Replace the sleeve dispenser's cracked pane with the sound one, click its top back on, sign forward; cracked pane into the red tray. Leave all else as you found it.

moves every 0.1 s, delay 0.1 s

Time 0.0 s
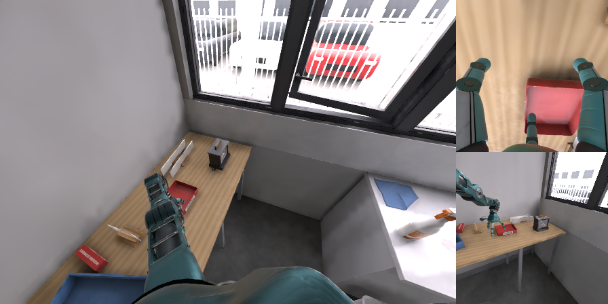C544 R431698332500600500433500574148t500416653i573542653m427542653e452616294 E457543

hold
R498500500500502501500t500506500i495497500m505497500
R495499501501506502500t500512500i490494500m510494500
R492498503502510503500i490494500m510494500
R489498504502513504500t500509500i491495500m509495500
R487497505502516505500t500506500i491495500m509495500
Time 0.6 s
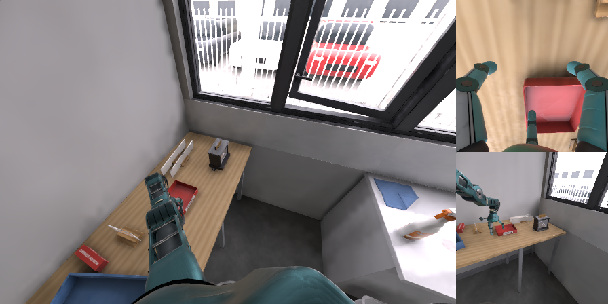C544 R427698333496600502443496582126t500428653i562536653m438536653e453616295 E457543

R486495505502518505500t500505500i491495500m509495500
R485494505502519505500t500505500i491495500m509495500
R484493506502519504500t500507500i491495500m509495500
R484492506502519504500t500508500i490495500m510495500
R484491506502520503500t500508500i490494500m510494500
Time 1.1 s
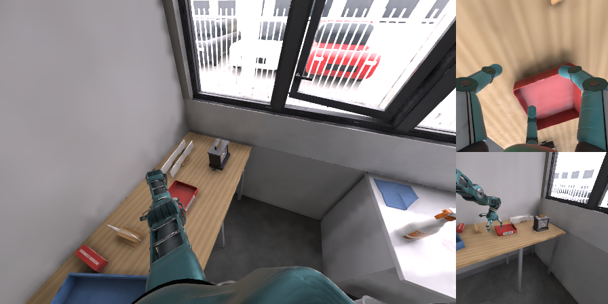C544 R419694337491599509475489596100t500438653i549528653m451528653e453616295 E457543

R485490505502520503500t500508500i490494500m510494500
R484488506502519502500t500508500i490494500m510494500
R484487504502519501500t500508500i490494500m510494500
R484486504502519501500t500508500i489494500m511494500
R484486503502519501500t500511500i489494500m511494500
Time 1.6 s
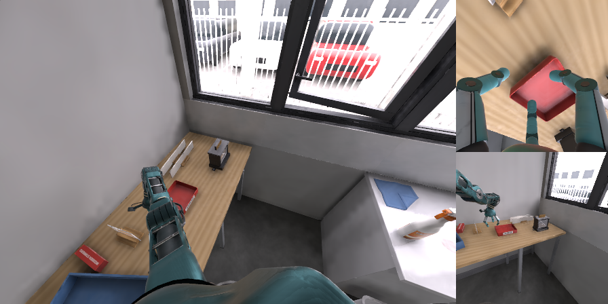C544 R411688339493598516511485598069t500450653i534520653m466520653e453617293 E457543

R484484502503519501500t500512500i489494500m511494500
R484482501503520501500t500512500i495497500m505497500
R485482501503520500500t500513500i496498500m504498500
R485481500503519500500t500504499i497498499m503498499
R485480500503519501500t500507498i489493496m511493496
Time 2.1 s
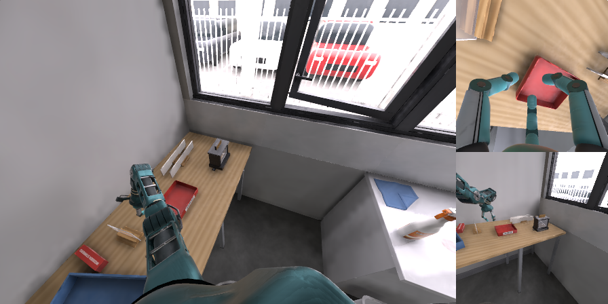C544 R403678340499597523544480587043t500467653i525514653m475514653e450619290 E457543

R486480499503520502500t500503500i499499500m501499500
R486480499503520502500t500505499i495497498m505497498
R487479499502519502500t500513496i488493494m512493494
R488478499501519503500t500502500i504502501m496502501
R488479499501519505500
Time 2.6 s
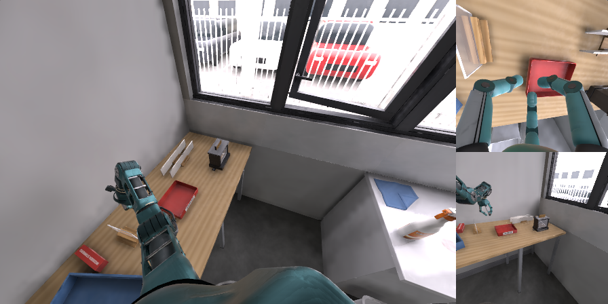C544 R396668340504597526570479568021t500477650i514508649m486508649e448620287 E457543

R488480499500519505500t500495503
R488480500499519506500
R489479501498518507500
R490481501497517507500
R490482501497516507500
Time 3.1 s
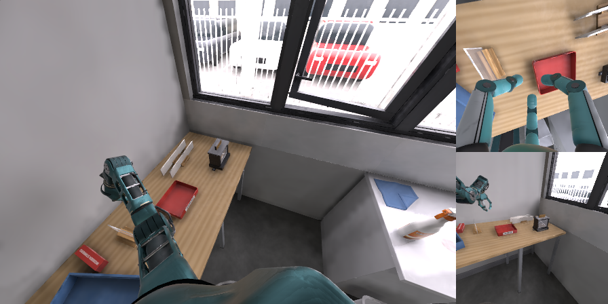C544 R390657340502598522592490537038t500473653i524514652m476514652e446619287 E457543

R491485502497514506500
R494488502497511505500
R496491502498508504500
R497494501498505503500
R498496501499503502500
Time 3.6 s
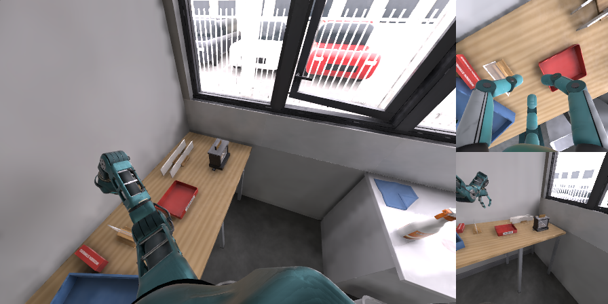C544 R386651341497598518598499520038t500473653i524514652m476514652e446618287 E457543

hold
R500500500
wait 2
B500500498
B500500491
B500500481
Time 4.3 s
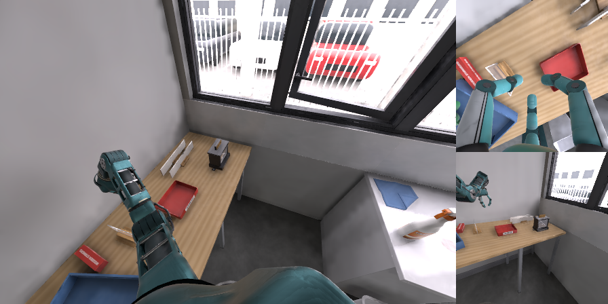C544 R386650341497598517598500519038t500473653i524514652m476514652e446618288 E457543

B500500471
R501500501 B500500463
B500500455
R501500501 B500500447
B500500440
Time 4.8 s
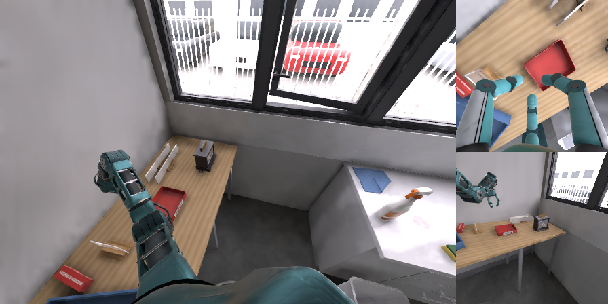C544 R386650341497598517598500519038t500473653i524514652m476514652e446618287 E457543

R501499501 B500500433
B500500428
B500500424
R501500500 B500500421
B500500418
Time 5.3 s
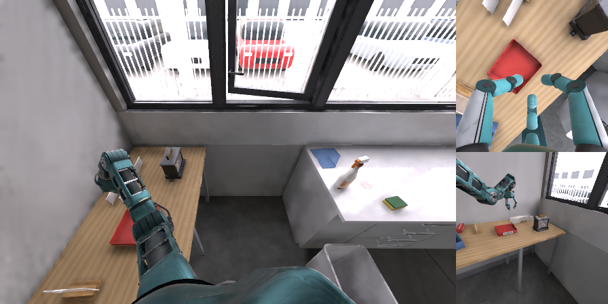C544 R386650341496598517598500519038t500473653i524514652m476514652e446617288 E457543

B500500416
B500500415
B500500416
B500500418
B500500421
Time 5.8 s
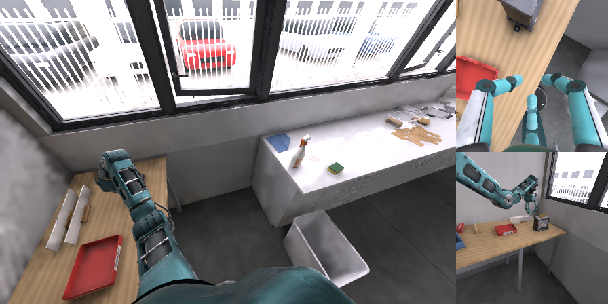C544 R386650341496598517598500519038t500473653i524514652m476514652e444617286 E457543

B500500425
B500500429
B500500435
B500500442
B500500449
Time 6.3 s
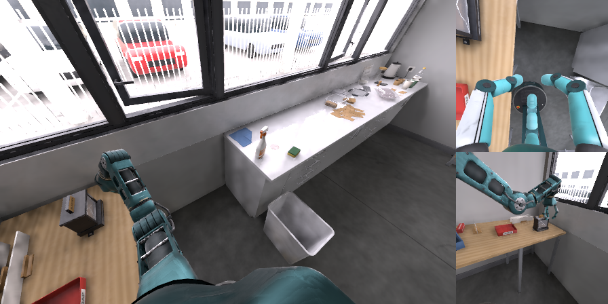C544 R386650341496598517598500519038t500473653i524514652m476514652e446617288 E457543

R499500499 B500500457
B500500465
B500500475
R499500499 B500500484
R499500498 B501500493
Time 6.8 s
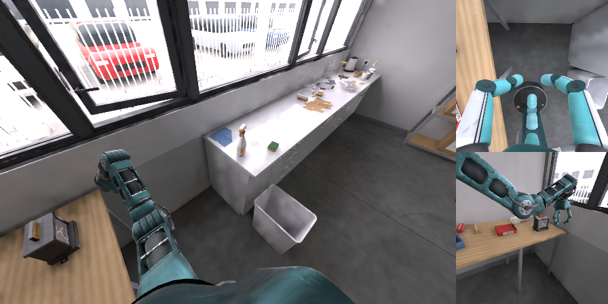C544 R386650341496598517598500519038t500473653i524514652m476514652e445617287 E457543

B506500498
B518500500
B533500500
B546500499
R495505506499500499500 B555500498
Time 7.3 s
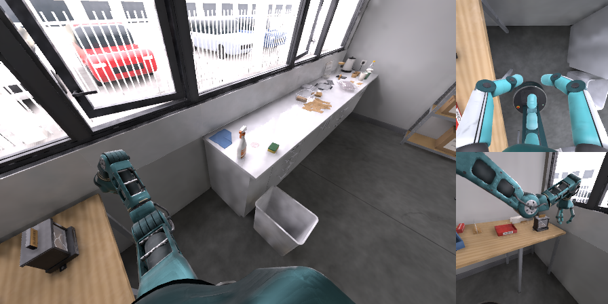C543 R385649341496598518598501519038t500473653i524514652m476514652e445618288 E457544

B560500498
B563500498
B561500498
B555500497
B546500498
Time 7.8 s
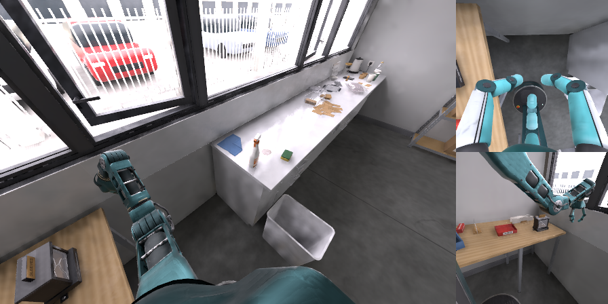C544 R386651341497599517598500519038t500473653i524514652m476514652e448617285 E457543

B534500499
B521500499
B508500502
B502500511
B502500525
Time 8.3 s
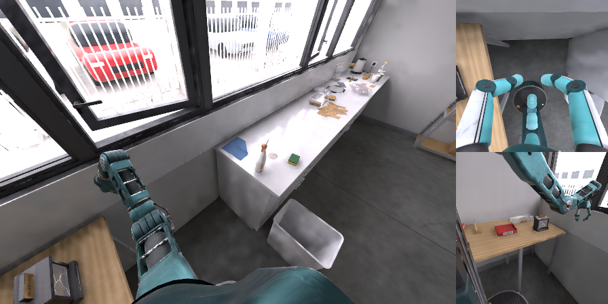C544 R386651341497599517598500518038t500473653i524514652m476514652e446617287 E457543

R500499498 B505500540
R496502500 B508500553
B510500563
B510501570
B511501575
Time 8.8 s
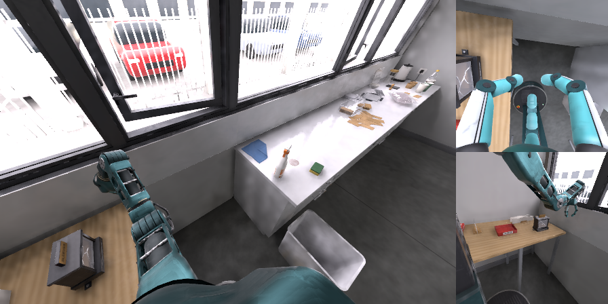C544 R386651340497599517598500519038t500473653i524514652m476514652e448617288 E457543

R501498497 B511501576
B511501573
B510501569
B509501560
B507500550
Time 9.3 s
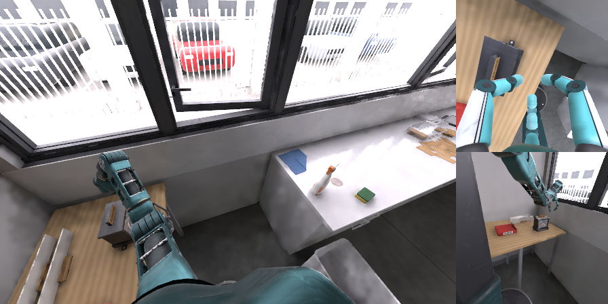C544 R386650340497598517598500519038t500473653i524514652m476514652e447617288 E457543

B506500537
R502499500 B504500524
R503499501
hold
hold
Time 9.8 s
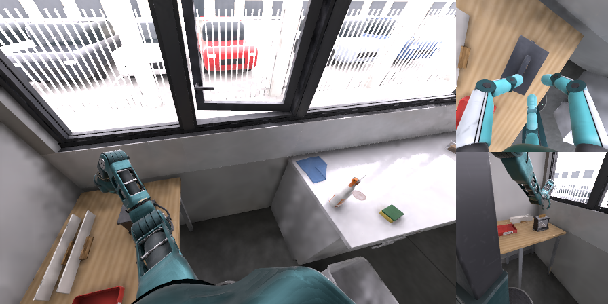C544 R386650341497598517598500518038t500473653i524514652m476514652e446617288 E457543

hold
hold
hold
E502500
E517502
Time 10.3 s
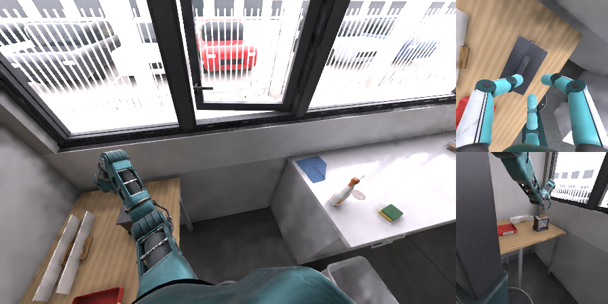C544 R386650341497598517598500519038t500473653i524514652m476514652e446617288 E457543

E543506
E577511
E608515
E634519
E650521
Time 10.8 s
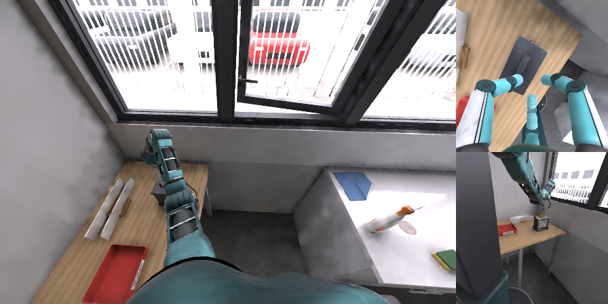C546 R429649372502598517599500486038t500473653i524514652m476514652e468616302 E476546

E655522
E650521
E633519
E608515
E574511
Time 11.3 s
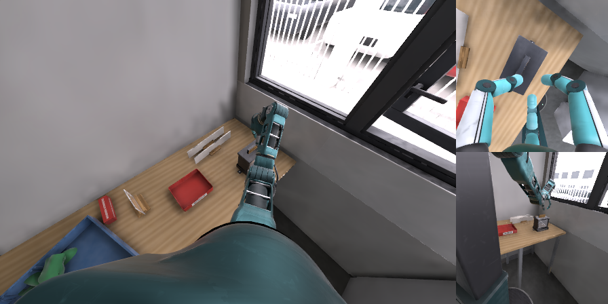C552 R552647380514598510560500420038t500473653i524514652m476514652e531614303 E521552

hold
hold
hold
hold
hold
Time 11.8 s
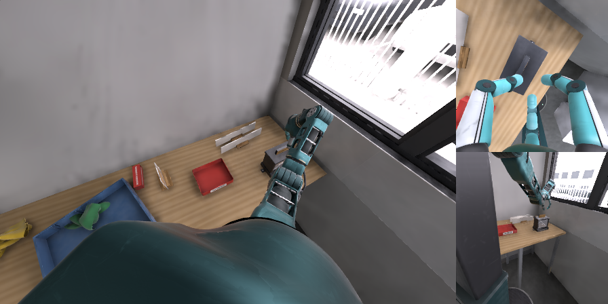C554 R580646367516598508544500410038t500473653i524514652m476514652e545613296 E532554

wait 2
R498509503
R495520506500499500500
R493529509
R493532510
R495531506
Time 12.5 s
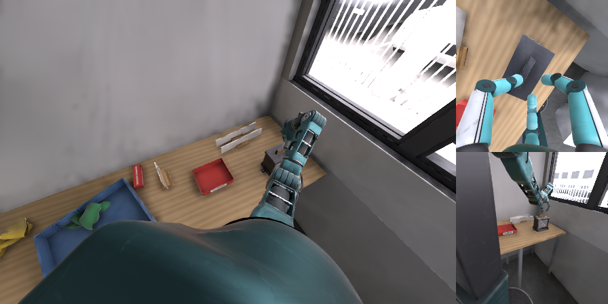C554 R578657371515599507544500410038t500473653i524514652m476514652e543614296 E532554

R498528502
R500524500
R500519499t500503500i498499500m502499500
R500512499t500505500i496498500m504498500
R501507499t500505500
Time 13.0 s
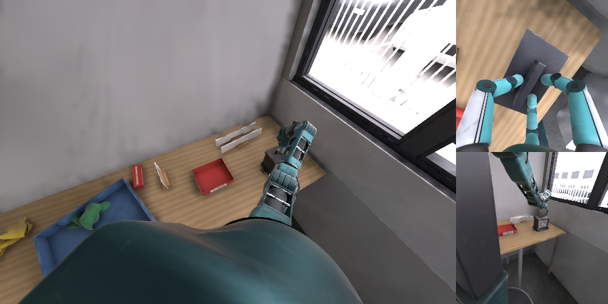C554 R577668371515599507545500410036t500474653i523513652m477513652e542616295 E532554

R501504499t500504500i496497500m504497500
Rt500506498i493496497m507496497
Rt500513494i485491492m515491492
Rt500514493i484491491m516491491
Rt500519490i481489488m519489488
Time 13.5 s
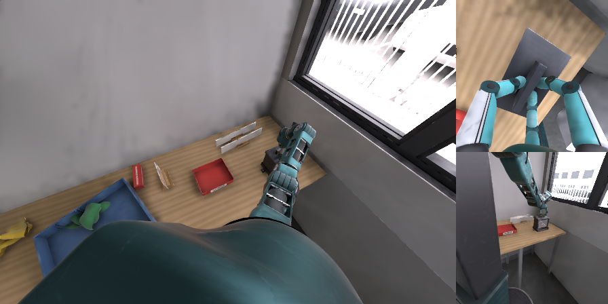C554 R578669371515598508545500410013t500480652i511506648m489506648e542617295 E532554

Rt500522488i482490488m518490488
hold
Rt500525487m517490488
Rt500524487i484490489m516490489
Ri484490489m516490489
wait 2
R500497499i485490489m515490489
R500496500i485490489m515490489
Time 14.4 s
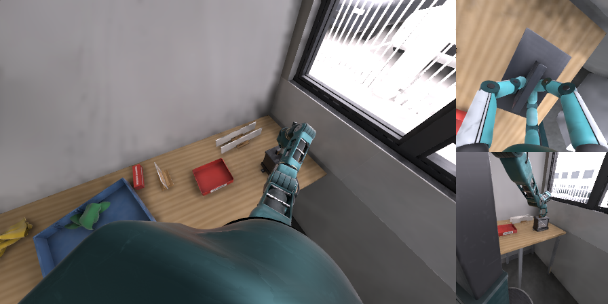C554 R578669371515598508545500410009t500480652i508505647m492505647e542617295 E532554

R500493500i485489488m515489488
R500489500i485489488m515489488
R500485500i486489489m515489489
R499487499i486489489m514489489
R499486500t500525487i486489489m514489489
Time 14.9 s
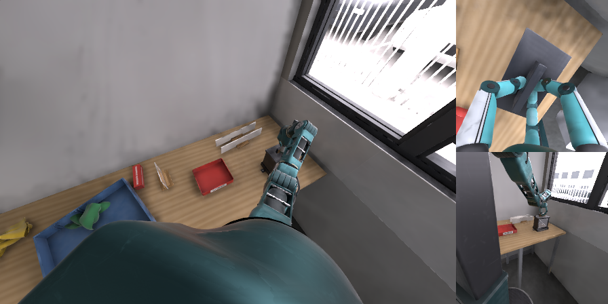C554 R578665371516598508545500410009t500480652i508504647m492504647e542616296 E532554

R500486500i486489489m514488489
R500489500i486488489m514488489
R500493500i486488489m514488489
Ri487488489m514488489
Ri487488489m513488489
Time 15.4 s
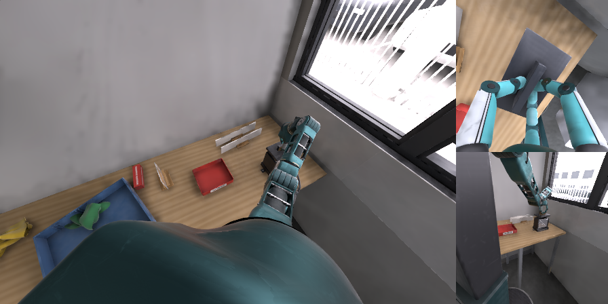C554 R578660371516598508544500410009t500480652i508504647m492504647e542616296 E532554

Ri487488489m513487489
Ri487487489m513487489
R500498500i487487489m513487489
R499489498t500525486i487487489m513487489
R496479495i488487489m513487489
R488470487i488487489m512487489
R480467479i488487489m512487489
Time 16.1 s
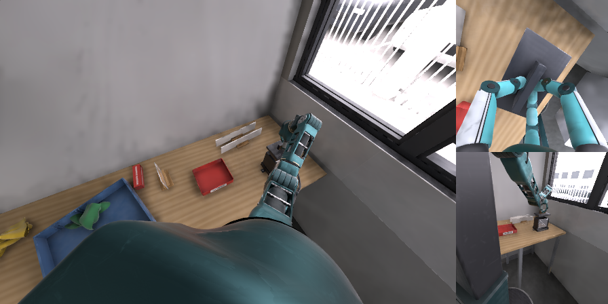C554 R576655370516598508545500410009t500480652i508504647m492504647e541617295 E532554

R472472470i488487489m512487489
R467482463500500501500i488487489m512487489
R464498460i488487490m512487490
R464513461i489487490m512487490
R466527465i489487490m511487490
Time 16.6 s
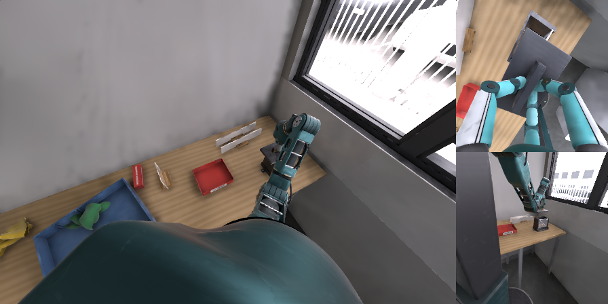C554 R562645355515598509545501411009t500480652i508504647m492504647e535627287 E532554

R470536468t500526486i489487490m511486490
R473542472500500501500i489487490m511486490
R477545474i489487490m511486490
R479547477i489487490m511486490
R481549479i490486490m511486490
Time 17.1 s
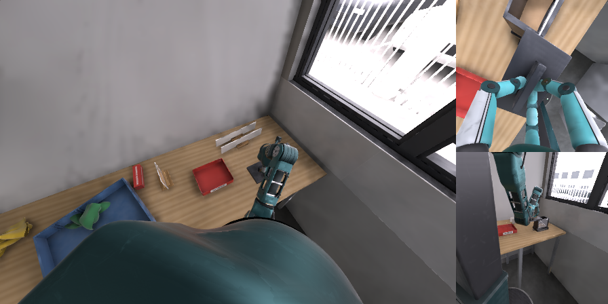C554 R546666337515599509544502410009t500480652i508504647m492504647e519644263 E532554

R483551482i490486490m511486490
R486552484i490486490m510486490
R489549489i490486491m510486491
R493544492i490486491m510486491
R496534496i490486491m510486491
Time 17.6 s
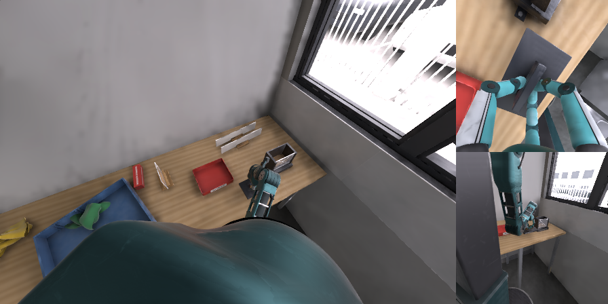C554 R539690330514599509545501411009t500480652i508504647m492505647e511648250 E532554

R499524498i491486491m510486491
R500514500i491486491m510486491
R500509500t500526485i491486491m509486490
R500505500i491486491m509486491
R500505500t500520490i493490494m507489494
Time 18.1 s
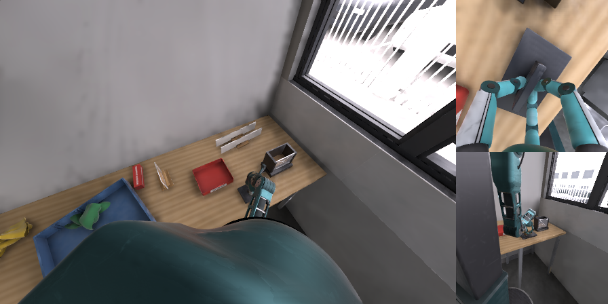C554 R538703329514599509545502410009t500480652i508504647m492505647e510648248 E532554

Rt500507497i498496498m502496498
Rt500499500i501500500m499500500
Rt500499500i501501500m499501500
Rt500498500i502501500m498501500
Rt500498500
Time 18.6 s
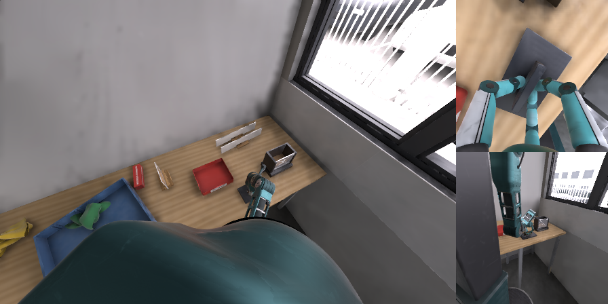C554 R538703329514598509545502411012t500478652i509505647m491505647e510648248 E532554

Rt500495500i508505502m492505502
Rt500494500i513507504m487507504
Rt500496500i513507504m487508504
Rt500500501i508505503m492505503
hold
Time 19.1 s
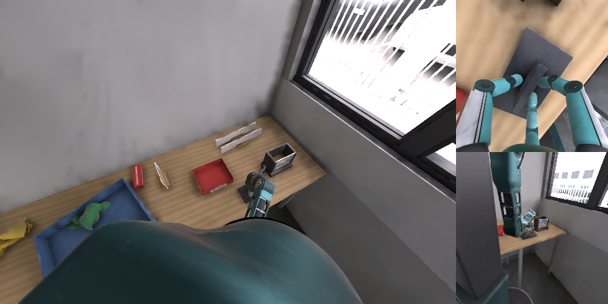C554 R538704329514599509545502411032t500471652i519511650m481511650e510648248 E532554

Rt500501500
Rm498501502
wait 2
R500492499m497502501
R500481500t500502500i499499501m501499501
R503470503501500499500t500505500i497498501m505497500
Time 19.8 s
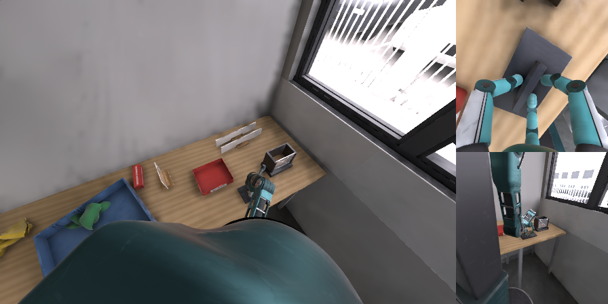C554 R538701329514599509545502411038t500473652i523513652m476514653e510648248 E532554

R507464506
R515461512501500498500t500505500i495497500m505497499
R522462518501500496500t500501500i498499499m502499499
R527464523501500495500t500506498i491495496m510494496
R529467524502500495500t500502500i498499500m501499500
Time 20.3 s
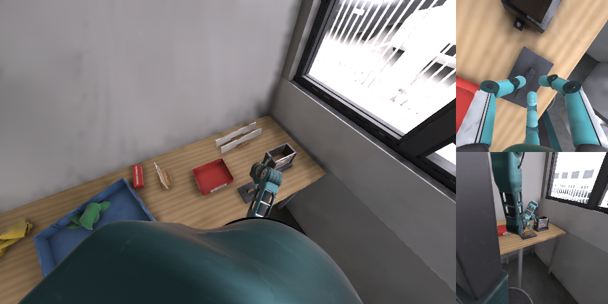C554 R545682335519598511545502411026t500478652i518511652m482510652e516646258 E532554

R531469525502500495500t500505498i493496497m506496497
R532472526502500495500t500511495i487492493m512493493
R534475528502500494500t500499501i502501501m497502501
R536479529503500494500
R536484530503500494500
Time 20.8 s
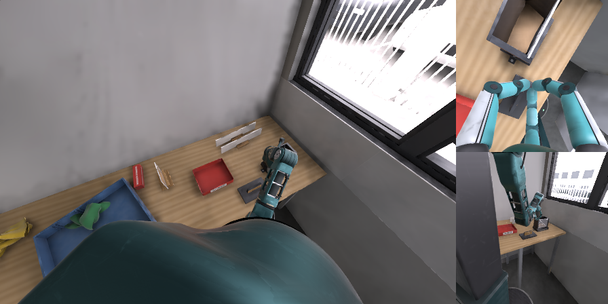C554 R561668347527595514545501411003t500488649i508504647m492504648e524640270 E532554

R536490529503500494500
R532496526503500494500
R526502521503500495500
R517507514
R509509508501500498500
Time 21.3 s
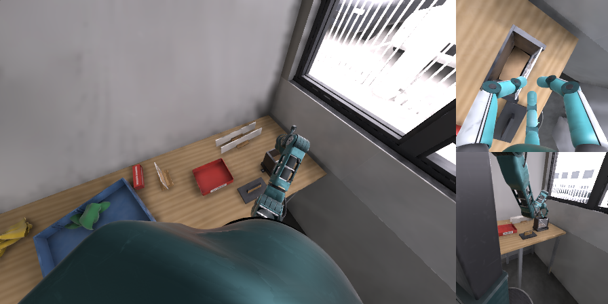C554 R579665362537591519545500411022t500481652i517510652m483510652e533631282 E532554

R503507503
R501504501
R500502500
hold
hold
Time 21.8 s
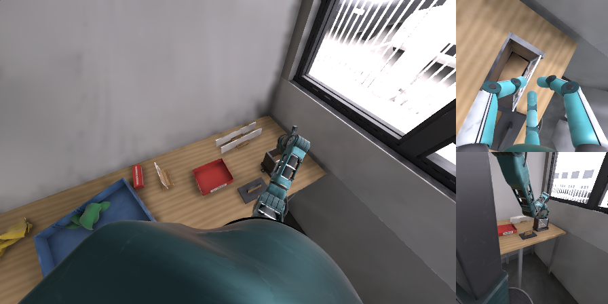C554 R581667363538591519545500411022t500481652i517510652m483510652e533631282 E532554

hold
R500508500
R499515500
R499520499
R500520500t500503500i498499500m502499500
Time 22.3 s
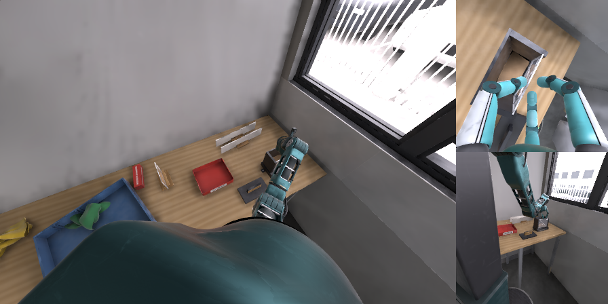C554 R581672363538591519545500411022t500481652i517510652m483510652e533632282 E532554

R500517500t500502499i498499499m502499499
R500512500t500507497i491495496m509495496
R500507500t500501500i499500500m501500500
R500504500t500505498i494497497m506497497
R500502500t500498502i503501503m497502503
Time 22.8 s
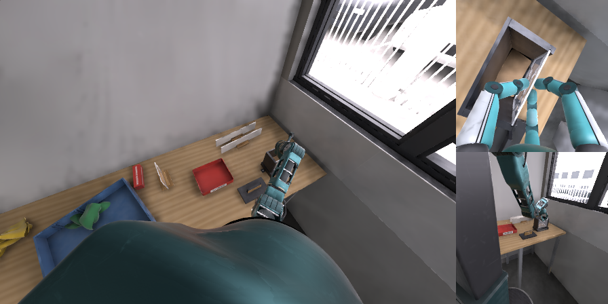C554 R581678364538591519545500411012t500485651i512507651m488507651e532633281 E532554

Rt500502499i497498499m503498499
Rt500507497i491495495m509495495
R500500500t500502501i499500501m501499501
Rt500499502i500500503m500500503
Rt500495502i506503503
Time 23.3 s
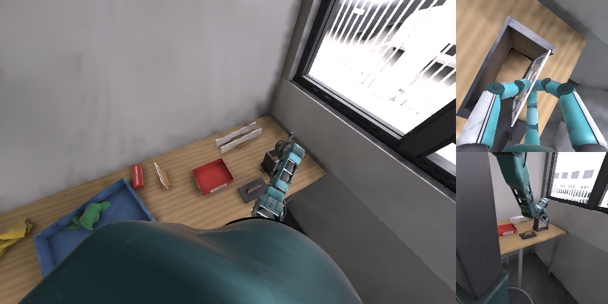C554 R581679364538591519545500411005t500488651i509505650m491505650e532633281 E532554

Rm502499501
Rm504497500
Rm505497500
Rm505497500
Rt500505498i495497498m505497497
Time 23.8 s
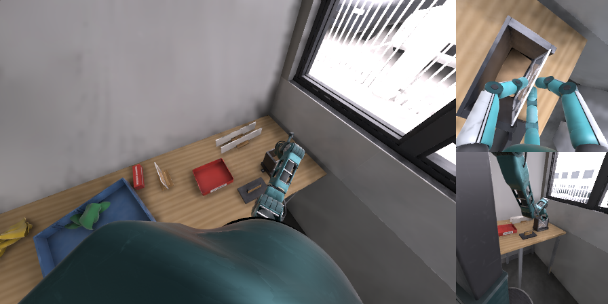C554 R581679363538591519545500411010t500483653i514508652m493504653e532633281 E532554

Rt500511495i487492493m512493491
Rt500517492i480489488m519489485
hold
hold
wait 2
R500489500
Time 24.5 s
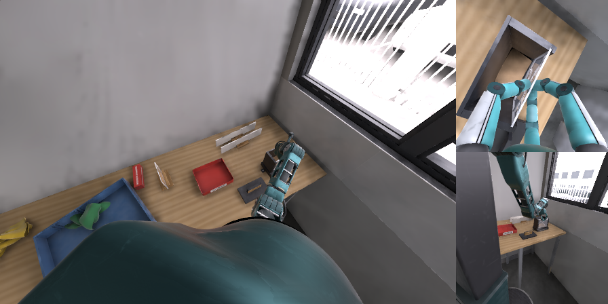C554 R581679363538591519545500411000t500488651i507504649m496502651e532633281 E532554

R500477500
R500465500
R500459500
R500457500
R500459500500500500500
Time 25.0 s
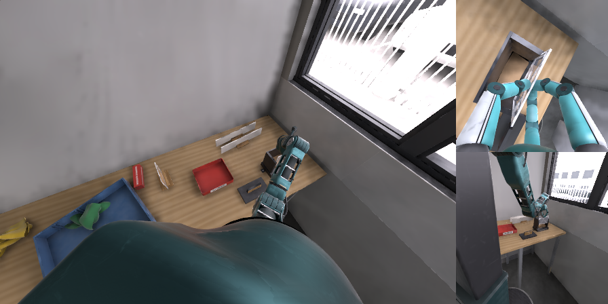C554 R581666363538591519545500411000t500488651i507504649m496502651e533631282 E532554

R500467500
R500477500
R500486500
R500491500
hold
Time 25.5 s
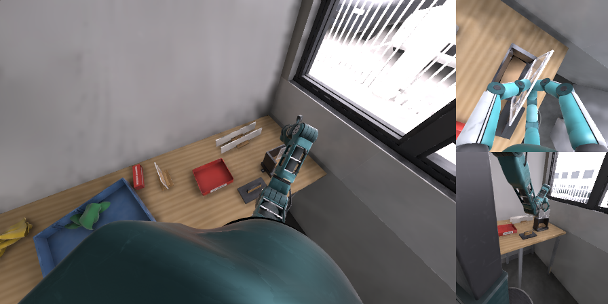C554 R581650363538591520545500411000t500488651i507504649m496502651e536628286 E532554

hold
hold
R495493501499498499500
R488486503498494498500
R478486505497490497500
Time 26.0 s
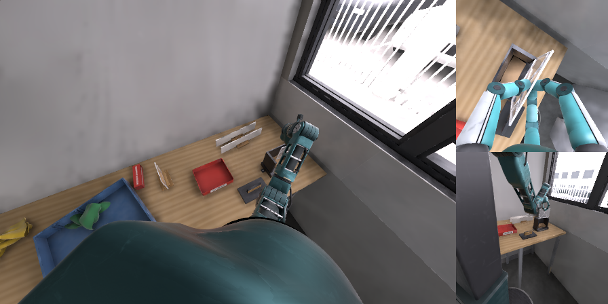C554 R580648363538590519546500411000t500488651i507504649m496502651e536627287 E532554

R469492507497486496500
R463498507496484495500
R460502507496483494500
R459504506496482494500
R459505504496481495500
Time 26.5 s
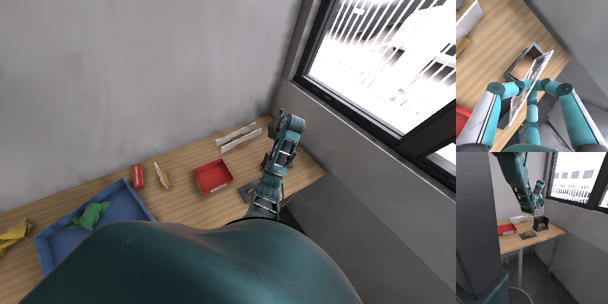C554 R564645367540588524566490426000t500488651i507504649m496502651e529628290 E532554

R460506503496481495500
R460507502497482495500
R460508501497482495500
R459509499497481495500
R460511497498481496500
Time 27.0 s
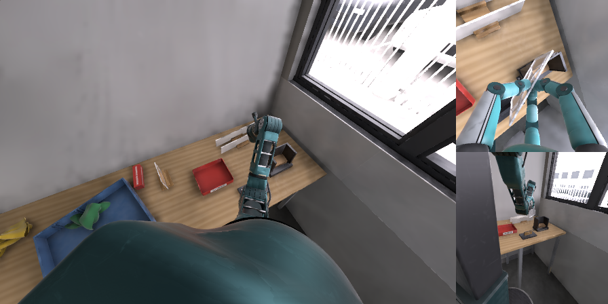C554 R543648369540586532585478453000t500488651i507504649m496502651e520631289 E532554

R460511496498481496500
R460513495498481496500
R461513494498481496500
R461515492498481496500
R461516491498481496500
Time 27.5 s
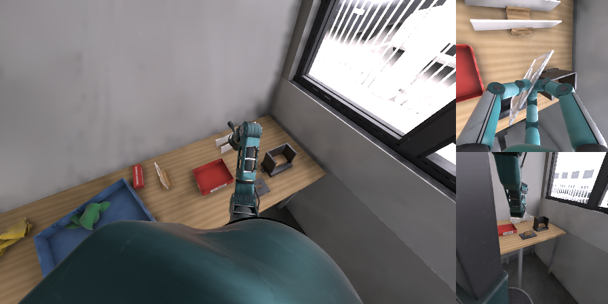C554 R521655367534584542594469485000t500488651i507504649m496502651e512635285 E532554

R461517490499481496500
R462517488499481496500
R463518486499481497500
R464519486498482497500
R468520486499483497500
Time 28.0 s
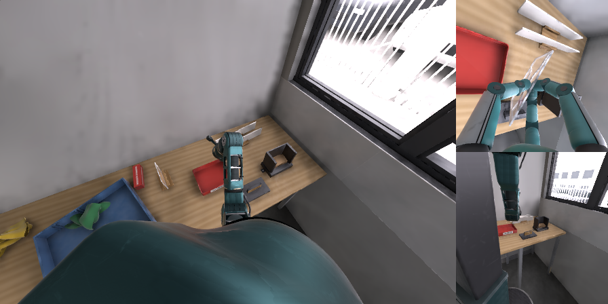C554 R501664362524583550591462519000t500488651i507504649m496502651e505639278 E532554

R473520487499485498500
R481519490499489499500
R488516494500493499500
R494512497500497500500
R498507498
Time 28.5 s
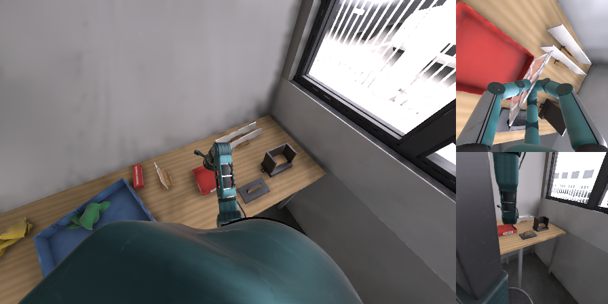C554 R487674356515583554582459540000t500488651i507504649m496502651e501642271 E532554

hold
hold
hold
R499510500
R499520499500499500500
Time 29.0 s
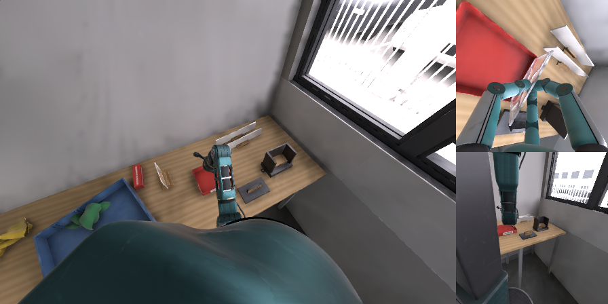C554 R487676356515583554582459540000t500488651i507504649m496502651e502642270 E532554

R498525497
R498522498
R498517498
R499512498
R497508498
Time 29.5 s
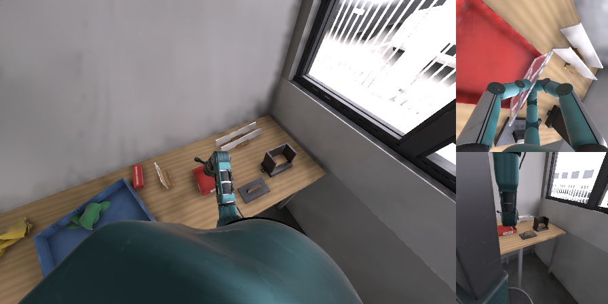C554 R486686355514583554582459541000t500488651i507504649m496502651e502644267 E532554

R494507497499501500500t500510495i489494493m513492491
R490509496494503497500t500503498i496498498m505497497
R487511496488506494500t500499500i501500500m499500500
R487514497485507492500t500499500i501501500m499501500
R488515498484508492500t500500499i501501500m498501500
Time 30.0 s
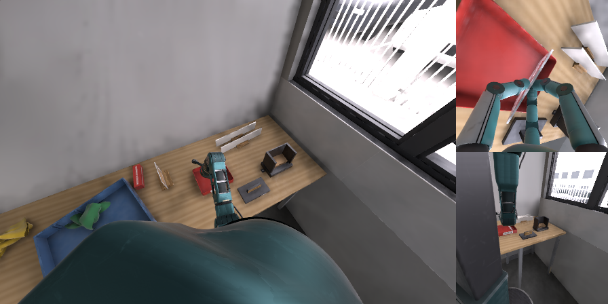C554 R482692353522587543582459541004t500485652i508505650m495503651e497641274 E532554

R490516499484508492500t500500499i502501500m498501500
R492516499486507493500t500497499i505503500m493504500
R494517498491505496500t500490499i512507502m482510501
R496518497496502499500t500484498i517510502m474515500
R499513499499500500500t500482499i514508502m475515500
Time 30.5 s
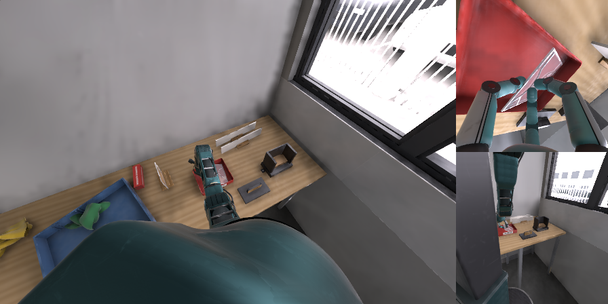C554 R478700352537591520581459541016t500478652i513508650m489506651e491633285 E532554

R500507500t500490500i509505501m489506500
R501502501t500499501m499501501
R501500501m504498501
R500499500
R498500499t500501501
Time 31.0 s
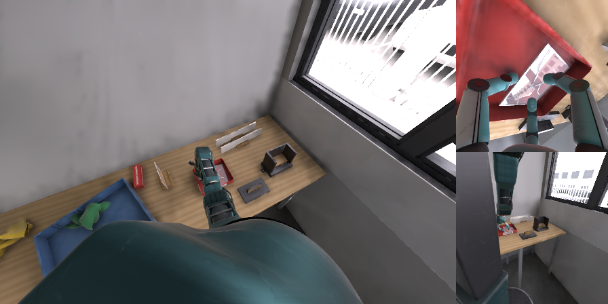C554 R478704352537591519581459541050t500465652i527516652m471517652e491633286 E532554

R495500497
R494499496
R495499497
Rt500501500
Rt500502499
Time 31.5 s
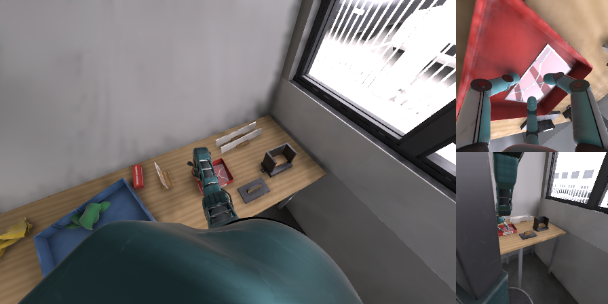C554 R475703350537591519581459541049t500466653i527516652m472516652e490633285 E532554

hold
R501498501t500501500
R500489500
R499479500t500502500i498499500m501499500
R494469499500500501500t500507500i493496500m506496500
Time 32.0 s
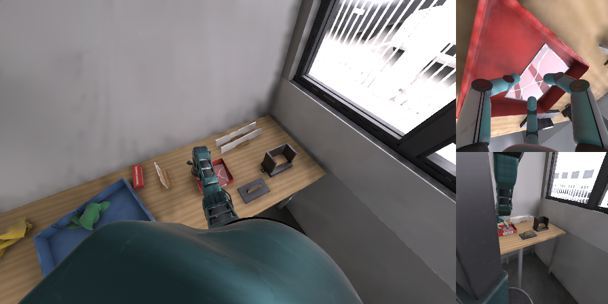C554 R475700350536591519581459541048t500468652i527516652m472516652e490633285 E532554

R486463499500500503500t500512500i490494500m509495500
R471466498501499507500t500511500m509495500
R457474497501497509500t500505500i496498500m504498500
R450480497501497510500t500503500i497499500m504498500
R448483497502497511500t500502499i497499499m502499499
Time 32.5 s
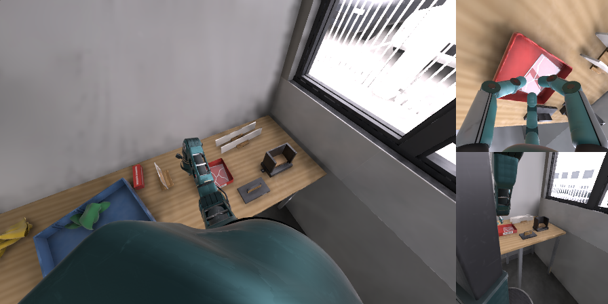C554 R461684349526594521584467543026t500479652i518510652m480511652e487633284 E532554

R448485497502497512500t500507497i491495496m508495496
R448485496502497512500t500501500i499500500m500500501
R448485497502497512500t500504499i494497498m506497498
R449485496502497512500t500497502i504502502m497502502
R449485497502497512500m499500501
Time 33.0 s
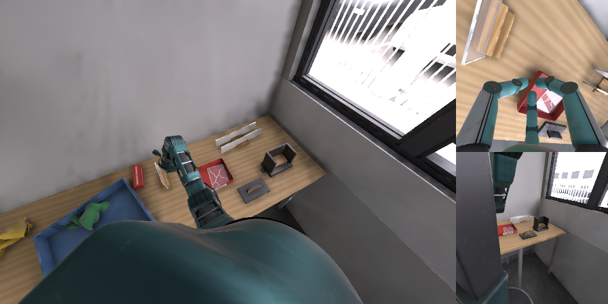C554 R430676348503597526587485547015t500484651i513507651m486508651e477629286 E532554

R449486497502497512500
R453489497502497511500
R461494497502498509500
R472501498502498507500
R483506498501499505500
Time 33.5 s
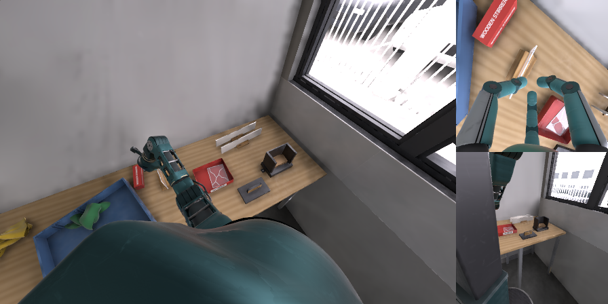C554 R407671347485595529586498550021t500481653i516509652m483510652e470624286 E532554

R492507500
R498504500
R500502500
hold
hold
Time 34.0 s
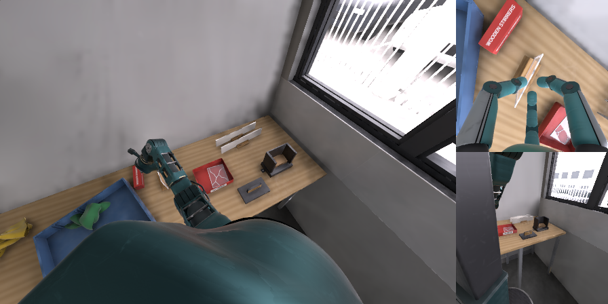C554 R405674347483594529586500550021t500481653i516509652m483510652e470624286 E532554

hold
R501507500500499500500
R502516501
R502521501500499501500
R501522501
R501518500
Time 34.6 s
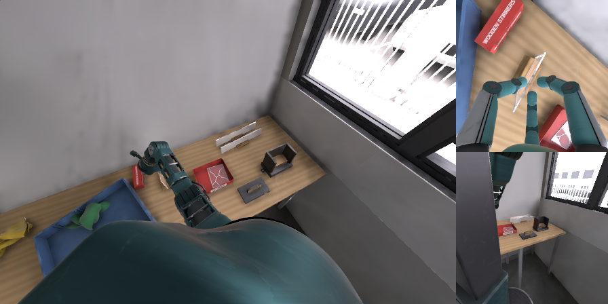C554 R405679347482594529586500551021t500481653i516509652m483510652e470624286 E532554

R500512500t500503500i498499500m502499500
R500508500t500503499i497498499m504498499
R500505500t500511495i487493493m513492493
Rt500502499i499499499m502499499
Rt500507497i492495496m509495496
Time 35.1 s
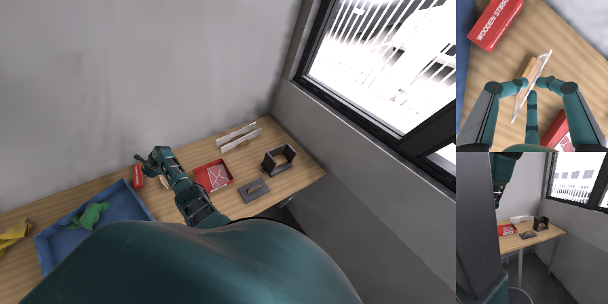C554 R405685347482594529586500552013t500485651i513507651m487507651e470624287 E532554

Rt500512494i486492492m514492491
Rt500520488i477487483m523487482
Rm520488484
Rt500519489m520489485
Ri481489485
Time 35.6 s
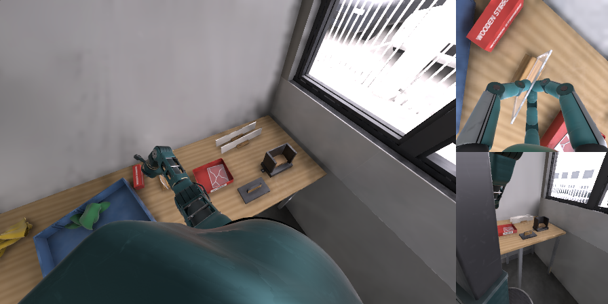C554 R405686347482594529586500551000t500489650i506503647m494503648e470624287 E532554

hold
hold
R500494500
R500487500
R500484500
R500484499
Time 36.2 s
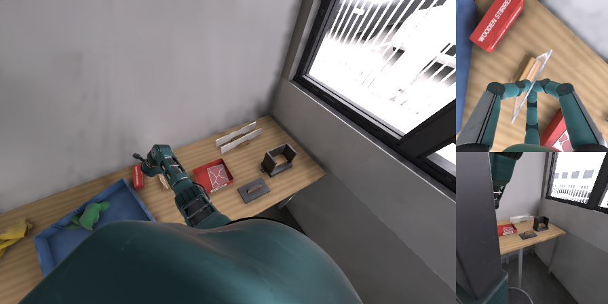C554 R405681347482594529586500551000t500489650i506503647m494503648e470624286 E532554

R500485499
R500487500
R500490500
R500493500
hold
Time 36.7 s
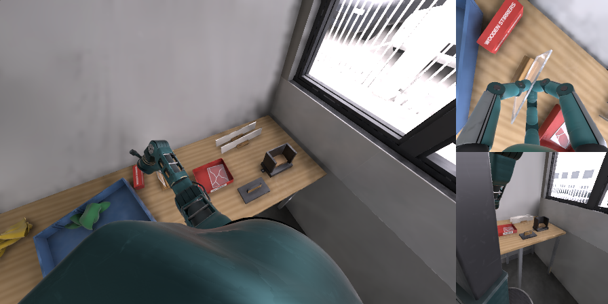C554 R405675347482594529586501551000t500489650i506503647m494503648e470624286 E532554

hold
hold
R505491501501501500500
R511482501501503500500
R523478502500506500500
R534479503499509500500
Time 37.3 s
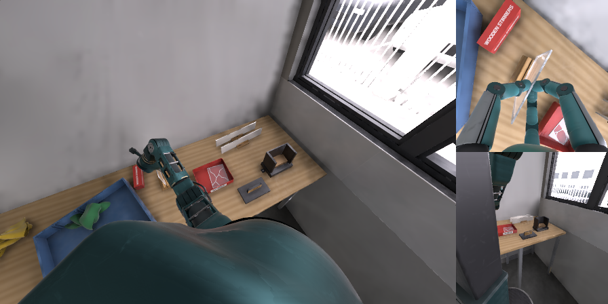C554 R407672347483594530587500550000t500489650i506503647m494503648e472626285 E532554

R544481504499512499500
R550483505500513499500
R552486505500513499500
R552487505500514499500
R551487506500514499500
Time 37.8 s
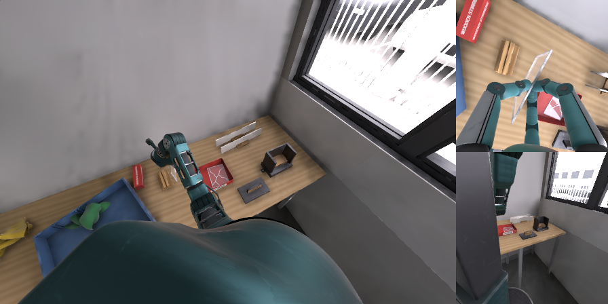C554 R433661349490594533596500529000t500489650i506503647m494503648e485634281 E532554

R551487506499514499500
R552487506499514499500
R553488506500514499500
R552489506500514499500
R552489505500514500500
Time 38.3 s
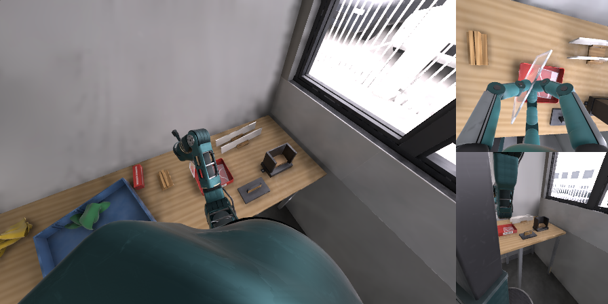C554 R458655352498594534600500506000t500489650i506503647m494503648e493636281 E532554

R552489505500514500500
R552490506500514499500
R552491506499515499500
R552491506500515499500
R553492506500514500500
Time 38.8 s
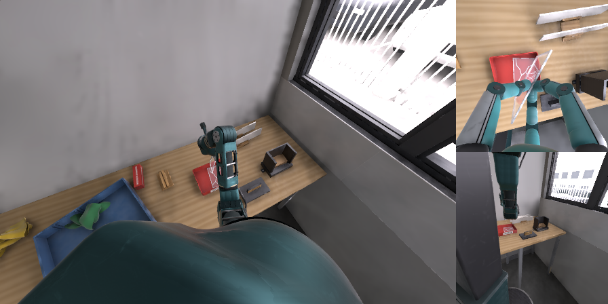C554 R486650355507594533598500480000t500489650i506503647m494503648e503637282 E532554

R553493506500514500500
R553493505500514500500
R553494505500515499500
R553495506500515499500
R553495506500514500500
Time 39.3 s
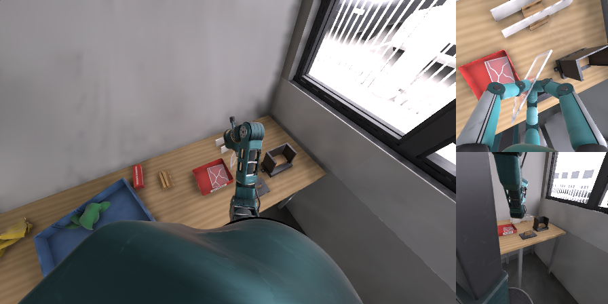C554 R517646358516594529588500453000t500489650i506503647m494503648e515635284 E532554

R553496506500514500500
R553497506500515500500
R553497506500515500500
R553497506501515500500
R553498506501515500500
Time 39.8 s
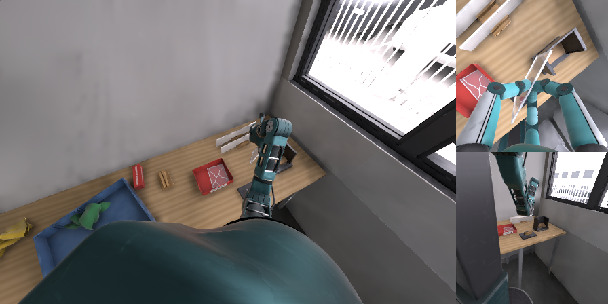C554 R546644361522595524573500431000t500489650i506503647m494503648e527630287 E532554

R553499505500515500500
R553499506501514500500
R552500506501514499500
R545506505501512499500
R535512504501510500500
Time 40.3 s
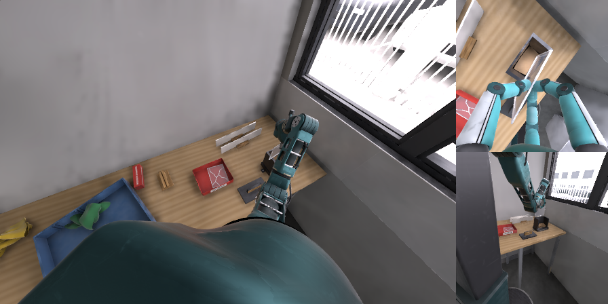C554 R574644364527595518552501415000t500489650i506503647m494503648e538623290 E532554

R520515502
R506515500500502499500
R499511500
R498506500
hold
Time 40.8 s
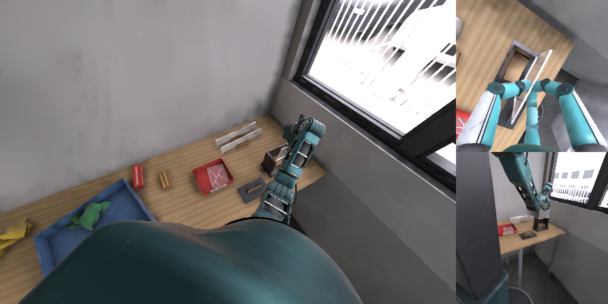C554 R581651364529594516546501411000t500489650i506503647m494503648e539624289 E532554

R500501500
hold
hold
hold
R501499498
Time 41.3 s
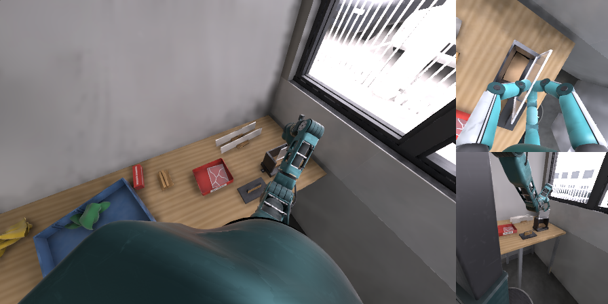C554 R581651364529594516546501411000t500489650i506503647m494503648e539624289 E532554

R501499497
R501499498501501500500
R500500499
hold
hold
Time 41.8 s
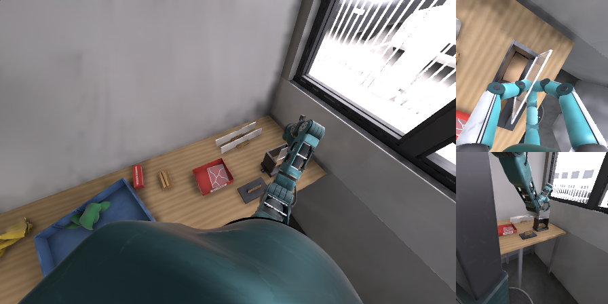C554 R581651363529594517545502411000t500489650i506503647m494503648e539624288 E532554

hold
R500501500499500499500
R500502500
R500503500
R500504500
R500505500
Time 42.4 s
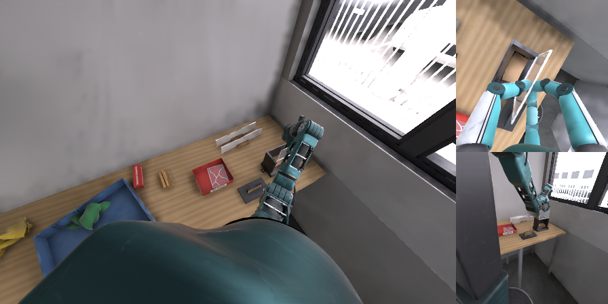C554 R581653363530594516545501411000t500489650i506503647m494503648e539625288 E532554

R500505500
R500504500
R500503500
hold
hold
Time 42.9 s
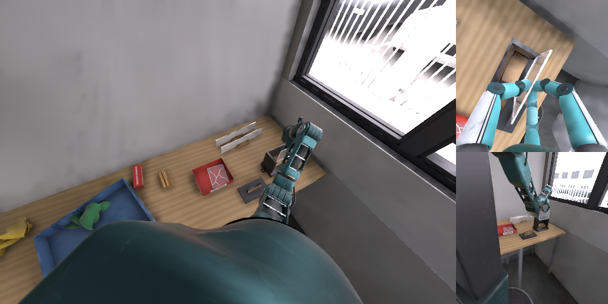C554 R581655364530594516545501411000t500489650i506503647m494503648e538625288 E532554

hold
R499509499
R499521499
R499532500500499500500
R500536501
R500536500
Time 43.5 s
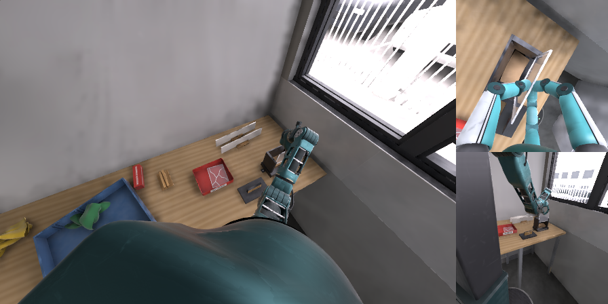C554 R581662364530594516545501411000t500489650i506503647m494503648e537627286 E532554

R500531499
R500522499
R500514499
R500508500
R500506500
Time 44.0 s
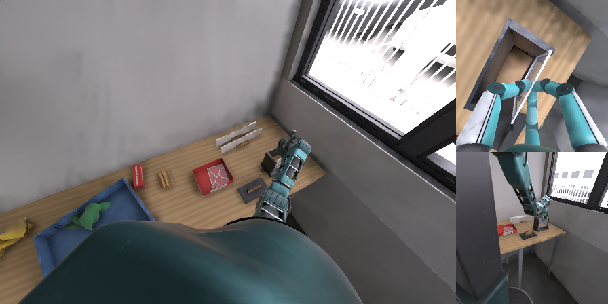C554 R581677363530594516546501411000t500489650i506503647m494503648e536629284 E532554

R500504500
R500503500t500514492i485491489m515491489
R500502500t500505498i495497497m505497497
Rt500499500i501500500m499500500
Rt500499500i501501500m499501500
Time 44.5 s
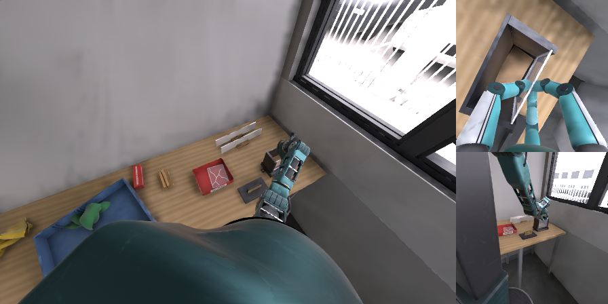C554 R581679364530594516546501411000t500489650i506504648m494503648e536629284 E532554

R500502500t500498500i501501500m499501500
Rt500498500i502501500m498501500
Rm498501500
Rt500499499m498501500
hold
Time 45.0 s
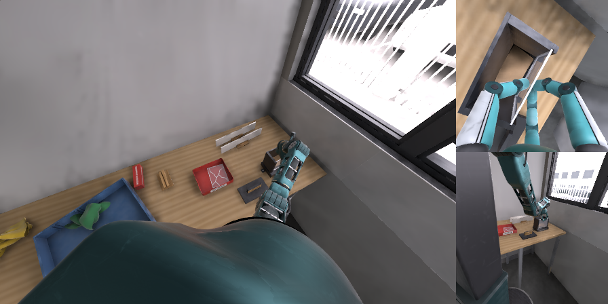C554 R581679363530594516546501411007t500485650i509505648m491505648e536630283 E532554

Rt500498501i504502502m496502502
Rt500496502i506503503m494503503
Rt500496502i507504503m494504503
Rt500497501i505503502m495503502
Rt500498501i504502502m497502502
Rm498501501
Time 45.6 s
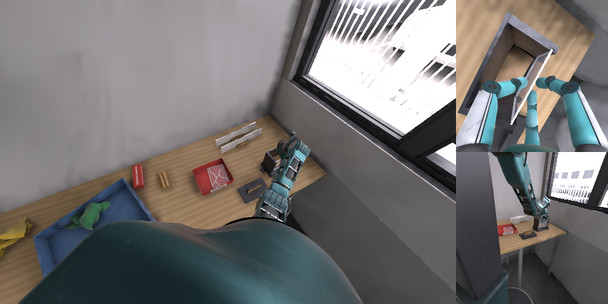C554 R581679363530594516546501411019t500481652i515509651m485509651e536630283 E532554

R500499500
R500492500
R499482500t500498500i502501500m498501500
R493474494500500501500t500493500i506504500m493504500
R484471487499500502500t500493500
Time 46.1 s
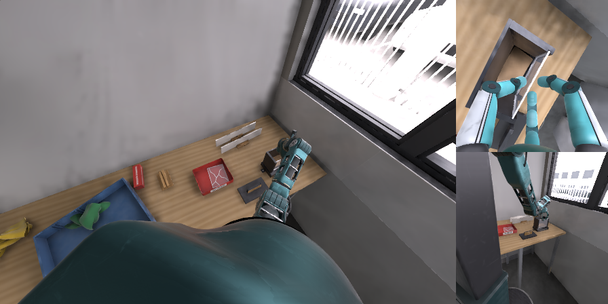C554 R581674363530594516546501411025t500479652i518510652m482510652e536629283 E532554

R473478477498500503500
R463488470497500504500
R458499467497500504500
R458507467497500504500
R459516467497500504500
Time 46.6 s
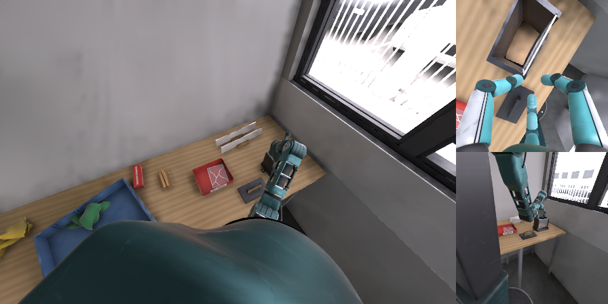C554 R562667348524596513546501411038t500473652i523513652m476514652e526639273 E532554

R460521468497500505500
R462525470497500505500
R465528472497500504500
R470529476498500503500
R475529480498500503500
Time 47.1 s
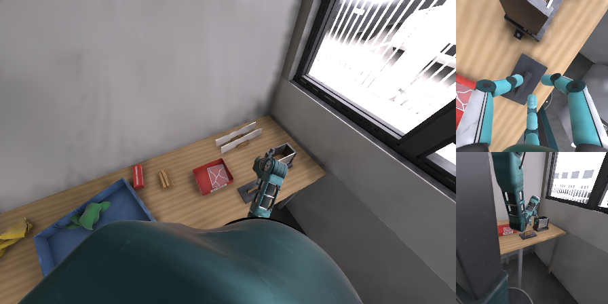C554 R544679334517598509546500411038t500473652i523513652m476514652e516646259 E532554

R484524487
R491519493
R496512498
R499507499
R500503500
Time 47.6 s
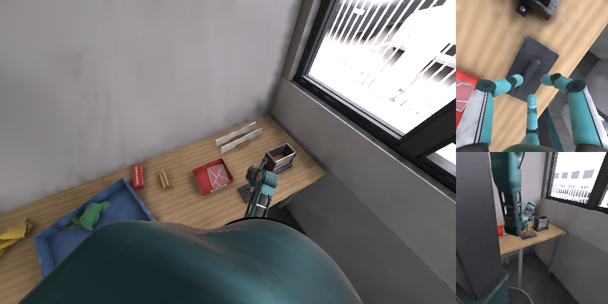C554 R537689329515598508546500411038t500473652i523513652m476514652e511648250 E532554

hold
R500500500
hold
hold
R500507500500501500500
R500515500
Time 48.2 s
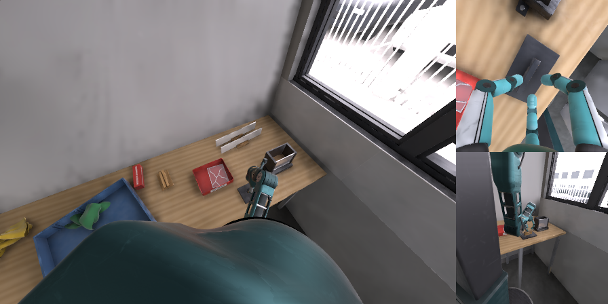C554 R537690329515598508545500411038t500473652i523513652m476514652e511648249 E532554

R500521500
R500523500
R500521500
R500516500t500502500i499499500m501499500
R501510499t500505500i496498500m504498500
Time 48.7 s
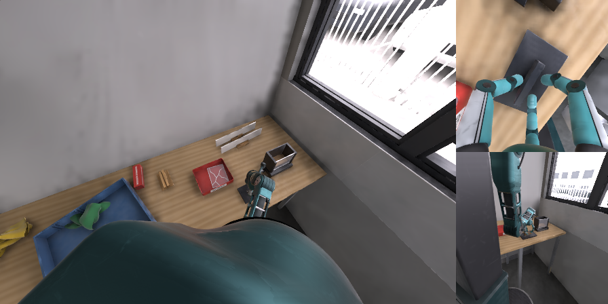C554 R537701329515598508545500411037t500473652i523513652m476514652e510648248 E532554

R501506498t500505500
Rt500504500i496498500m504498500
R500501500t500502499i498499499m502499499
Rt500507497i492495496m508495496
Rt500513494i484491491m516491491
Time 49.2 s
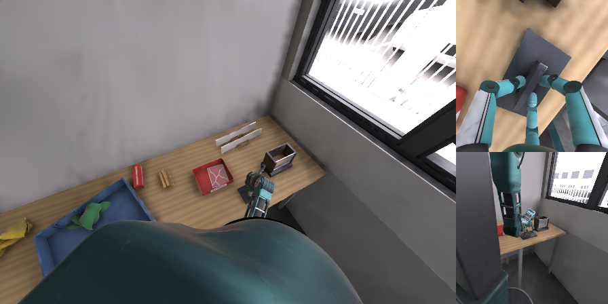C554 R538703329515598508545500411027t500478652i519511652m481511652e510648248 E532554

Rt500520490i476486485m524486485
Rt500520489i477487485m522487486
Rt500522488
Rt500524487i482489488m517490489
Rt500523488i484490489m515490490
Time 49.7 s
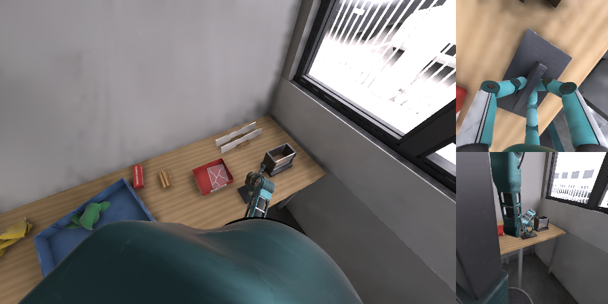C554 R538703329515598508545500411011t500481651i509505648m491505647e510648248 E532554

Ri484489489m515490490
Ri484489489m514490490
R500499500i485489489m514490490
R500492500t500524487i485488488m514489489
R500484500i485488489m514489490
R500480500i486488489m513489490
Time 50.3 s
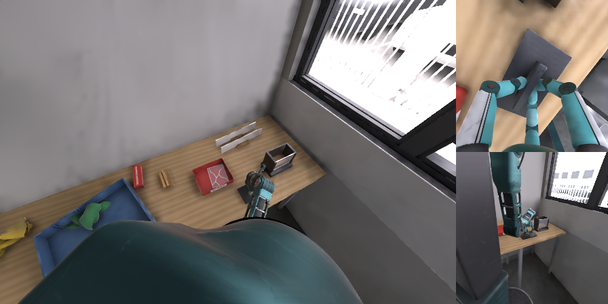C554 R538702329515598508545500411011t500481651i509505648m491505648e510648248 E532554

R500481499i486487489m513488490
R500485500i486487489m513488490
R500489500i486487489m513488490
R500494500i487486489m512487490
Ri487486489m512487490
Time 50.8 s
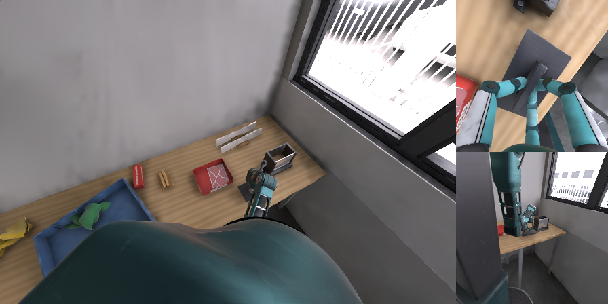C554 R538693329516598508545500411011t500481651i509505648m491505648e510648249 E532554

Ri487486489m512487490
Rt500524486i487486489m511487490
R500499500i488486489m511487490
R500491501i488486489m511487490
R501481502i488485489m511486491
R504469504i489485490m510486491
R508460508t500525486i489485490m510486491
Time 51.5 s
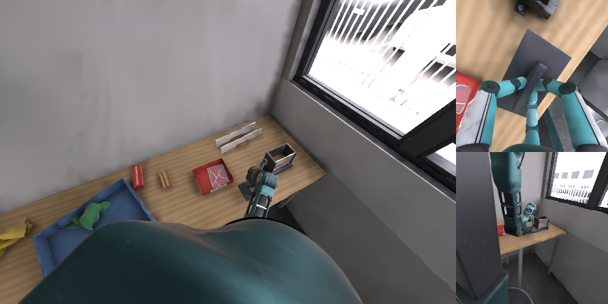C554 R538687329515598508545500411011t500481651i509505648m491505648e512647251 E532554

R512454512501501500500i489485490m510486491
R515452516i489485490m509486491
R518453518501500500500i490485490m509486492
R520453521i490485490m509486491
R523456523501500500500i490485491m508486492
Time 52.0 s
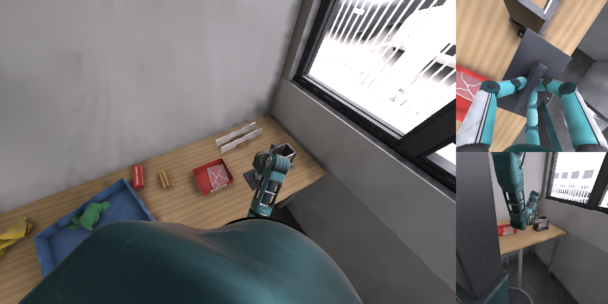C554 R545663337516598510545502411011t500481651i509505648m491505648e521642268 E532554

R525459526i491485490m508486492
R528465529502500500500t500525485i491484490m508486492
R531471533502500500500i491484491m507486492
R534485536502500500500i491484491m507486492
R536498537503500500500i492484491m507485493
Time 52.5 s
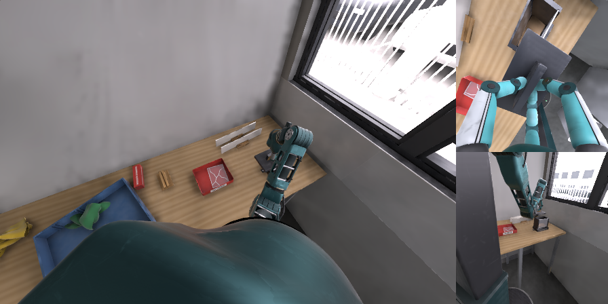C554 R558646350515598512545504411011t500481651i509505648m491505648e532631283 E532554

R534514535i492484491m507485493
R531526532503499499500i492484491m506485493
R523534524i492484492m506485493
R516535516t500526485i493484492m506485493
R509530509502500500500i493484492m505485493
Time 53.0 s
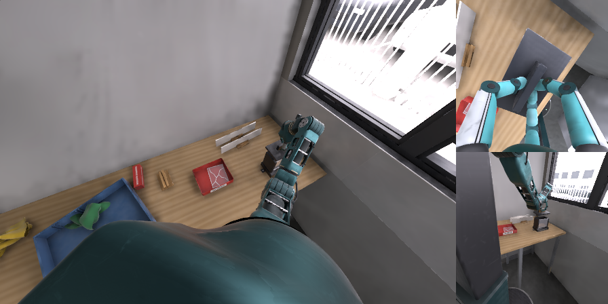C554 R575654367515598515545506411011t500481651i509505648m491505648e540621291 E532554

R503522504i493484492m505485494
R500514501i494483492m505485494
R500508500i494483492m504485494
Ri494483492m504485493
Rt500526484i494483492m504484493
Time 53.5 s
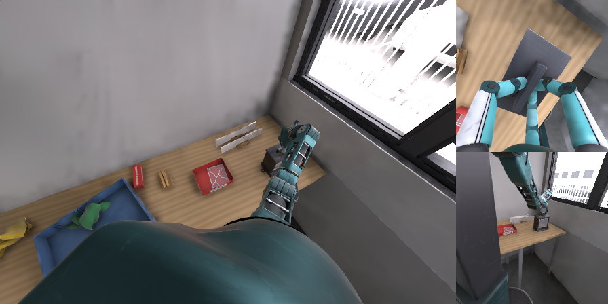C554 R578664370515598516545508411011t500481651i509505648m491505648e541621291 E532554

Ri494483492m504485494
Ri494483492m504485494
Ri494483492m504485494
R499501499499500499500i494484492m504485494
R498503500499501499500i494484492m504485494
R498504500i494484492m504485494
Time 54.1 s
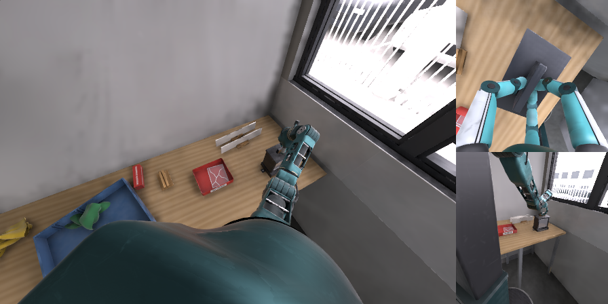C554 R577665370516598515545507411011t500481651i509505648m490505648e540621291 E532554

R499504500i494484492m504485494
R500503501i494484493m504485494
R501501503i494484493m504485494
R501500503499500500500i494484493m504485494
R500501502497500500500i494484493m504485495
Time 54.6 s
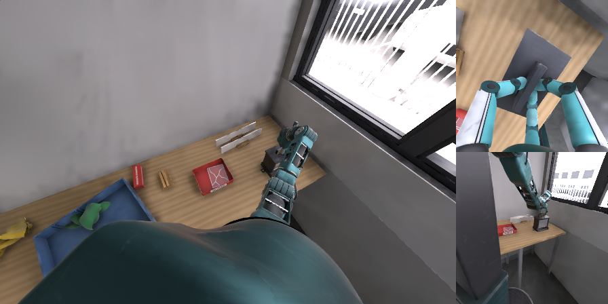C554 R577667371516598515544507411011t500481651i509505648m490505648e540620292 E532554

R500502501496500500500i494484493m504485495
R500502501496500500500i494484493m504485495
R500503501497500500500i494484493m504484494
R500503501498500500500i494484493m504484494
R500502500t500527484i494484493m504484494
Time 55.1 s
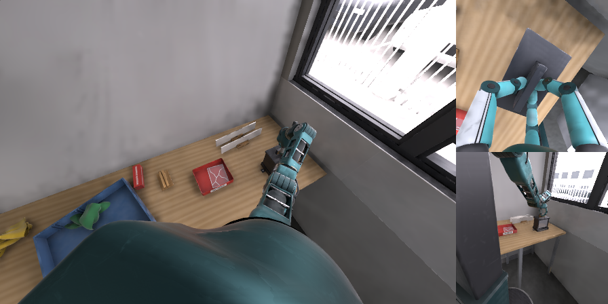C554 R578668371516598509544501410011t500481651i509505648m490506648e541617295 E532554

R499502499i494484493m504484494
Ri494484493m504485494
Rt500527483i494484493m504485494
R500501500i494484493m504485494
Ri494484493m504485494
Ri494484493m504485494
R500503500i494484493m504485494
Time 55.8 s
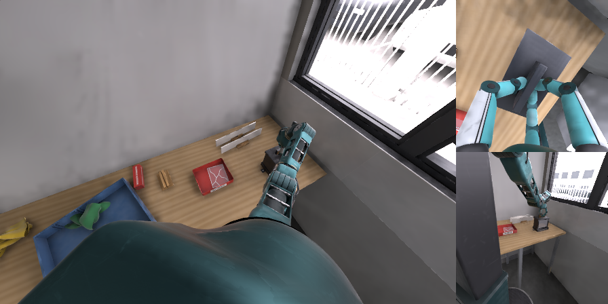C554 R577669371516598508544500410011t500481651i510505648m490506648e541617295 E532554

R500506500i494484493m504485494
R501509500i494484493m504485494
R501512500i494484493m504485495
R501515500i494484493m504485495
R501517500498500501500i495484493m503485495
R501517500t500522489i481489486m518490487
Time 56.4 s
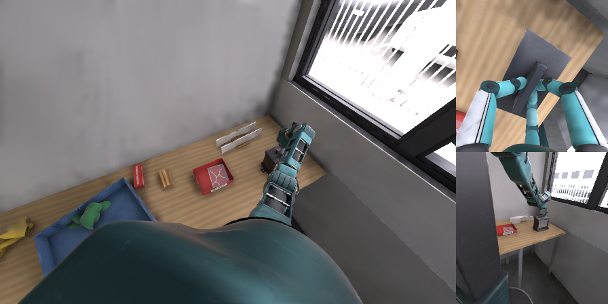C554 R578670373516598510544501410011t500481650i509505648m490506647e542616297 E532554

hold
hold
R500512500
R500508500
R500503500
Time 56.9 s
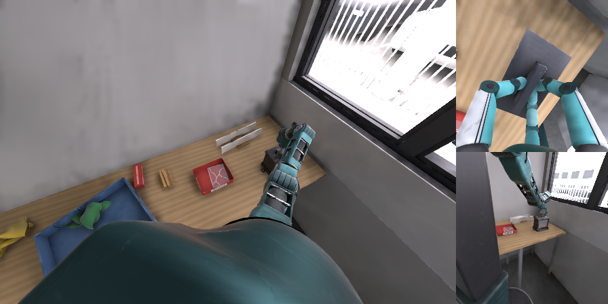C554 R578670373516598509544501410010t500481651i509505647m491505647e542616297 E532554

R499499500
R499497500
R499496500
hold
hold
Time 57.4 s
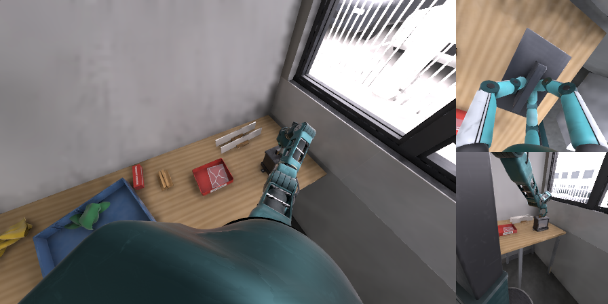C554 R577669371515599508544500410010t500480651i508505648m491505647e541617295 E532554

R499498500
R499501500t500518491i487492490m513492491
Rt500506497i495497497m505497497
Rt500499500i501500500m499500500
Rt500499500i501501500m499501500
Rt500498500i502501500m498501500
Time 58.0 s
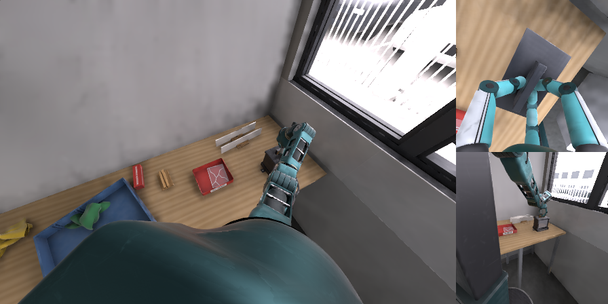C554 R577669371515598508544500410012t500478651i509505648m491505648e541617295 E532554

Rt500498500i502501500m498501500
Rm498501500
Rm498501500
R500499500t500499500i502501500m497502500
R500492500t500492500i514508502m486508503
R500483500t500486501i524514503m477514504
R499473498t500481501i526515503m477513504
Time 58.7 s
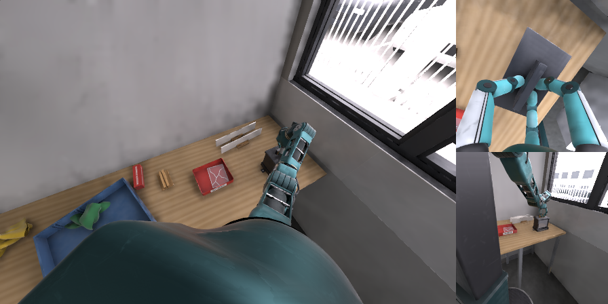C554 R577667371515599508544500410029t500472651i517510649m482510649e541616295 E532554

R497467493t500480501i521512503m480512503
R492466483t500482500i516509501m484509501
R486470474t500490500
R485476473i505503500
R487481477t500499500
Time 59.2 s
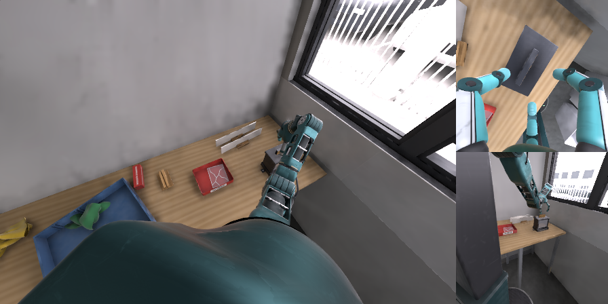C554 R573651363516598508544500410087t500447652i545526652m456526652e539622291 E532554

R491486483
R494491488
R496495493
R497496496
R498497498
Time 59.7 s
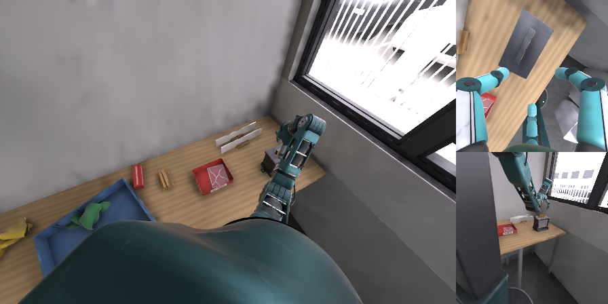C554 R569645356516598508544500410089t500447652i546526652m454526652e538624289 E532554

R499499499
hold
hold
hold
hold
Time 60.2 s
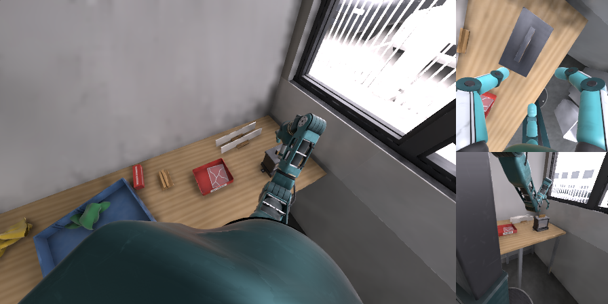C554 R569645356515599508544500410089t500447652i546526652m454526652e538624289 E532554

hold
hold
hold
hold
hold
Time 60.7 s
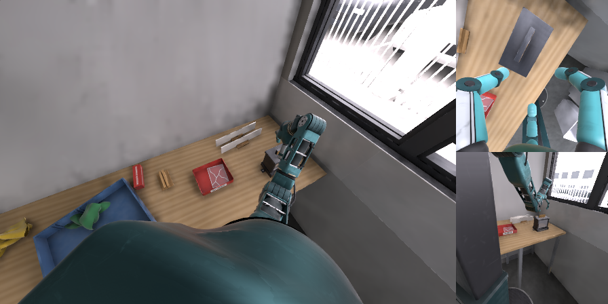C554 R569645356515599508544500410089t500447652i546526652m454526652e538624289 E532554

done
